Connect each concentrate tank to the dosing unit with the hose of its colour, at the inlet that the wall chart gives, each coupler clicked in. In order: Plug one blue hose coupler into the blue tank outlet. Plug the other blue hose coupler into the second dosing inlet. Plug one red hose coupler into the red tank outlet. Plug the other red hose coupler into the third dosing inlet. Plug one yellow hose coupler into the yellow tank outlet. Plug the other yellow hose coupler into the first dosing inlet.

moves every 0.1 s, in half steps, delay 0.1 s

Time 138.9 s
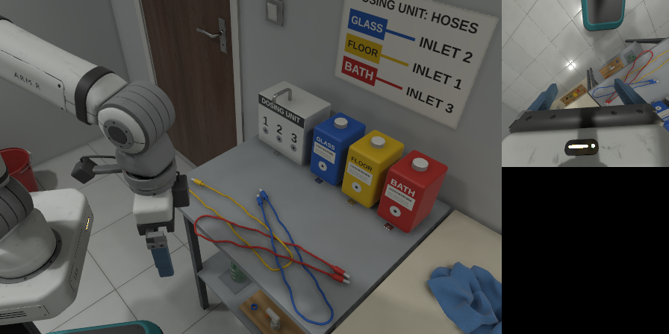C541 R471626352500600500487500599110e387550388

hold
B502500504
B507500514
B514500529
B521501547
R503500503 B528501564
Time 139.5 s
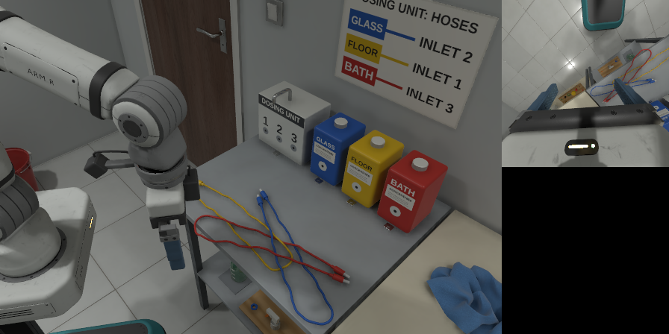C541 R478626358500600500483500599110e392550390

R502500504 B534502579
B538503591
B539503601
B541506609
R499498501500498500500 B542509608
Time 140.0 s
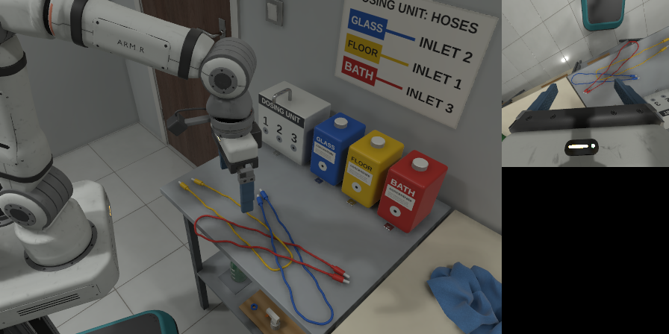C541 R501626391500600501461500592110e411550403

B539508602
B533506592
R494498486 B531512571
B526515546
R502502507 B517513534
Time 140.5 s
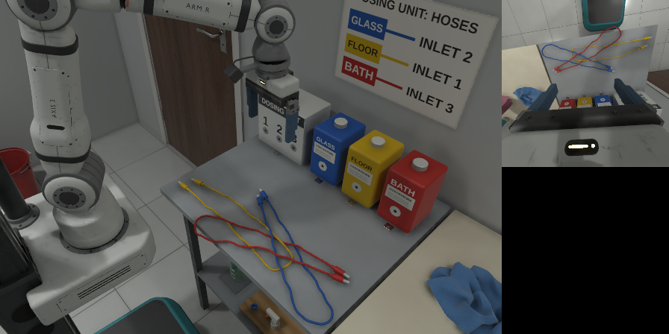C541 R516627437500600500435500576110e426550420

R499496486501502499500 B510515517
R500498492
R497500503
hold
hold
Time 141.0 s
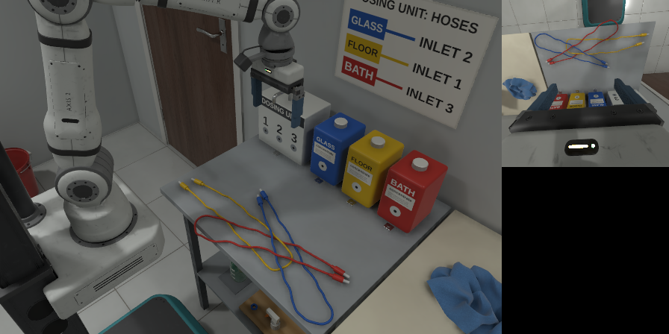C541 R518627440500600500433500575110e428550422

hold
hold
hold
B500500500
R500508500e500508500
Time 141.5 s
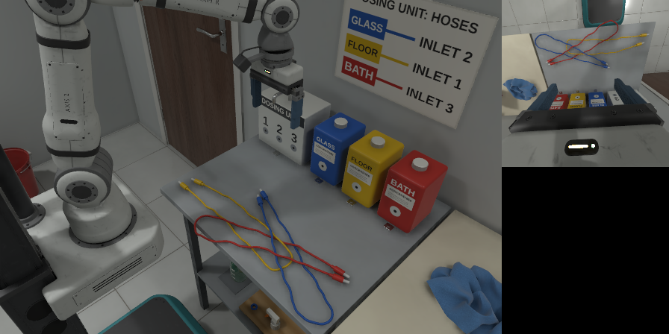C541 R518627440500600500433500575110e427550422

R500520500e500520500
R500532500e500532500
R500540500e500540500
R500550500e500544500
R500552500e501544501
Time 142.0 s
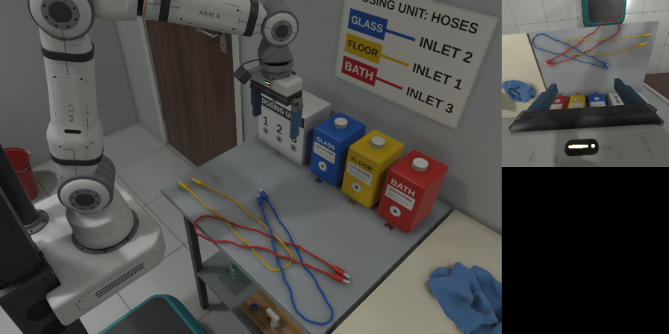C541 R518637440500600500433500575110e428559422

R500546500e500542500
R500542500e500542500
R500542500e500542500
R500540500e500542500
R500540500e500542500
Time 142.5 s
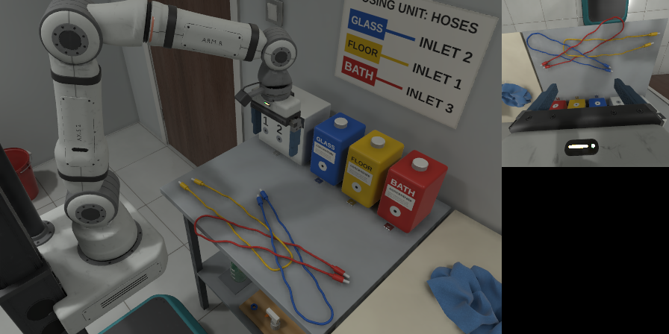C541 R518648440500600500433500575110e428570422

R500540500e500542500
R500542500e500542500
R500542500e500542500
R500540500e500542500
R500540500e500542500
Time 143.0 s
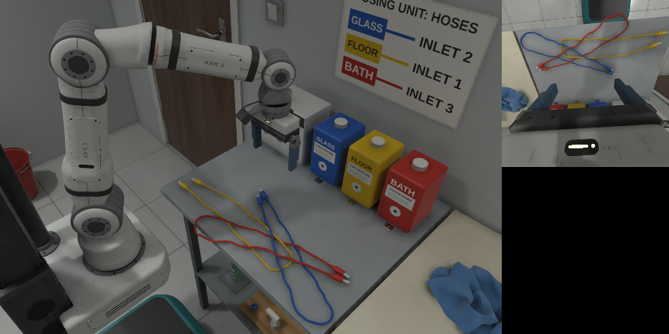C541 R518659440500600500433500575110e428581422

R500540500e500542500
R500542500e500542500
R500540500e500542500
R500534500e499542499
R500524500e497536500
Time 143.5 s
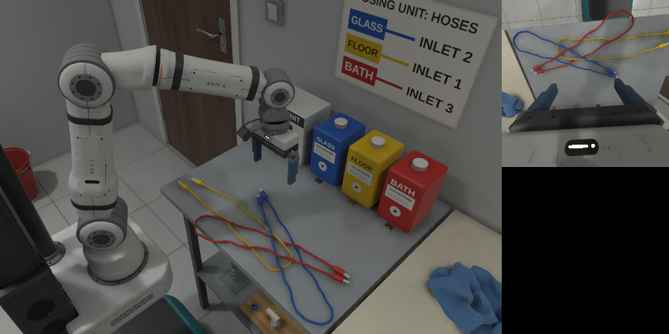C541 R518669440500600500433500575110e428592422

Re497520500
hold
hold
hold
hold
R499518513501496499460
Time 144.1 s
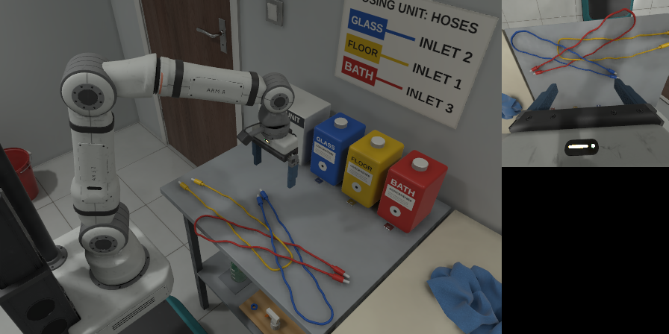C541 R518671440500600500433500575110e427595422

R498534526503490497460
R499542534505480494460
R500542535510470492460
R502538534511466491460
R502536531511464491460
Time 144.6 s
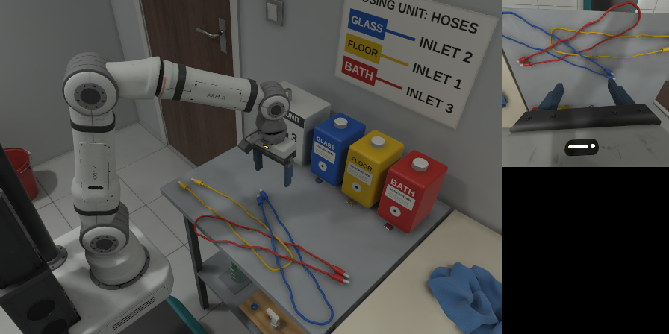C541 R518680447504600506422500562077e428595423

R500534530512464492462
R499534528514462494500
R499534528513462495500
R499534528513464495500
R497534530514464496500
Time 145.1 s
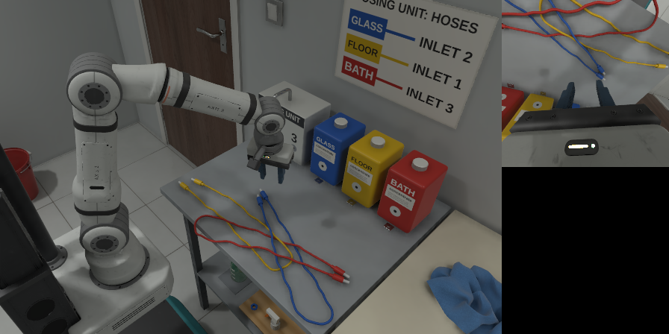C541 R517689455506598518405500532034e431595424

R496536529514464496500
R497536527514464496500
R497534527515464498500
R497534527516464501500
R494536527514464502500
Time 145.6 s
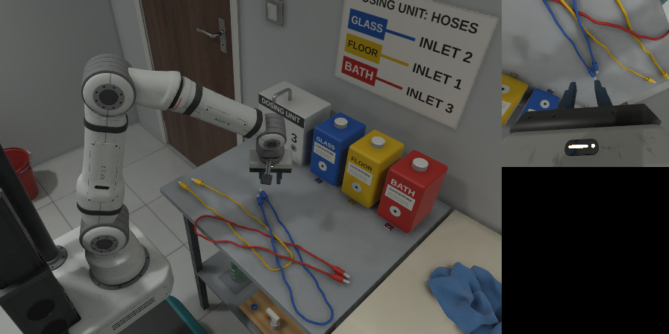C541 R517698463500595532400500500034e438597425

R494536527514462502500
R493536526514462502500
R494542524514466502500
R494548524513470504500
R495548520509478502500
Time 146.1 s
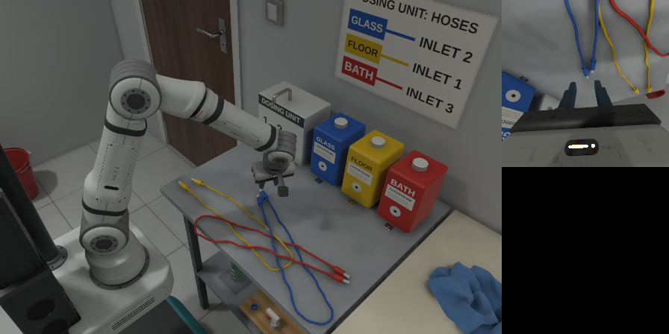C541 R515709470486590541405500467034e451602428

R497544516504488501500
R496528507
R499510501500498500500
hold
hold
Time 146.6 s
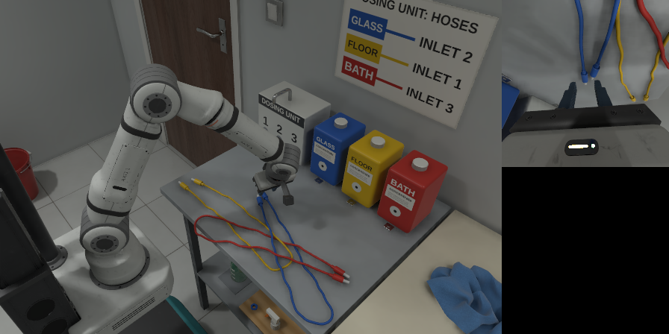C541 R514716472481588542409500459034e456605430

R505510491503500500484
R511522485506500503500
R511534485
R507538493504500501500
R501534496
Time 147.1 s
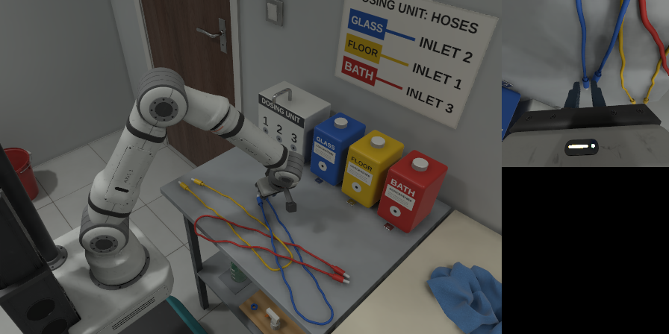C541 R516722470480587545409500459018e461608429

R501528496
R500516500
hold
hold
R500498500500500500482
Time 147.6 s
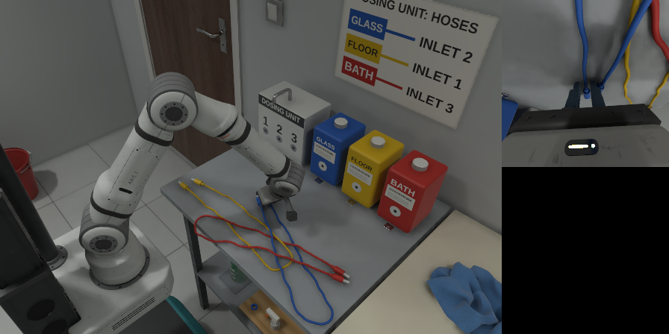C541 R516726469480587546409500459018e464609429

hold
hold
hold
hold
hold
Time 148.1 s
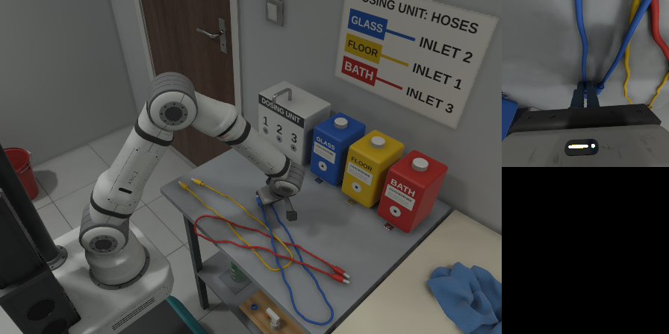C541 R516726469480587546409500459005e463609429

hold
R503498500
R509494502
R513494506
R515496508
R513502506
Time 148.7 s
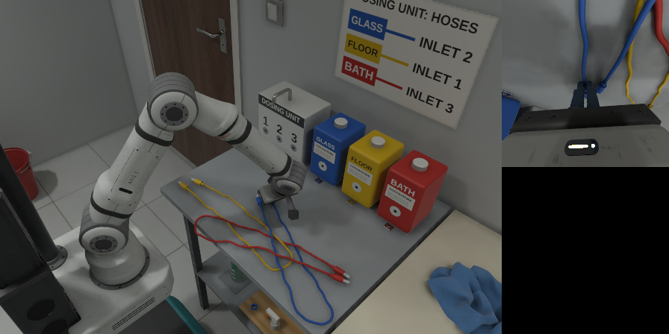C541 R518725470480587546409500459005e464610430

R512504505500500500527
hold
hold
hold
hold
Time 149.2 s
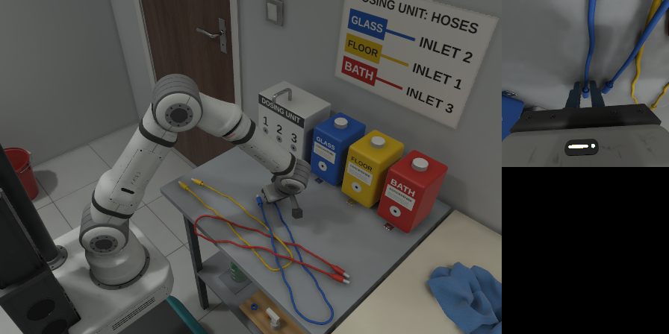C541 R520726471480587546409500459026e466611430

hold
hold
hold
R496502507500506500500
R492502515499512501500
R488500522497514500500
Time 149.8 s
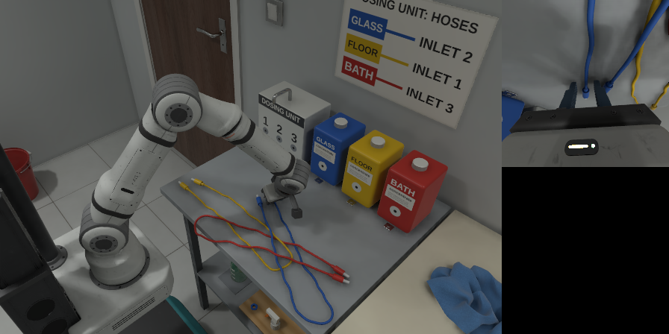C541 R519726472481587546408500462032e465610431

R490500523499510499500
R490500523
R492500520500502500500
R495500514
hold
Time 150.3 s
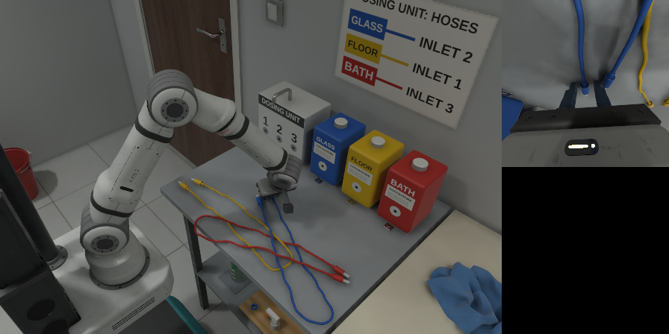C541 R517726478484587546405500468032e463609433

hold
R501500499500500500468
hold
hold
hold
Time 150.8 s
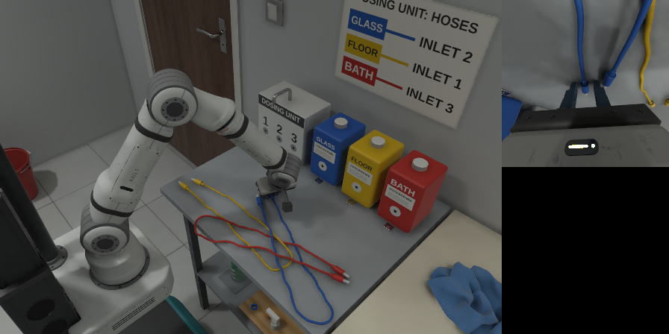C541 R517726478484587546405500468021e463609433

hold
hold
hold
hold
R500480500
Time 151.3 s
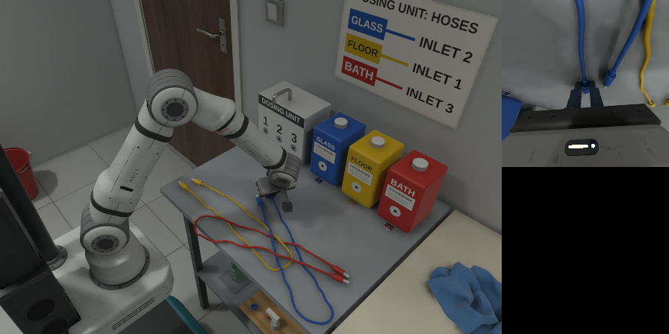C541 R517726478484587546405500468014e463609433

R500462500500504500500
R506452500500514500500
R508454500501522501500
R514460499501530501500
R516466501500534500500
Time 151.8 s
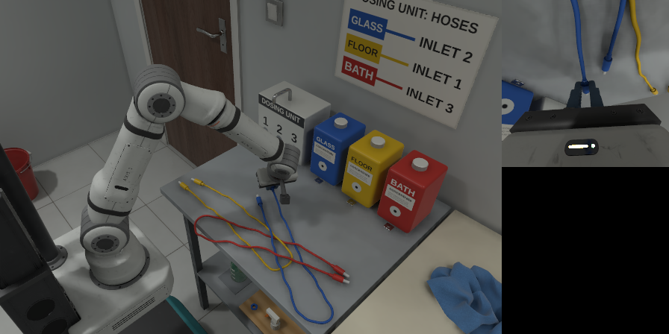C541 R519716478491587549402499482014e455605431

R521470500500536500500
R524474500500536500500
R530480500500538500500
R531484501500538500500
R536490503501536499500
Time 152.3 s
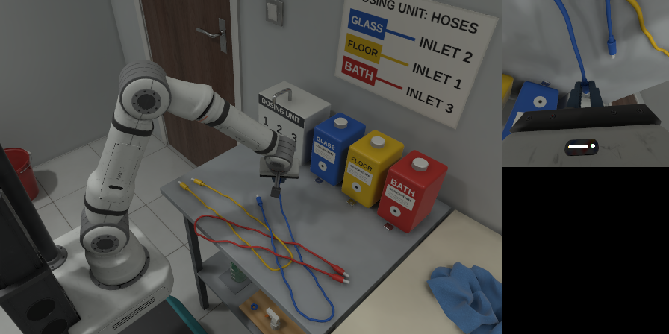C541 R526710478507587549401499516014e450602430

R537496504501536499500
R536500505500536500500
R534502507500536500500
R536504508500536500500
R536506508500536500500
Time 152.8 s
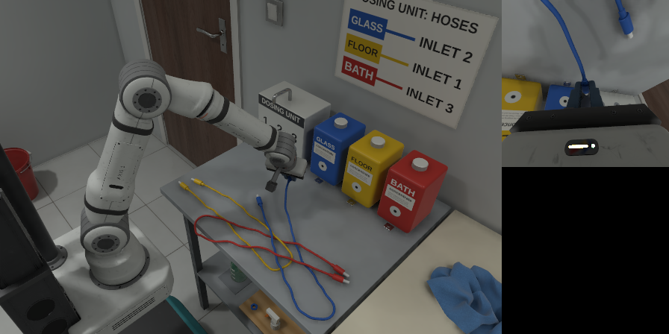C541 R535710480523587544412499547014e451603431

R534508510500536497500
R533508511500536497500
R535510515500534500500
R538510518500530500500
R535510521500518500500
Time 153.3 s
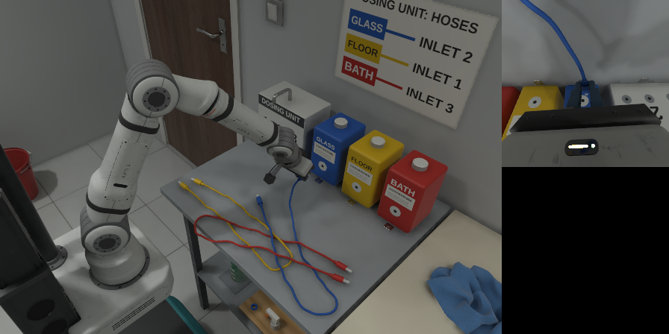C541 R546713484536587534432500573014e454605436

R528508520500508500500
R518504513
hold
hold
hold
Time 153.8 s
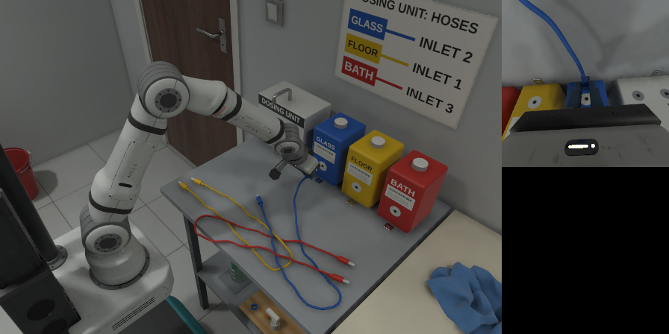C541 R549713486537587534433500574014e457607438

hold
hold
hold
R516500512499500501500
R531500523
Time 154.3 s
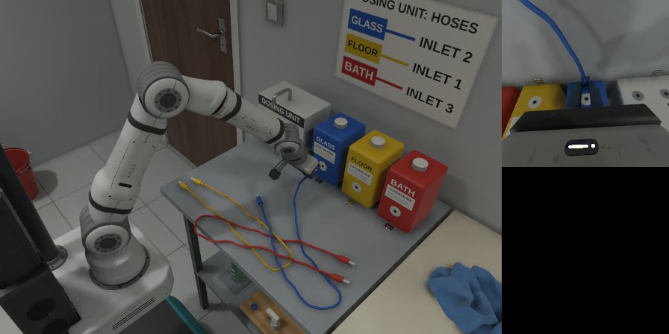C541 R550713487537587533433500574014e458608439

R529502521499500501500
R518498513
R509496508
R507500507
R507500507
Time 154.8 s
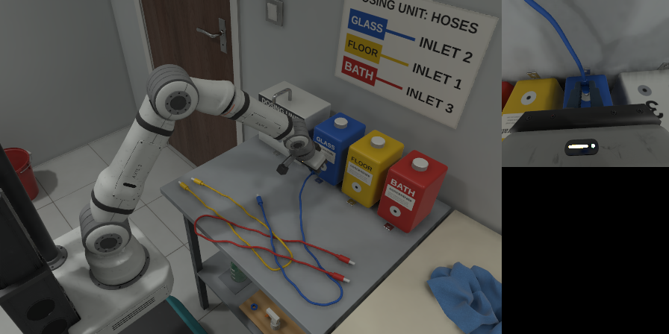C541 R555714491536587533433500574014e462610441

R507498507
hold
hold
hold
R507500507
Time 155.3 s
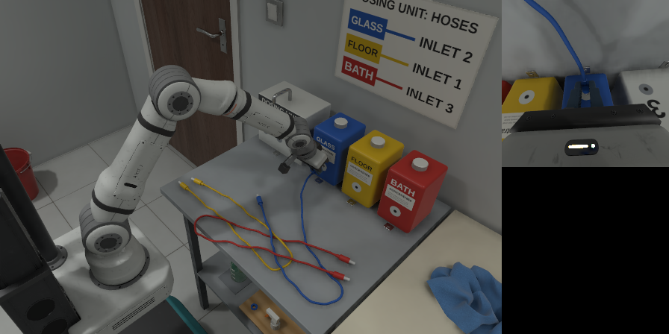C541 R555714491536588533433500574014e463611441

R513500512
R518500516
R516498515
R519500517
R521500519
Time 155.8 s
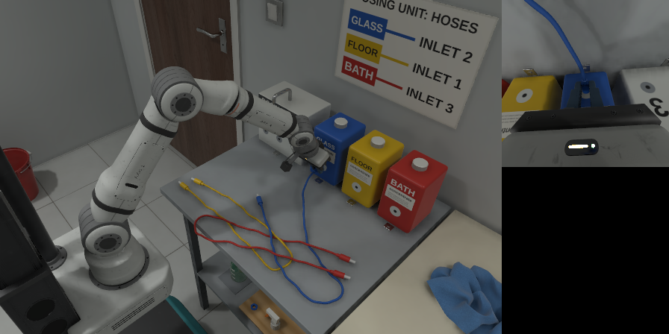C541 R558714493534588532433499574014e465613443

hold
hold
hold
R506500505
R499500499
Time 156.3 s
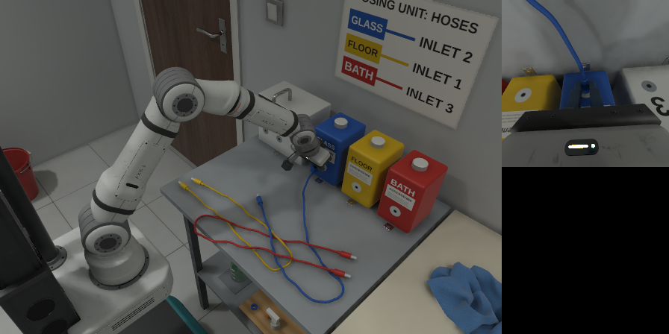C541 R557714493535588532433500574014e465613443

R497500497
hold
hold
R499498499500500500520
hold
hold
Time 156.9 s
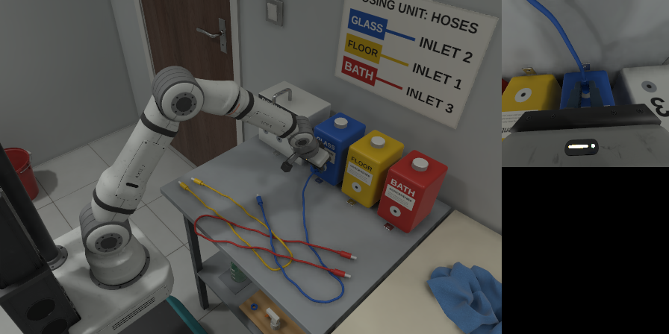C541 R557713493536587533433500574024e464612442

hold
hold
R500500500
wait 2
R491484492
R479468484
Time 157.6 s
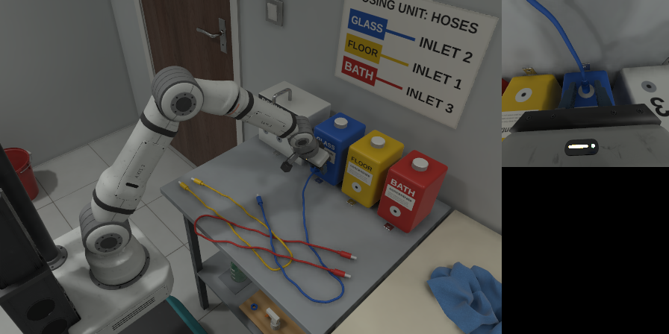C541 R556712492536587533433500574034e463611442

R463458472500492500500
R453462465499484501500
R449470464499474501500
R448478469499466501500
R449488470497462503500
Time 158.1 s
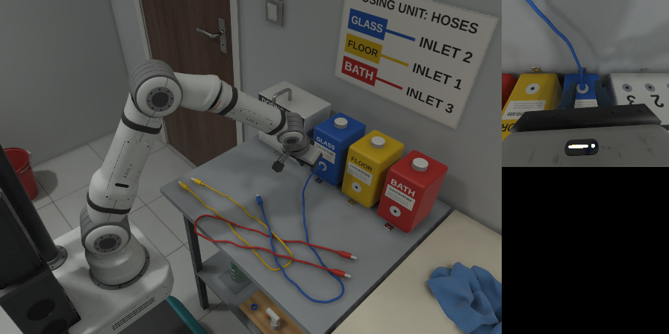C541 R545704485530588538421500561034e453604434

R450494471497462503500
R450496471499462501500
R449498470499462501500
R448502469496462502500
R449506470496462502500
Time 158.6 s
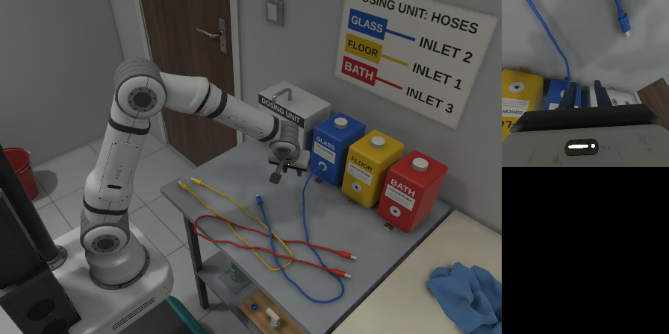C541 R532703477514589544405500531034e447601429

R448510471499462501500
R449512470499462501500
R450516471497462500500
R450520471497462500500
R449528473497464500500
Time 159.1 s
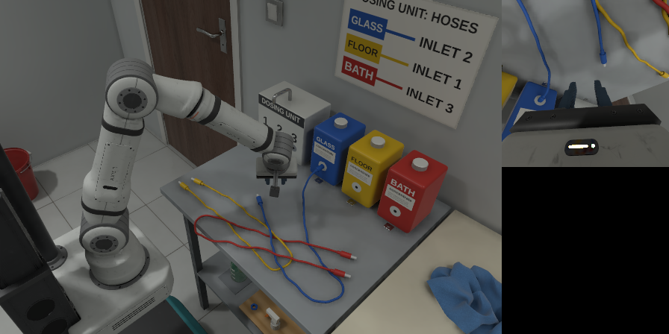C541 R518707469498590544400500496034e445600426

R451534474497470500500
R462540482499480501500
R477540490499490501500
R488526495
hold
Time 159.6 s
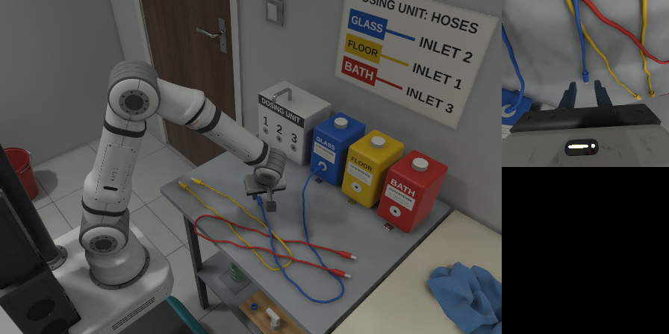C541 R510716465491590542402500480034e447600426

hold
hold
R498512509
R497526516
R495536520499502499500
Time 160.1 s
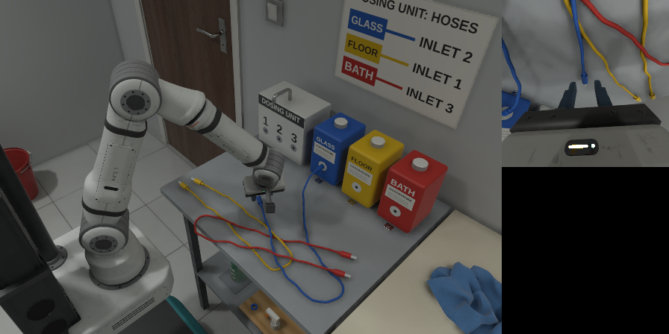C541 R509718466491590542402500480034e448601427

R497538521499502499500
R495532517
R498528511
R499514507
hold
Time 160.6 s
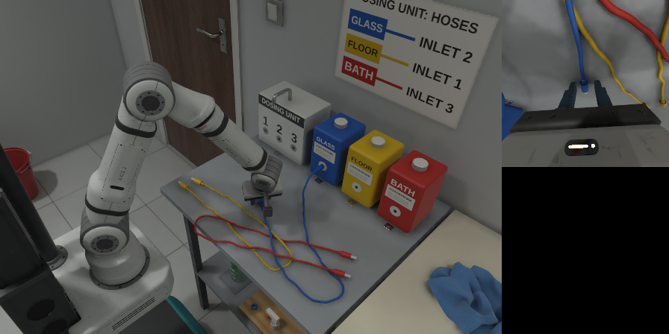C541 R508726470492591541402500481034e453603430

R500500500
R499500499500500500466
hold
hold
hold
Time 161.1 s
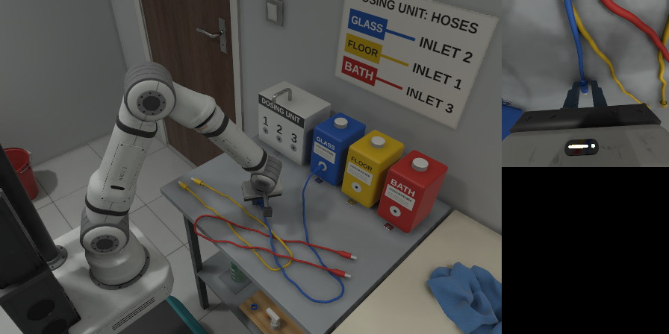C541 R508726470492591541402500481015e453603430

hold
hold
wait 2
R500480503
R500458508500502500500
R498442523500510500500
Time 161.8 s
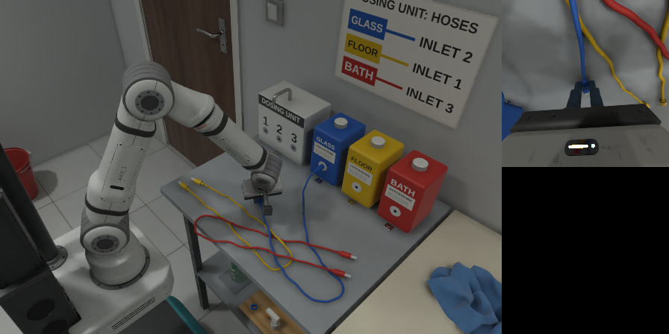C541 R508722471492591541402500481014e450602430

R496440537501520501500
R497450548503530500500
R497464554503536500500
R497476560504538501500
R499482564506538500500
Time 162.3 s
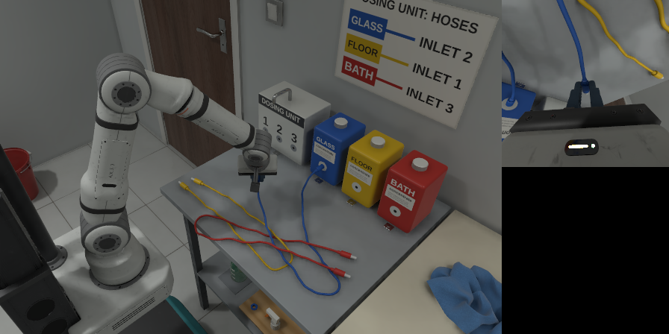C541 R508711484503590544400500508014e439598431

R500488562504538498500
R500492562504538498500
R503498562504538498500
R506502562504540498500
R507502563503540500500
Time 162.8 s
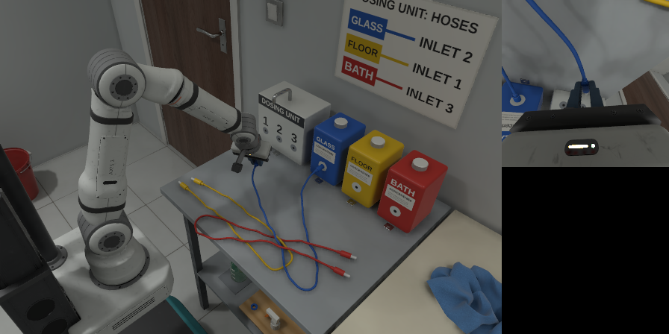C541 R508709500520588542410500543014e436598436

R509504562503538500500
R513508560503538497500
R517510559503538497500
R523510561504532498500
R527512560504524498500
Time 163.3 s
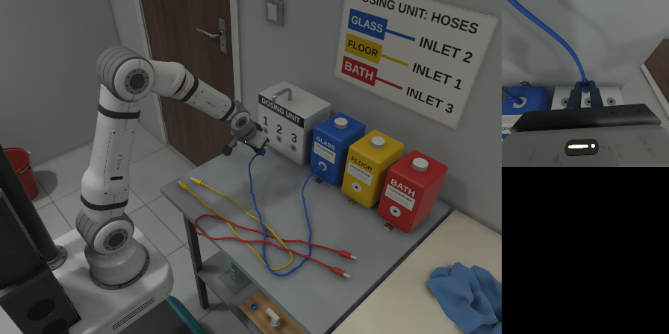C541 R512711517534587535428500569014e439601446

R526512548501514499500
R523508534500506500500
R515504516
hold
hold
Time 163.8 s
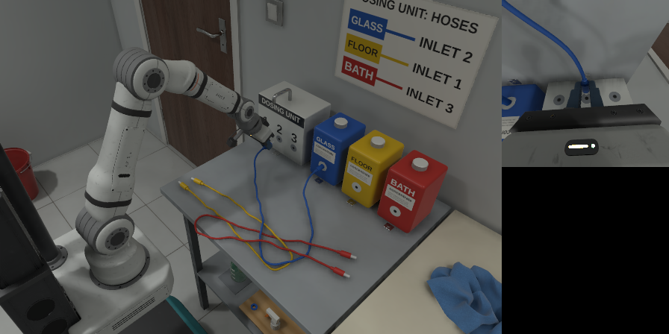C541 R517714524536587534432500574014e443605452

hold
R512498511500502500500
R522498520
R521500519500502500500
R515500511
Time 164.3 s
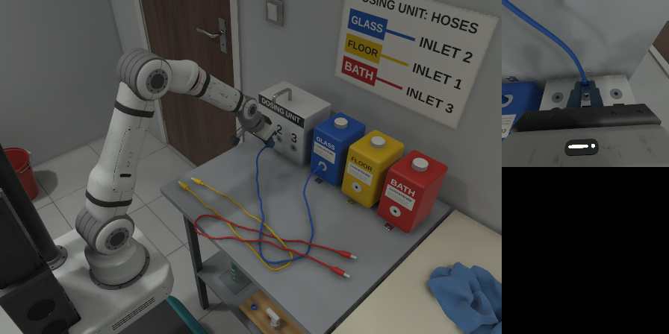C541 R520713527537587533433500574014e446607455

R509498508
R509498508
R507498507
R506498505
R506500505
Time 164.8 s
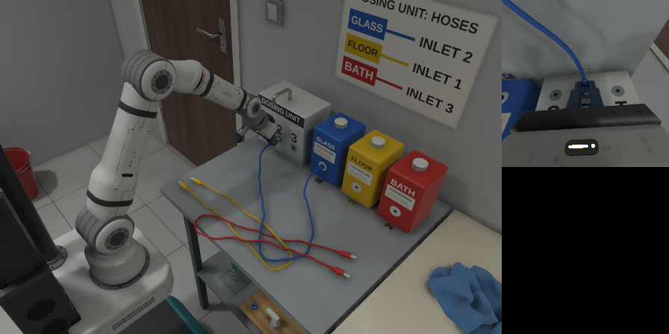C541 R522713529537587533433500575014e447608456

hold
R501498501
hold
R501498501
R507498507
R513498512
R516498515
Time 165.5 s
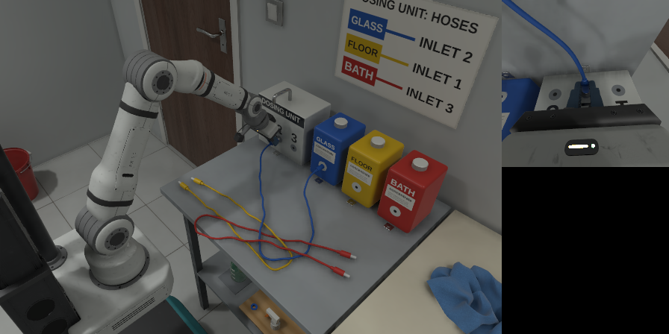C541 R523713530537587533433500575014e448609457

R516498515
R518498516
R519498517
R515498513
hold
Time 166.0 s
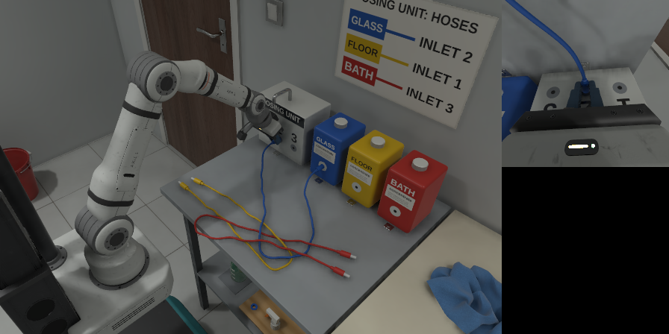C541 R525713531536588532434500575014e449610458

hold
R506498505
R499498499
R497498497
R497498497
hold
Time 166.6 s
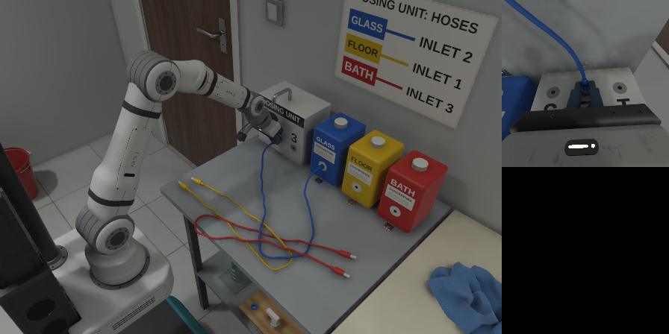C541 R524713531537587533433500575014e449609457

hold
R497498497500500500520
R499498499
hold
hold
hold
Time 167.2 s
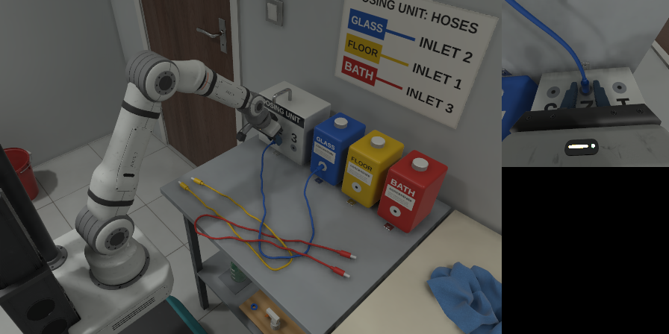C541 R524713531537587533433500575034e448609457

hold
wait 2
R496484486
R494470471
R499462448500502500500
R508466429500506500500
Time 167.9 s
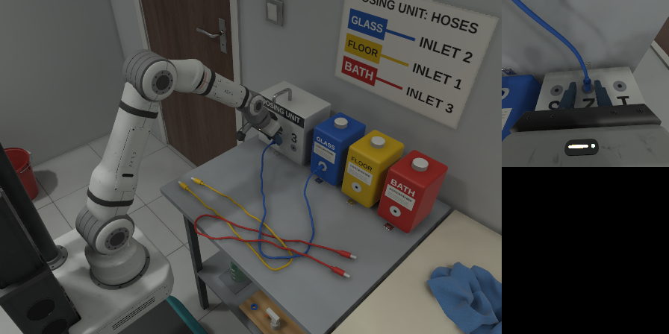C541 R524708525537587533434500575034e445606452

R518472409499516501500
R527476395499524501500
R534484391499530501500
R536490389497536503500
R537496391497540503500
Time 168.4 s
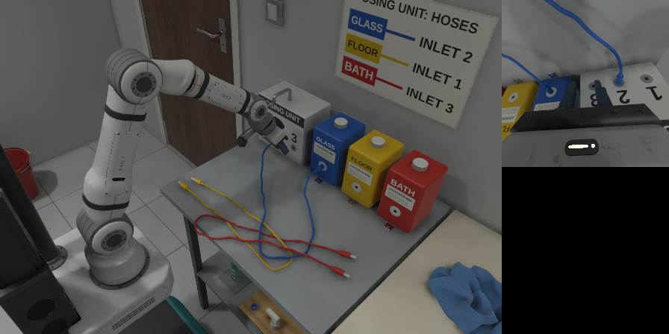C541 R530703501542587525449500586034e442601440

R539498392497540503500
R540500390497540503500
R540502390499540501500
R541504392499538501500
R540506393499538501500
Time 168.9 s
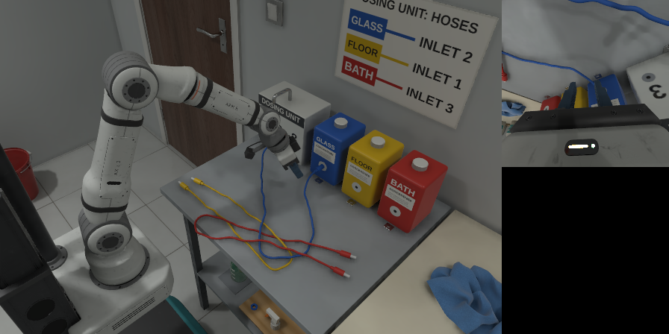C541 R540703473545589509482499598034e443600434

R542508395499540501500
R542510395499540501500
R543514393499540504500
R542516395500538503500
R540520399500534503500
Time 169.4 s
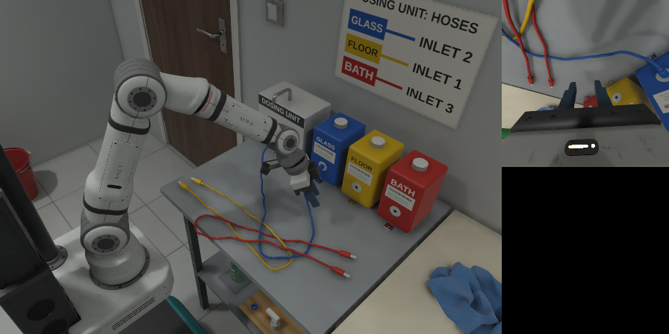C541 R551706445543590493518500598034e451602429

R541522405499530501500
R536524416499522501500
R531526431500512500500
R523528448500506500500
R518530465
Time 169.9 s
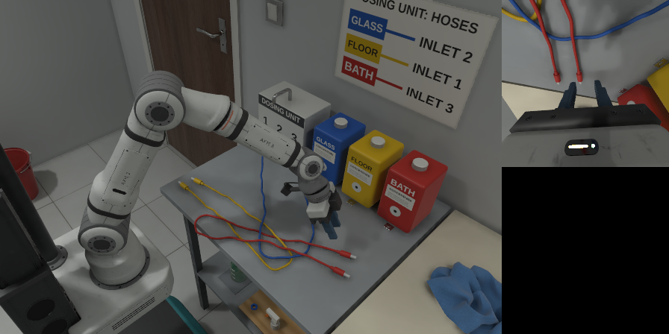C541 R561712423539591485537499593034e461607423

R510518483
hold
hold
hold
hold
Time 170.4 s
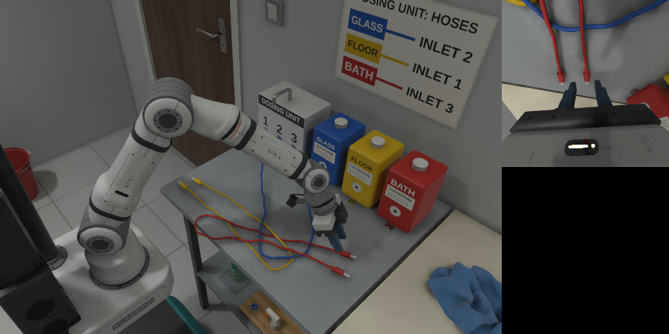C541 R562716419539591484537500593034e463608423

R500500500
R503508500499502499500
R508522500498502496500
R513534501498502496500
R515540498498502496500
R517536496
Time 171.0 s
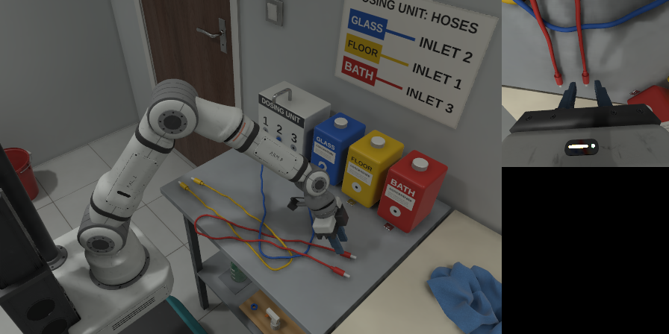C541 R564721419541590483539500592034e468611423

R515530495
R510520495
hold
R501502499
hold
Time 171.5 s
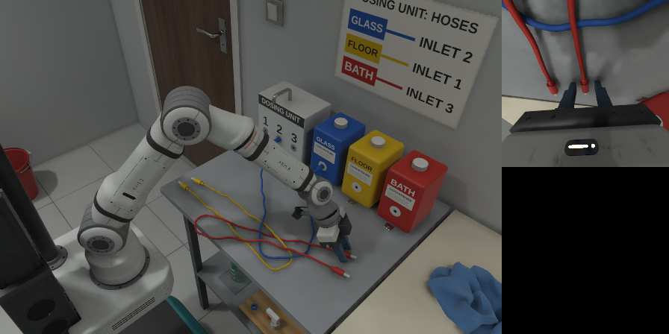C541 R567727418542589482539500592034e471614423

R500500500500500500466
hold
hold
hold
hold
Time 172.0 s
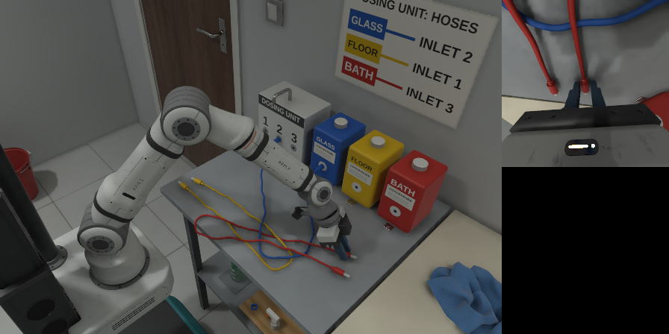C541 R567727418542589482539500592015e471614423

hold
hold
hold
R500478500
R501458501500496500500
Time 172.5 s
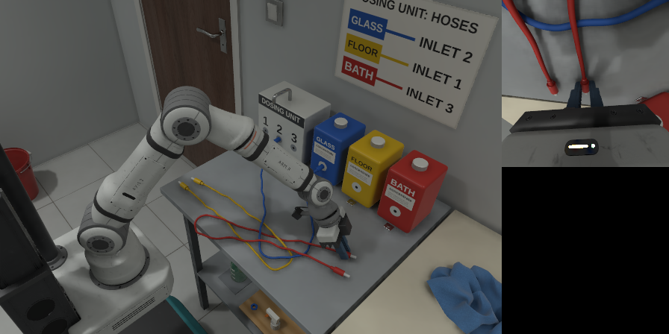C541 R567726418541589482539500592014e471614423

R507446504499484499500
R512450505499474499500
R517456508500466497500
R520464510501462499500
R526472513501460499500
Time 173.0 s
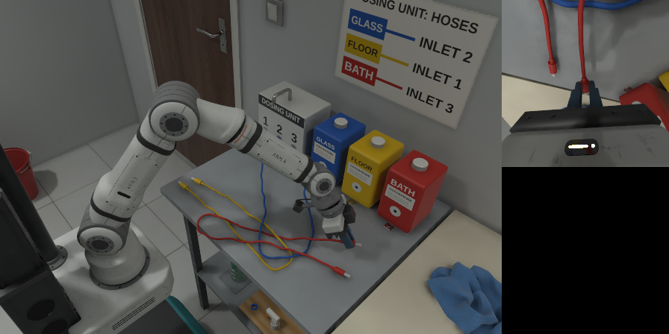C541 R570714420546589491520500598013e465610421

R531478517499460499500
R532484518499460499500
R535492518500460497500
R536498519501460499500
R535502521501460499500
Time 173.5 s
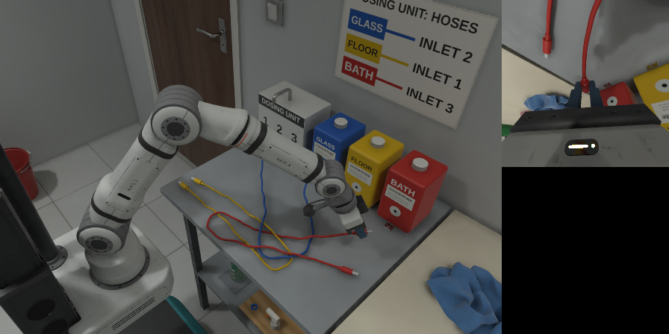C541 R579710425547588509480500598014e470613419

R535504524500460497500
R532506524500460497500
R529508524501460499500
R529508524503460497500
R535510527503462497500
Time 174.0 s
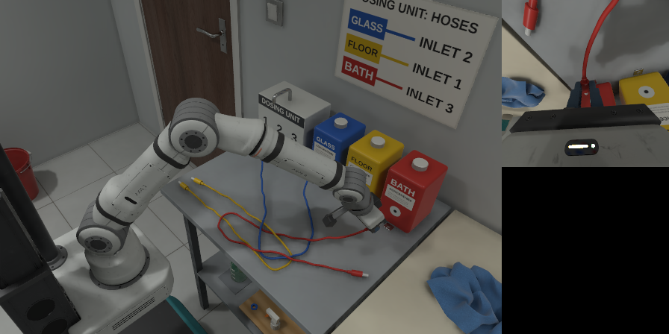C541 R587711431542587524450500586014e479620417

R537512531501468499500
R535512529500480500500
R528510526499490499500
R516506515
R506502505501500499500
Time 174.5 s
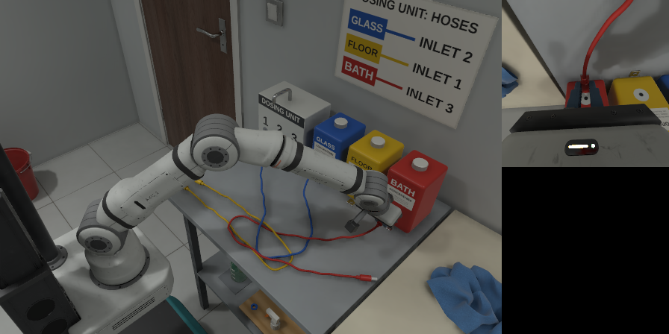C541 R595714438537587533433501574014e487629418

hold
R500498500
hold
hold
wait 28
R512498505496498504500
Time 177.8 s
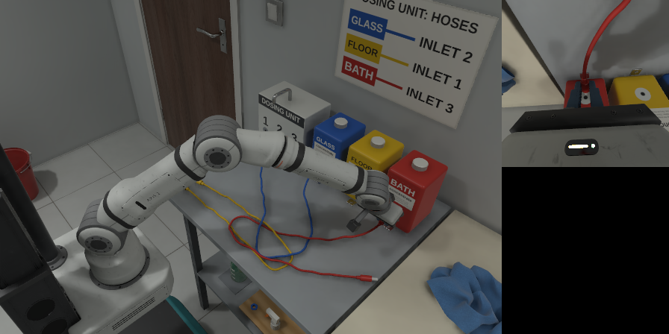C541 R596714438538586533433500575014e487629418

R520496510492498509500
R522498512
R515500511
R509498508
R507500507
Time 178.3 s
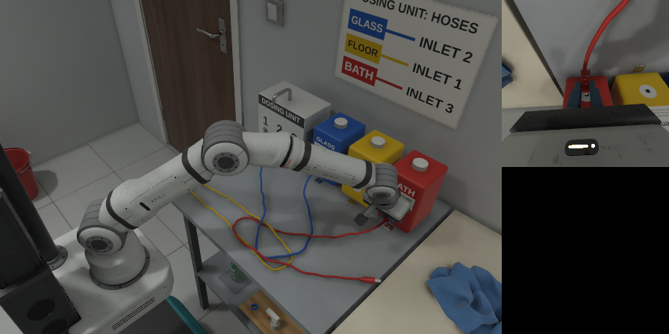C541 R600714440534589530433500574014e491634420

R507498507
R506498505
R504500504
hold
hold
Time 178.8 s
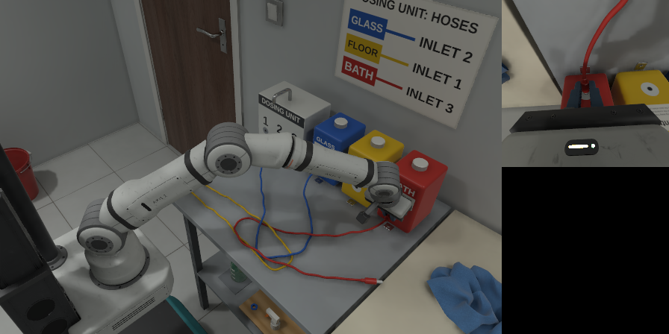C541 R601714442534589530433500574014e492635421

R507500507
R513498512
R516500515
R516500515
R518500516
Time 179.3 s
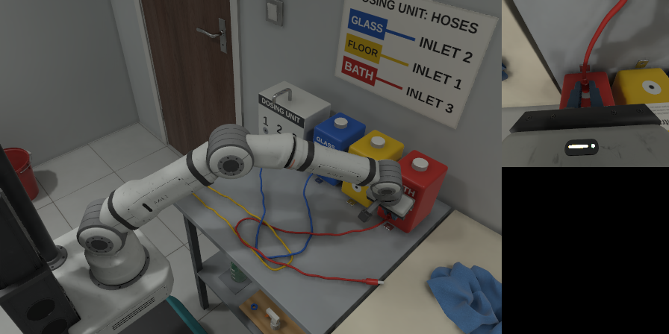C541 R602714443533589530433500574014e493638422

R519500517
hold
hold
R506500505
R500500500
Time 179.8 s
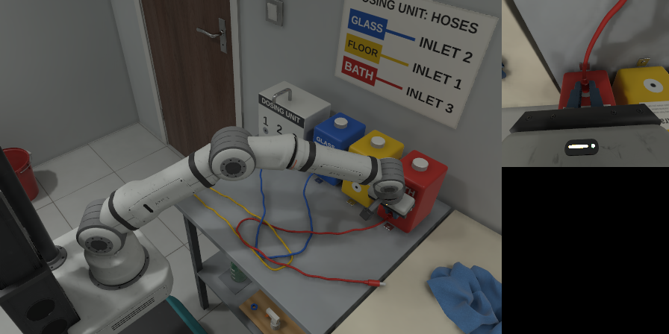C541 R603714444532590530433500574014e494638422

hold
hold
hold
R499500499
R497500497
hold
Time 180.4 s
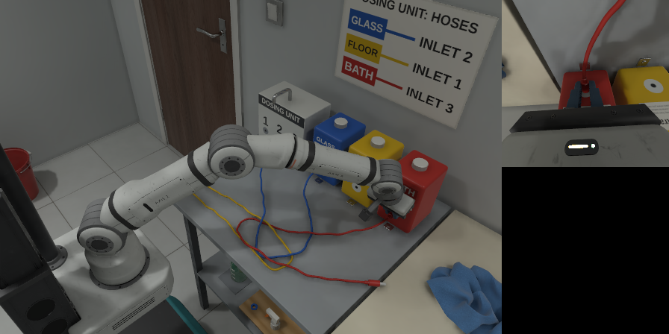C541 R603714444534589531433500574014e493637422

hold
R499500499499500501520
hold
hold
hold
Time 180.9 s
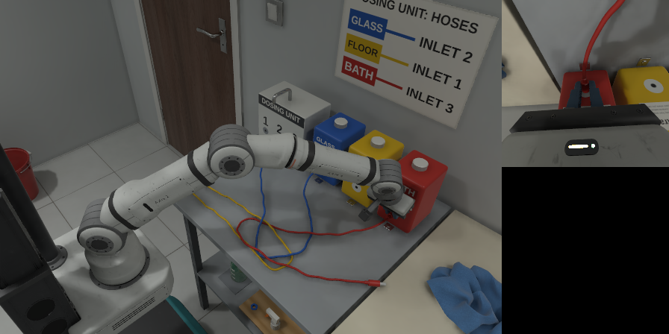C541 R603714444534589530433500574019e493637422

R500498500
hold
hold
hold
R491484492
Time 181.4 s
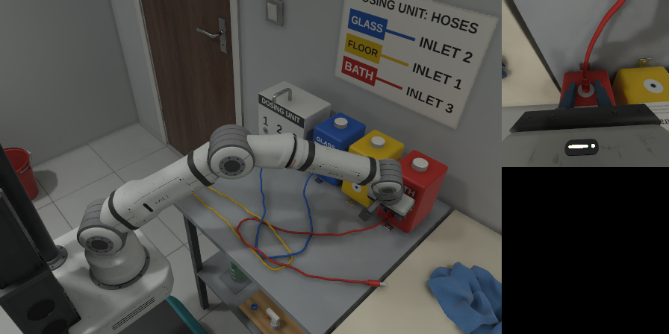C541 R603714444534589530433500574034e493637422

R482470481
R473458465500506500500
R465460452500514500500
R462466444500524500500
R462476441500532500500
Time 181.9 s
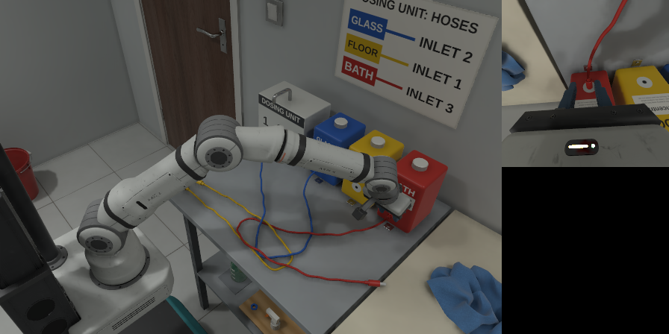C541 R596705434537589527440500580034e485626418

R465488441501536501500
R466494439500538500500
R464498438499538501500
R464504438499538501500
R467510438500538500500
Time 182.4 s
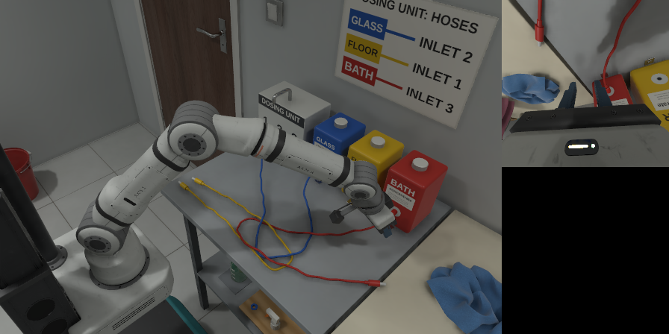C541 R586704418543589513471500596034e474617415

R469512439500538500500
R469516439499538501500
R469522439499536501500
R470530443500532500500
R473536446500528500500
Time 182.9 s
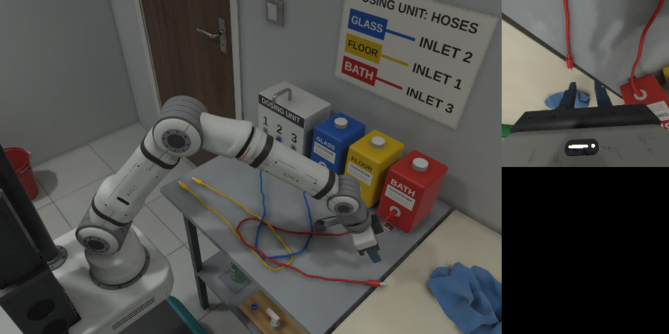C541 R578709402545589499504500600034e469613412

R482542460499518501500
R492540476499508501500
R497526489
hold
hold
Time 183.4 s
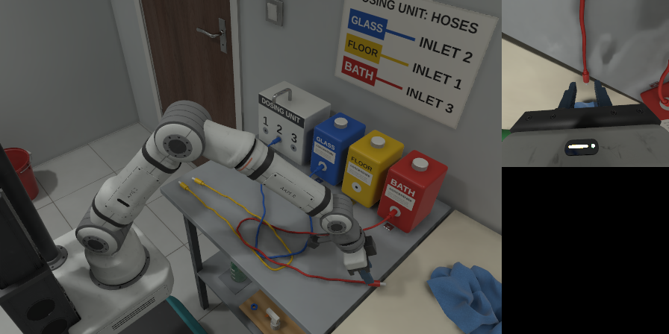C541 R576716396545589494512500599034e471614410

hold
R506512500500502497500
R511526502500502494500
R517536502500500494500
R518536501500500494500
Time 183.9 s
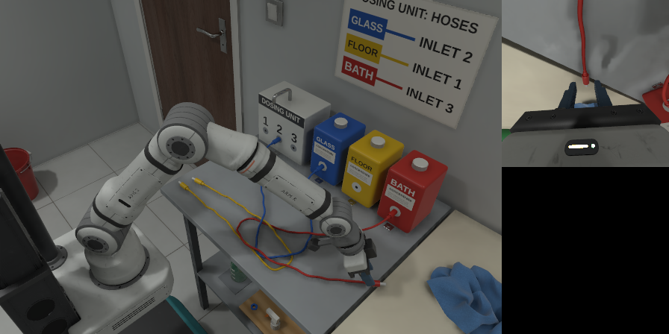C541 R578721396547588494513500599034e474617410

R517532496
R513526498
R507514498
R503504500
hold
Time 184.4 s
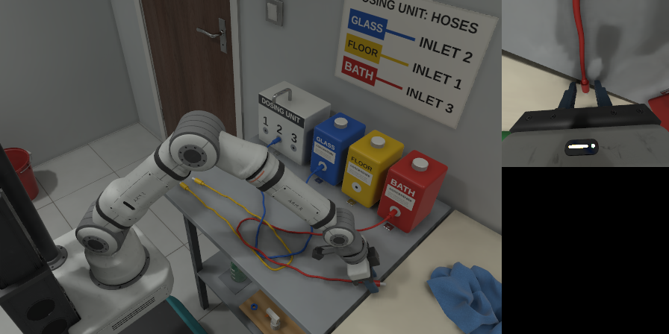C541 R581726396548587494513500599034e478620409

R500498500500500500466
hold
hold
hold
hold
hold
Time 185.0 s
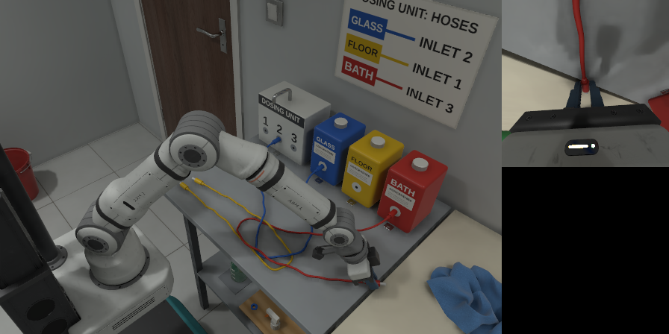C541 R581726396548587494513500599014e478620409

hold
hold
R495482506
R489462515
R478448536500498500500
R467448557500494500500
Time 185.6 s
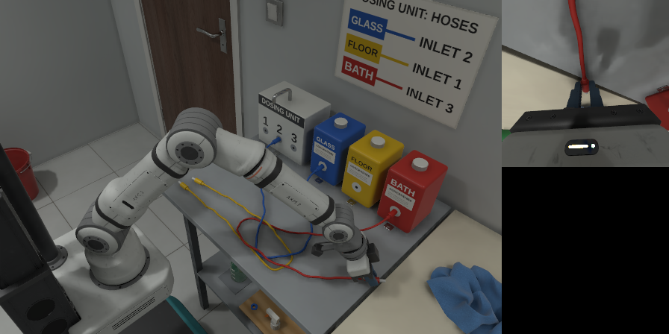C541 R579721398548587494513500599014e473616411

R456454579500488500500
R448460590500482500500
R444470598500478500500
R444476600501474501500
R445482602501472501500
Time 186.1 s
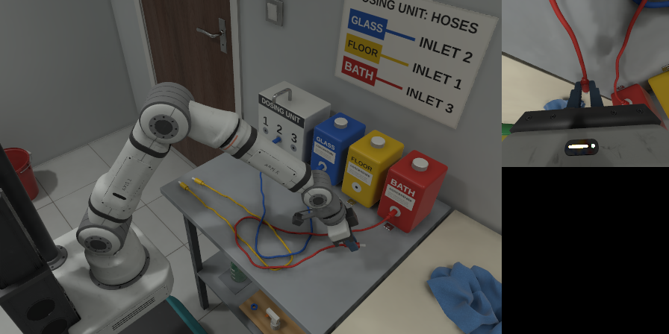C541 R565710423549587502496500600014e459606420

R445484602500472500500
R446488605500472500500
R446490605501472501500
R446494605501472501500
R446496605501474499500
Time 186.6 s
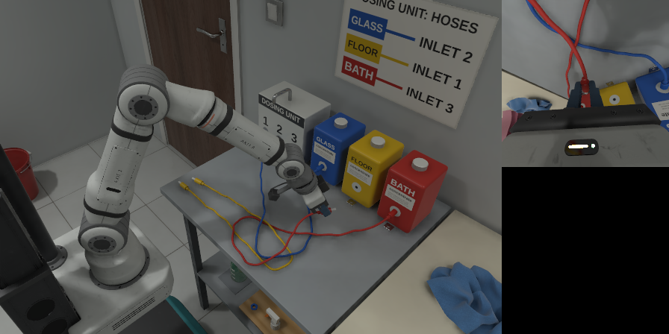C541 R552707447548587513473500596014e449601427

R447498606501474499500
R450500606501472501500
R451502607501472501500
R453502608500472500500
R453504608500472500500
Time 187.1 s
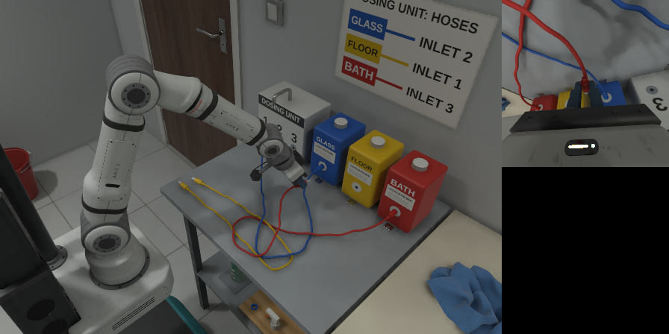C541 R538707475543587524451500587014e444600433

R456508608501474501500
R464510605503478500500
R472512599503484500500
R482514586501490501500
R492516571500494500500
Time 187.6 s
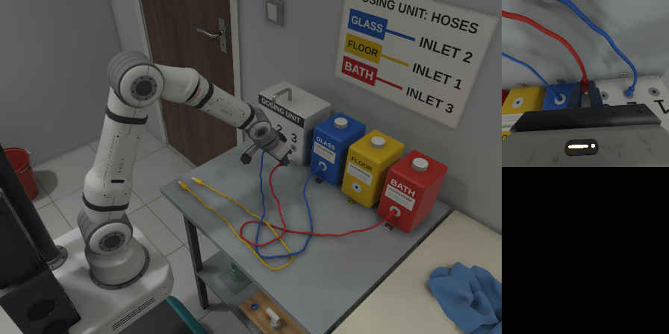C541 R528710502538587533435500576014e445603443

R503516554
R512514538
R509508519
hold
R500498500
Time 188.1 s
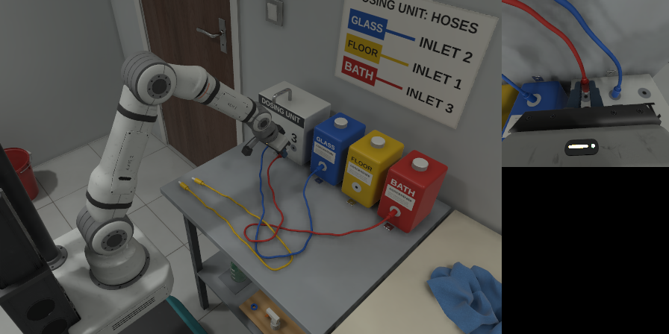C541 R529714513537587533434500575014e449606448

hold
R503500500
R510498504497500503500
R519496509496500504500
R519498512
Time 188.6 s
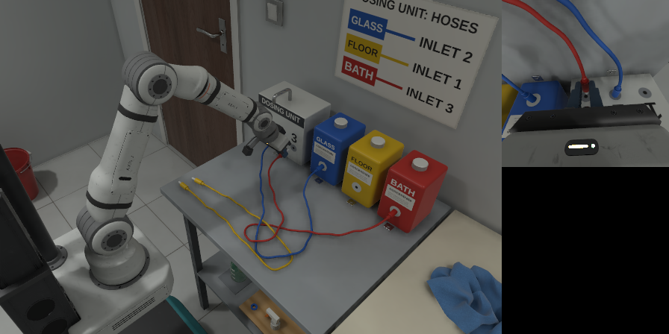C541 R531713514536587532434500575014e450607449

R513500509
R509498508
R507498507
R507500507
R507500507
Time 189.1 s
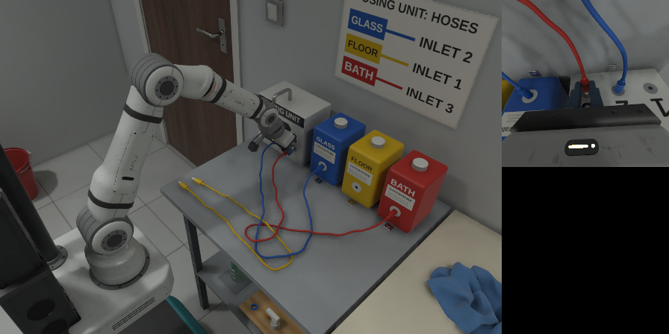C541 R534713516536588532433500575014e452608451

hold
hold
hold
R507496507
R513496512
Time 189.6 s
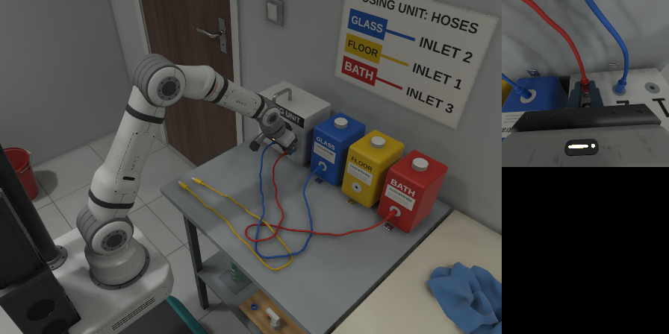C541 R535713517535588531434500575014e453609452

R516496515
R515496513
R518496516
R519496517
hold
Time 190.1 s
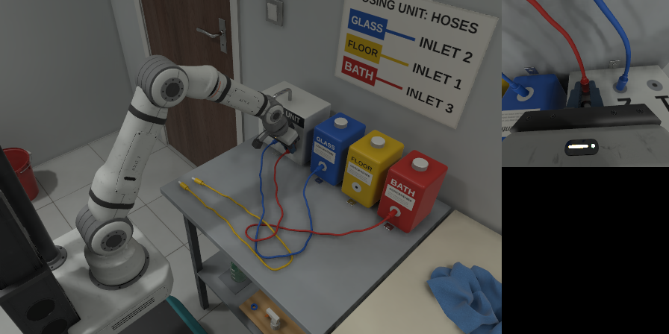C541 R537713519534589530434500575014e455610453

R515496511
hold
hold
R507498504
R500498500
R499498499
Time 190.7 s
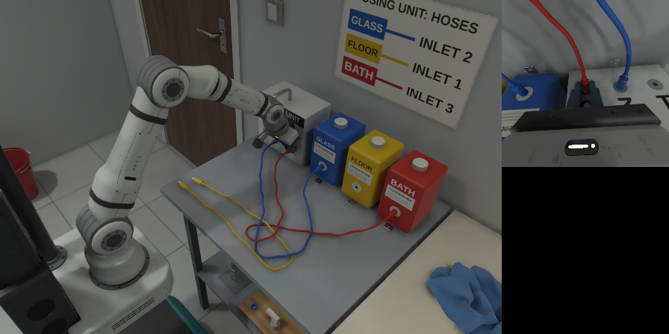C541 R537713519535588531434500575014e454610453

hold
hold
R500498497500500500520
R501498499
hold
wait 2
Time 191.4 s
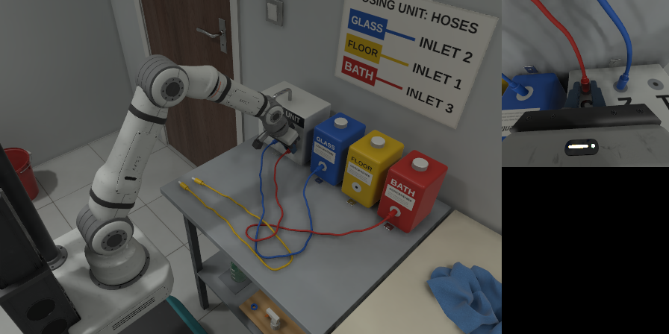C541 R537713518535588531434500575029e454610453

hold
hold
hold
R488484492
R475470486
R455462475500494500500
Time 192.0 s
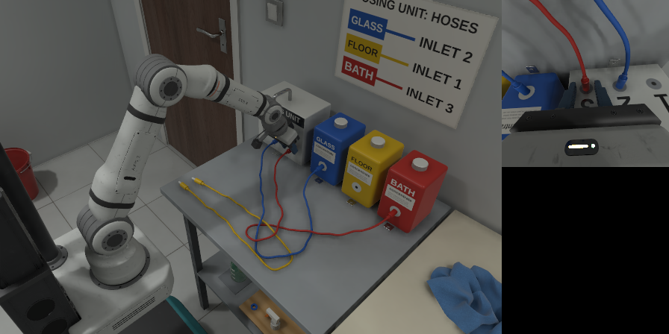C541 R534710517536588531434500575034e451608451

R441466470500486500500
R433472469500476500500
R431480472500468500500
R437488478501464501500
R442492480501462501500
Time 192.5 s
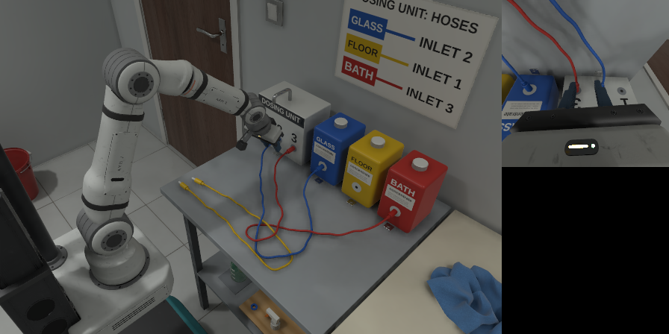C541 R518704510528588539418500558034e439600441

R447494481500462500500
R445496480499462501500
R445496480499462501500
R445500480500462500500
R444502481500462500500
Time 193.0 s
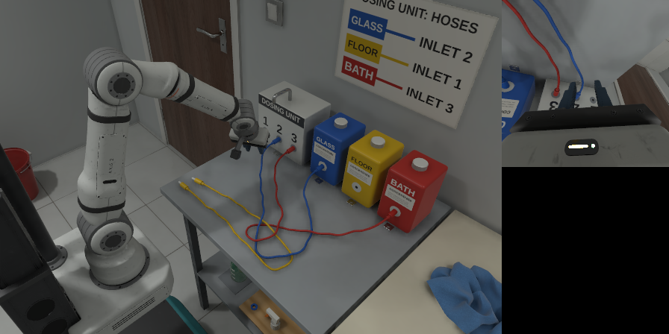C541 R503703504513588546404500527034e433597434

R445502480500462500500
R444502479499462501500
R444504479497462500500
R445504480500462500500
R445506480500462500500
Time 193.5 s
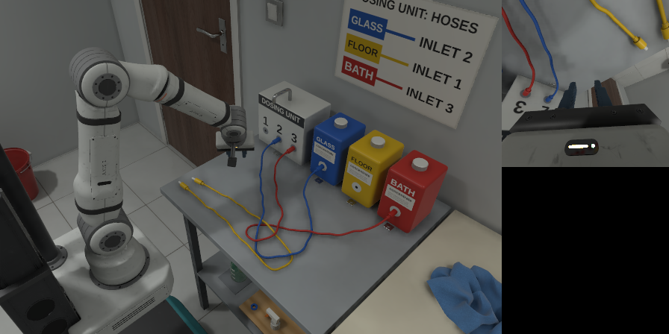C541 R488704499497588547400500492034e428595431

R445506480500462500500
R444508479499462501500
R445508477499462501500
R445510477500462500500
R445510480500462500500
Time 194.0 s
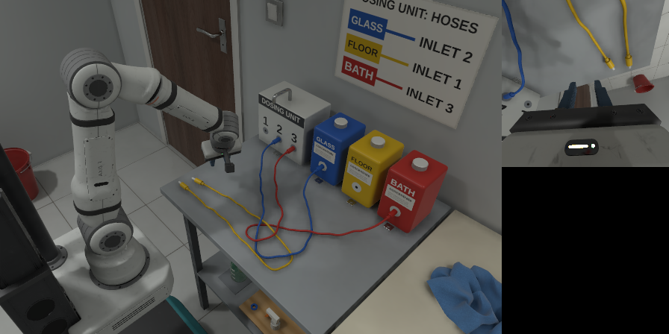C541 R474706493481588543409501459034e425595428

R445512480500462500500
R444516479500462500500
R441518476499464499500
R438524476497470500500
R438530479499476501500
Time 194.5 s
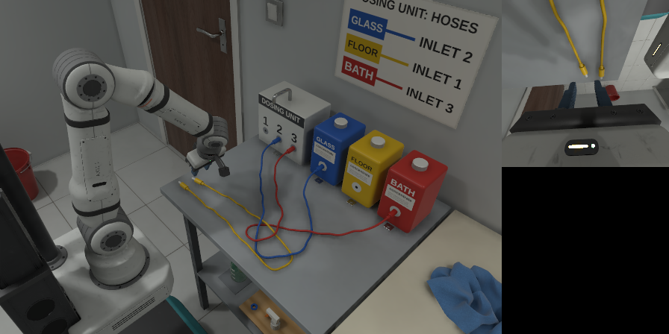C541 R459710487469589534427501432034e422594428

R450534484500484500500
R466532490500492500500
R483520495
hold
hold
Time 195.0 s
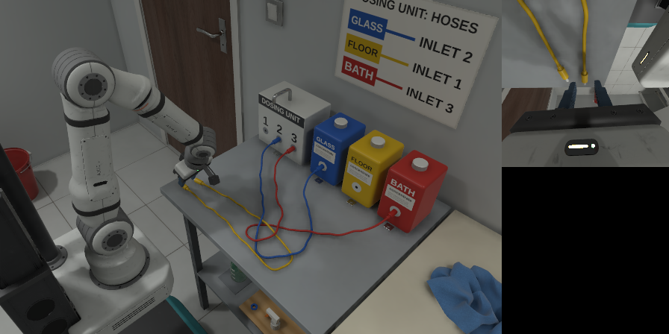C541 R451716485466589532432500426034e422594428

hold
R497514503501500501500
R492526506503500503500
R488534511502500504500
R486534512
R486532512501500501500
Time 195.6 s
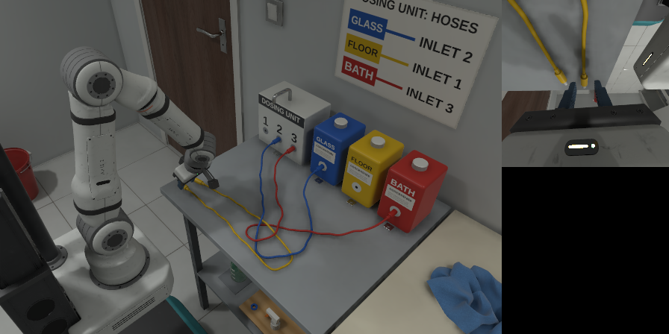C541 R449722487464588533433500426034e428596433

R489524509
R494514503
hold
hold
R500498500500500500466
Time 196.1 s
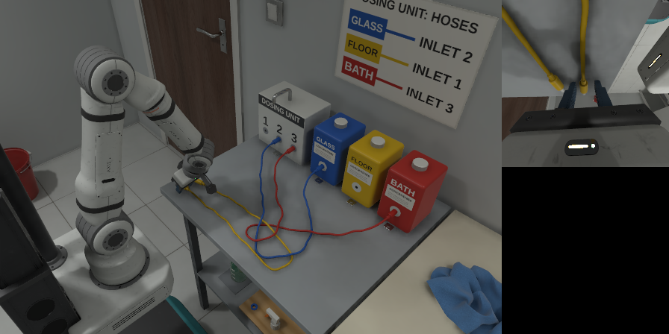C541 R447726488464587533432500426034e430597436

hold
hold
hold
hold
hold
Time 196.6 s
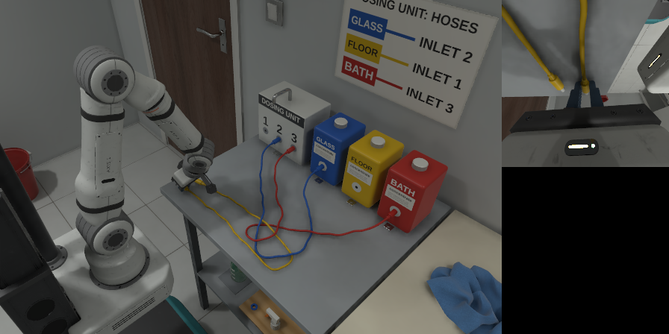C541 R447726488464587533432500426014e430596436

hold
hold
R504482498
R515462495500502500500
R535450488500506500500
R554450482500510500500
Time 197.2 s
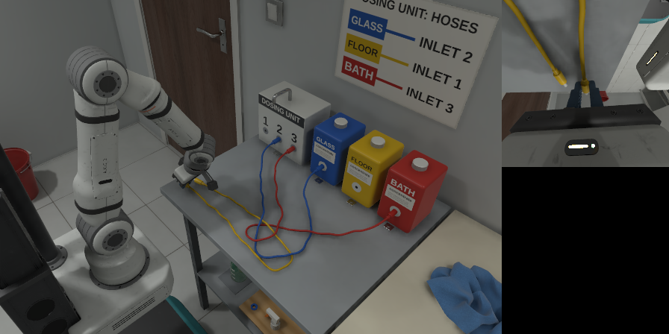C541 R452718486465587534430500428014e426595431

R578456476500518500500
R589464473500528500500
R589472476499534501500
R582480478500538500500
R581486479500538500500
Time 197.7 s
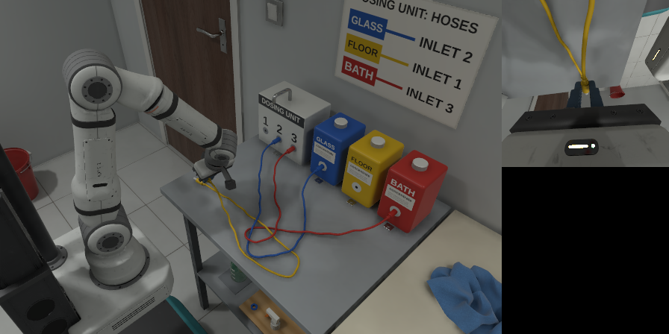C541 R472711481474587542415500447014e427595427

R580488478500538500500
R580490481499538499500
R580492481499538499500
R578492479500538500500
R580494478500538500500
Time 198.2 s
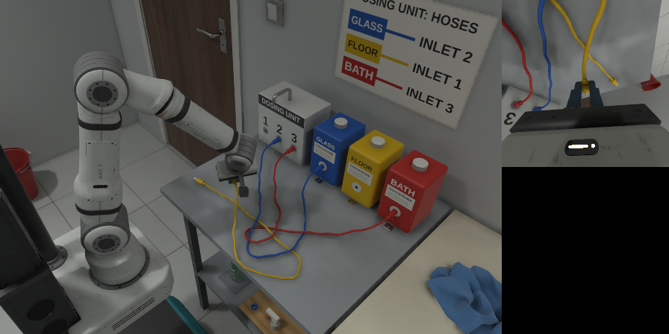C541 R493708475489587548402499480014e433596426

R581496479500538500500
R581496479500538500500
R581498479500538497500
R581498479500538497500
R581500479500538500500
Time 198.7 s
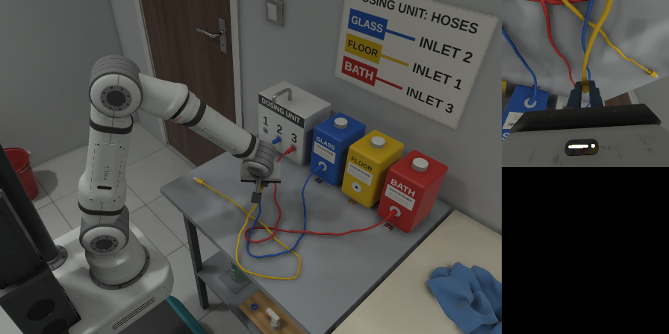C541 R515707470507587549401500514014e440598425

R583500480500538500500
R583502480499538499500
R583502480499538499500
R583504480500538500500
R581504482501538499500
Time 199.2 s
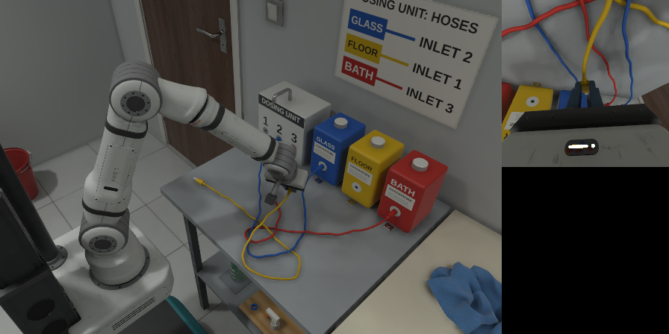C541 R537708464523587544412499547013e450601426

R584506482501538499500
R588508483499536499500
R591510486499532499500
R589512491500526500500
R581514498501518499500
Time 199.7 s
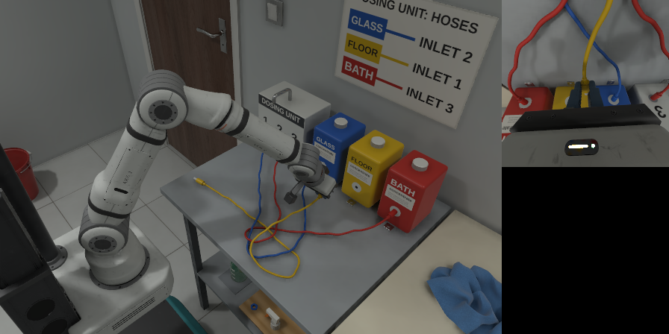C541 R560711461535587535430499572014e463608427

R567516504500510497500
R549514509
R535512512
R519508509500500500500
hold
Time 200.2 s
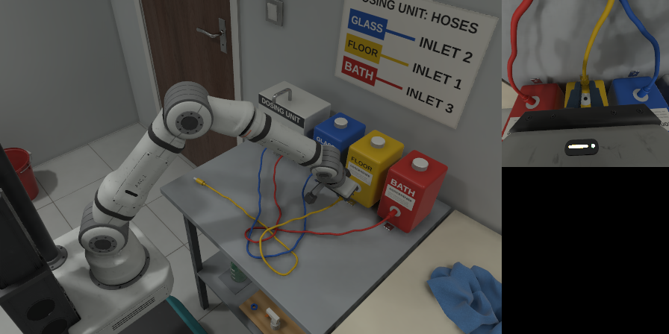C541 R572714463537587533434500575014e472615429

hold
hold
hold
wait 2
R513498506495498506500
R525494514491498510500
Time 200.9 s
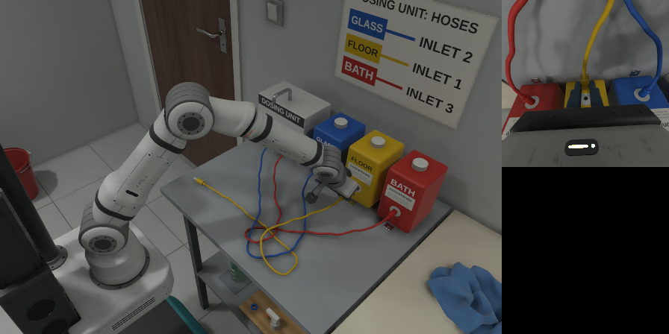C541 R573714463536587533433500574014e473616430

R525496514
R515498511
R509498508
R509500508
R507500507
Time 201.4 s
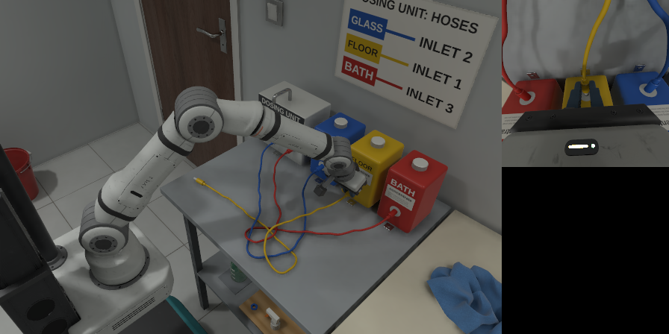C541 R578714466533590530433500574014e476619432

R506500505
R506500503
R504500501
R504500501500500500500
hold
hold
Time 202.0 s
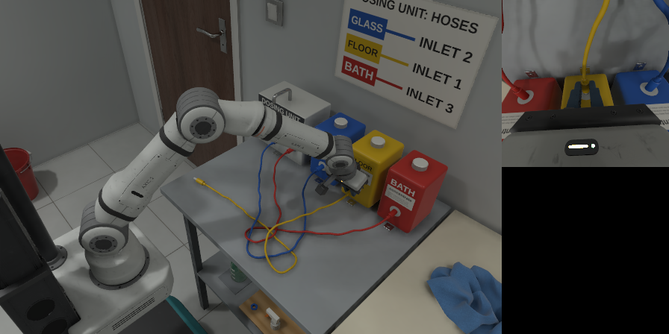C541 R578714467532590530433499574014e477620432

R510500507
R515500511
R519500515
R518500513
R521500516
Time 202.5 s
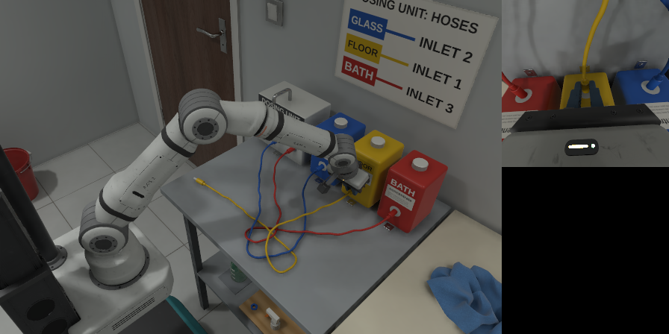C541 R579713468531590530433499574014e479622433

R521502516
hold
hold
R507502504
R499502499
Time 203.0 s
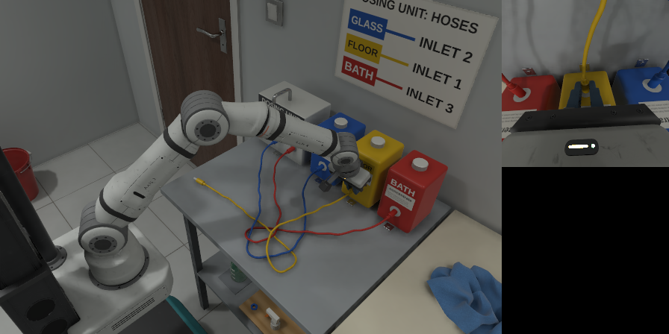C541 R580713468531591529433499574014e479622433

R497502497
hold
hold
R500500500500500500500
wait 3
R499500499500500500520
hold
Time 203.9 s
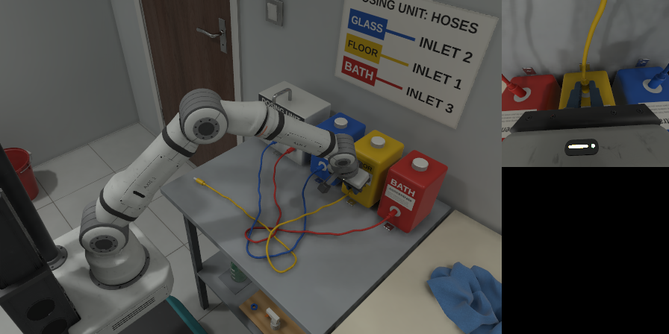C541 R580714468533589530433500574014e478621433

hold
hold
hold
hold
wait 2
R487484496
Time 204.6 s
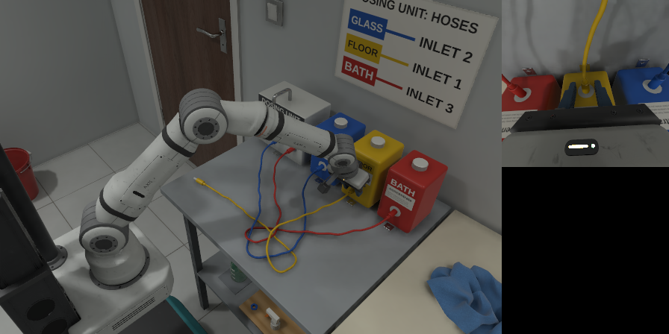C541 R580714468533589530433500574034e478621433

R471468493500498500500
R445460496500494500500
R422464502500488500500
R407472510500478500500
R403478515499468501500
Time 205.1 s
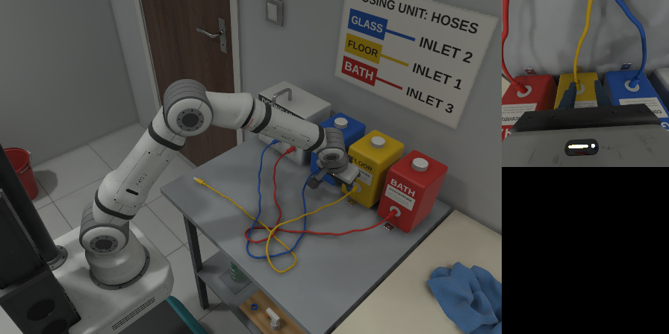C541 R567706468532589532429500570034e465610431

R409486517500462503500
R417492517501458501500
R423496516501458501500
R423496516500460500500
R423496516500460500500
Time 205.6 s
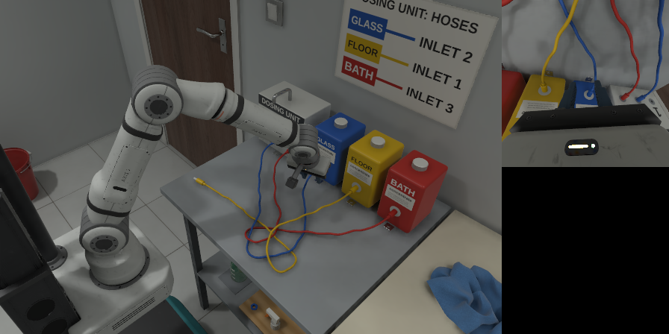C541 R544703472518589541409500541034e454604429

R423498516500460500500
R426502516500460503500
R426502516500460503500
R424502515501458501500
R423502516500460500500
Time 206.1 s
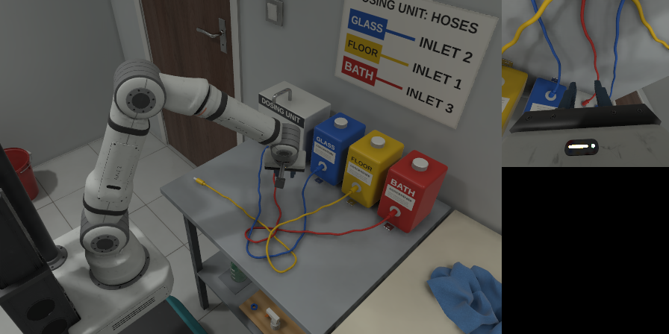C541 R522703477500589545400500502034e446600429

R426504516500460500500
R426504516500460500500
R424506515501460501500
R423506516501460501500
R426508516501460501500
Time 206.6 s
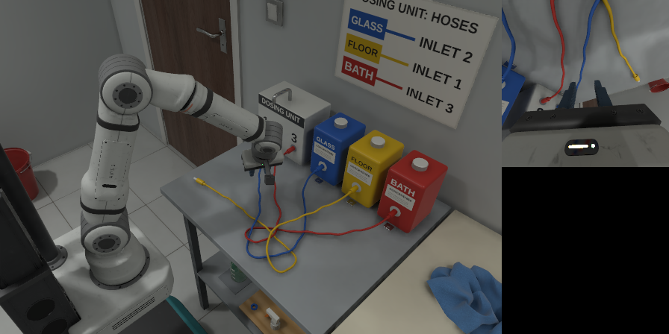C541 R504704481486589543405500469034e440598430

R427510515499460501500
R426510514500460500500
R424512515500460500500
R420516517501462501500
R417520520501462501500
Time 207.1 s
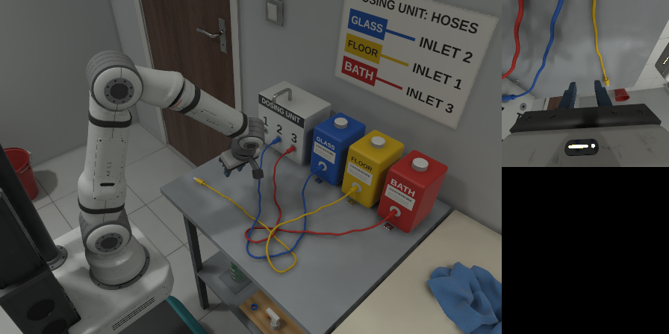C541 R482708485470589535424500435034e435597432

R419522518500470500500
R426526516499480501500
R441530514500488503500
R460530512
R480520507
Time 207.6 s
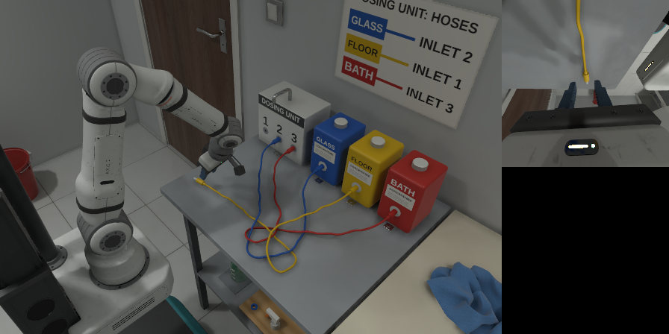C541 R465715489464589529437499422034e432597435

hold
hold
hold
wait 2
R495512506
R491526510504500501500
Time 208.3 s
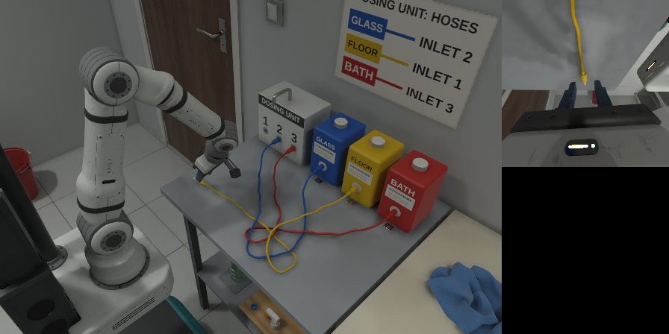C541 R463717490464589529437499423034e433597435

R486536512
R485538513503500503500
R485534513503500503500
R489526509
R494514503
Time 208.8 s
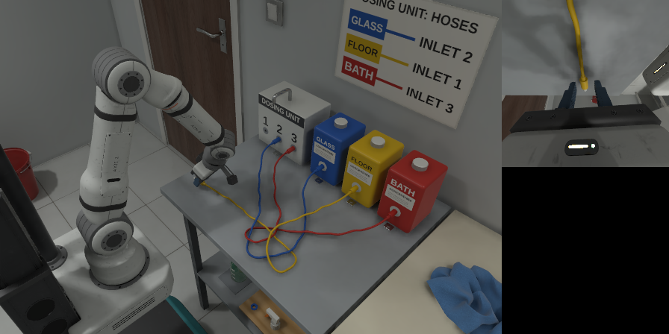C541 R460725493462587531437500422034e438600441

hold
hold
R500498500500500500466
hold
hold
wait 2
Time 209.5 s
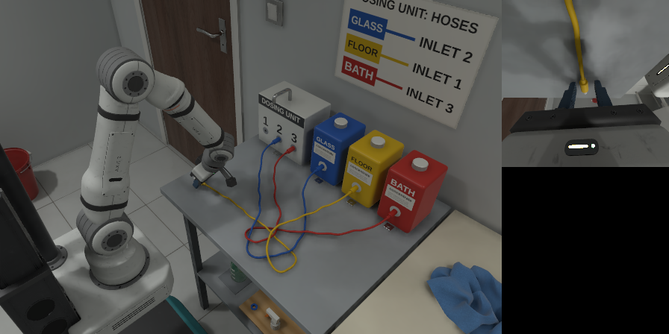C541 R460726493462587531437500422034e439600441

hold
hold
hold
hold
hold
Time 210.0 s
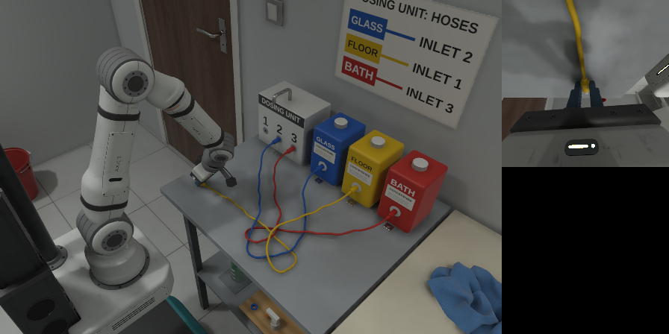C541 R460726493462587531437500422014e439600441

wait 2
R501482501
R505462507500502500500
R511448515500512500500
R520446523500522500500
R525454528500530500500
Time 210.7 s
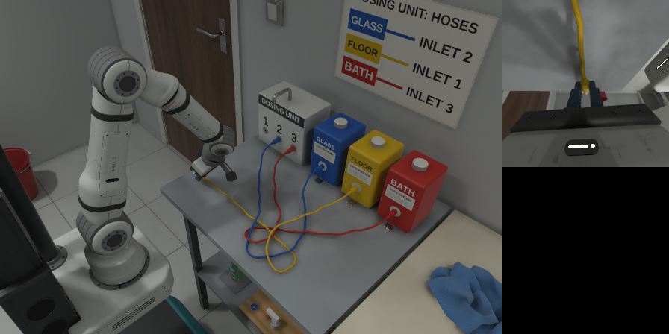C541 R462718496464587534432500426014e433597437

R527468533500536500500
R527478533500538500500
R526482531501538501500
R528486531501538501500
R531490531501538499500
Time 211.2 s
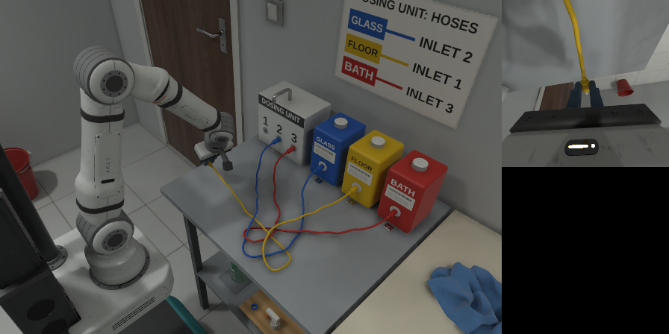C541 R469711504476587544412500452014e430596435

R531492531501538499500
R528492531500538500500
R528494531500538500500
R531496531500538500500
R531498531500538500500
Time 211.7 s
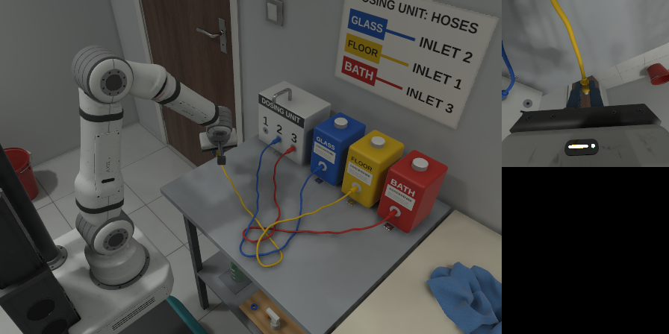C541 R476709512493587549401500485014e429596436

R531500531500538500500
R530500530501536499500
R531500528501536499500
R531500528500538500500
R531502528500538500500
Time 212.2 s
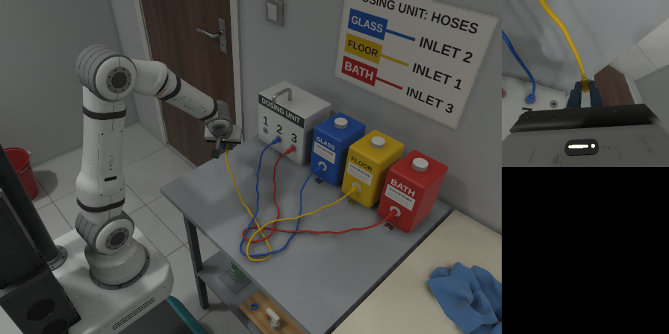C541 R485709520510587549402500519014e430598441

R530504527500538500500
R531504525500538500500
R531504525500538500500
R531504528500538500500
R533506530501540499500
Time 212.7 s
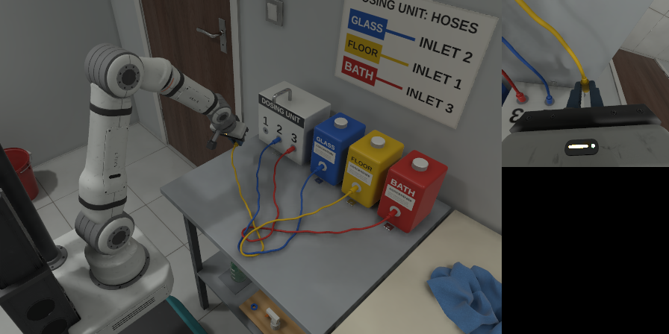C541 R493710527525587542414500551014e433600447

R535506529501538499500
R540508533501534499500
R543508536500528500500
R539510535500516500500
R530506527
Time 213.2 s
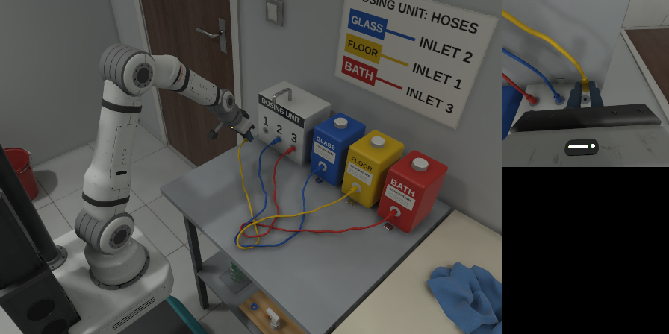C541 R503713536537587533432500574014e438605457

R516504515501502499500
hold
hold
R500498500
hold
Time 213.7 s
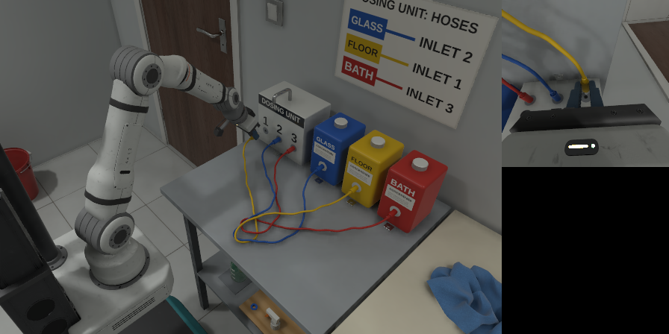C541 R506713539538586533433501574014e440606459

hold
R510500507497502506500
R522498515495504509500
R522500515
R515500511
R510498507
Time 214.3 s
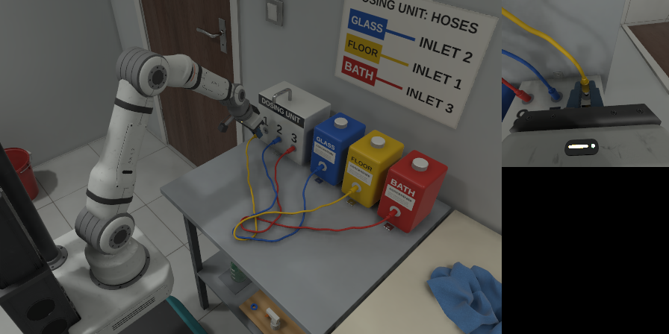C541 R510713542535589530434500576014e443609462

R509498508
R507500507
R507500507
hold
hold
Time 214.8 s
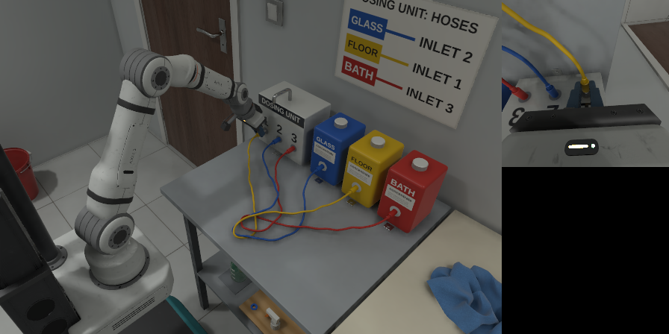C541 R511713543535589530434500575014e444610463

hold
R509500508
R516500512
R519500515
R518500513
R521500516
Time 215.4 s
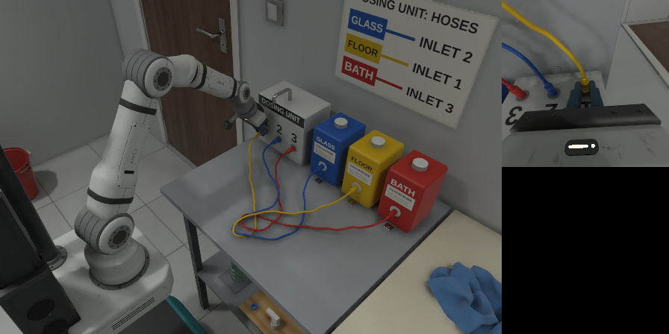C541 R513713544534589530434500575014e445611464

R522500517
hold
hold
R509500505
R501500499
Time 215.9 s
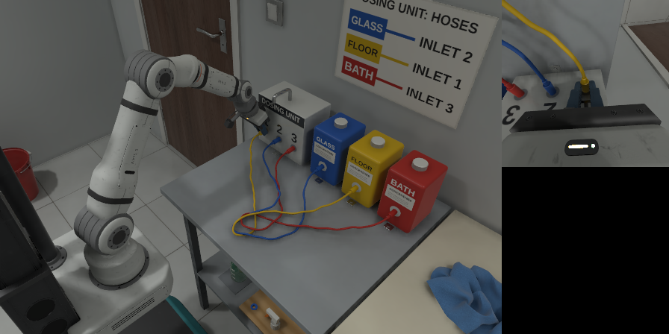C541 R513713545533590529434500575014e446612465

R498500496
hold
hold
R500500497499502499520
R501500499
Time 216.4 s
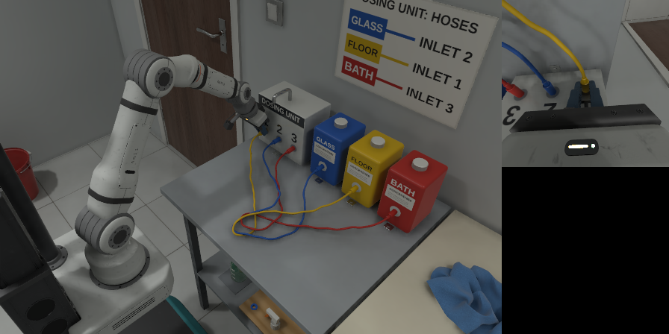C541 R513713545535589531434500575014e445611464

hold
hold
hold
hold
hold
R491482495
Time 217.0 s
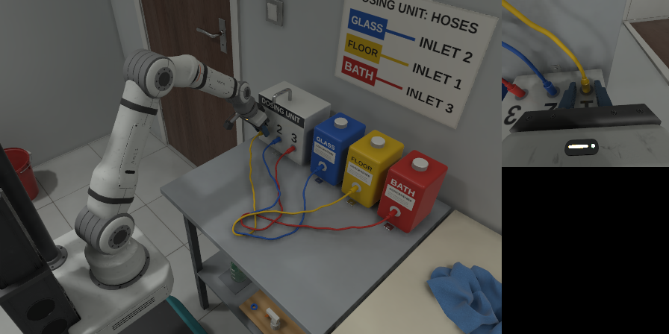C541 R514713545536589530435500576034e445611464

R482466487
R475448477
R467438470
R457428461
R450426454
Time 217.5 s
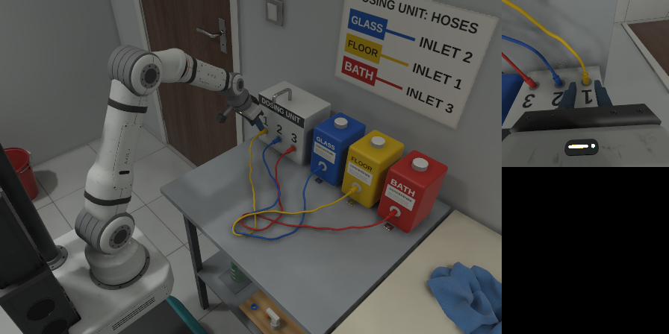C541 R506700538536588530435500576034e436603454

R445428450500500503500
R442432450
R444438452
R451448456500500500500
R459460462
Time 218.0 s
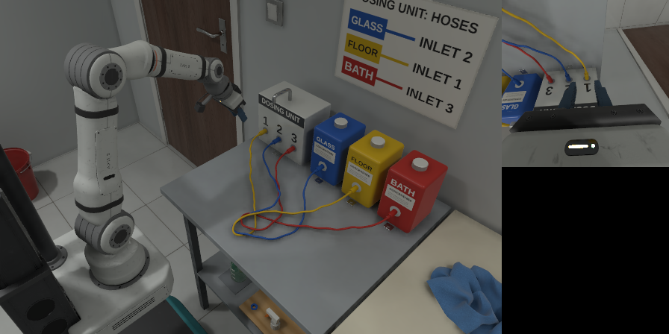C541 R492683526535588531435500576034e422595437

R466468469
R479482481
hold
R500500500
hold
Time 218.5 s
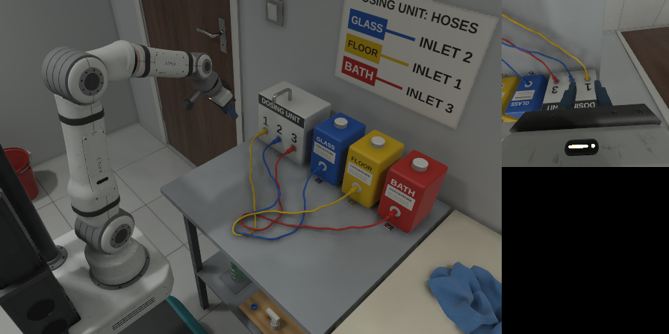C541 R487678521535589531435500576034e418594431

hold
hold
hold
hold
hold
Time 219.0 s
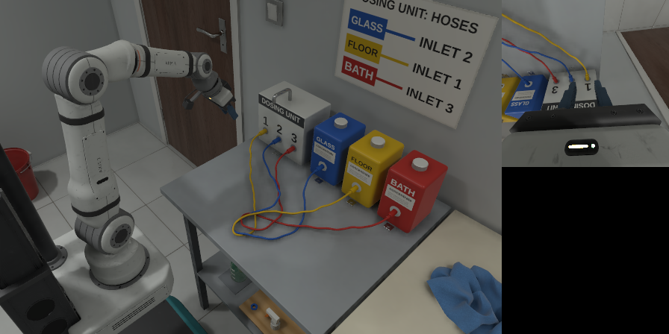C541 R487678521535589530435500576034e418594431

hold
hold
hold
hold
hold
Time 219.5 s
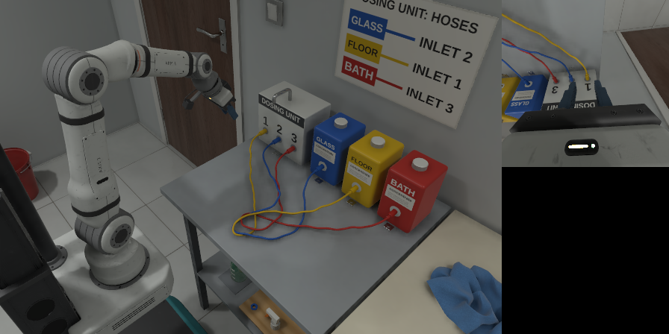C541 R487678521535589530435500576034e418594431

done
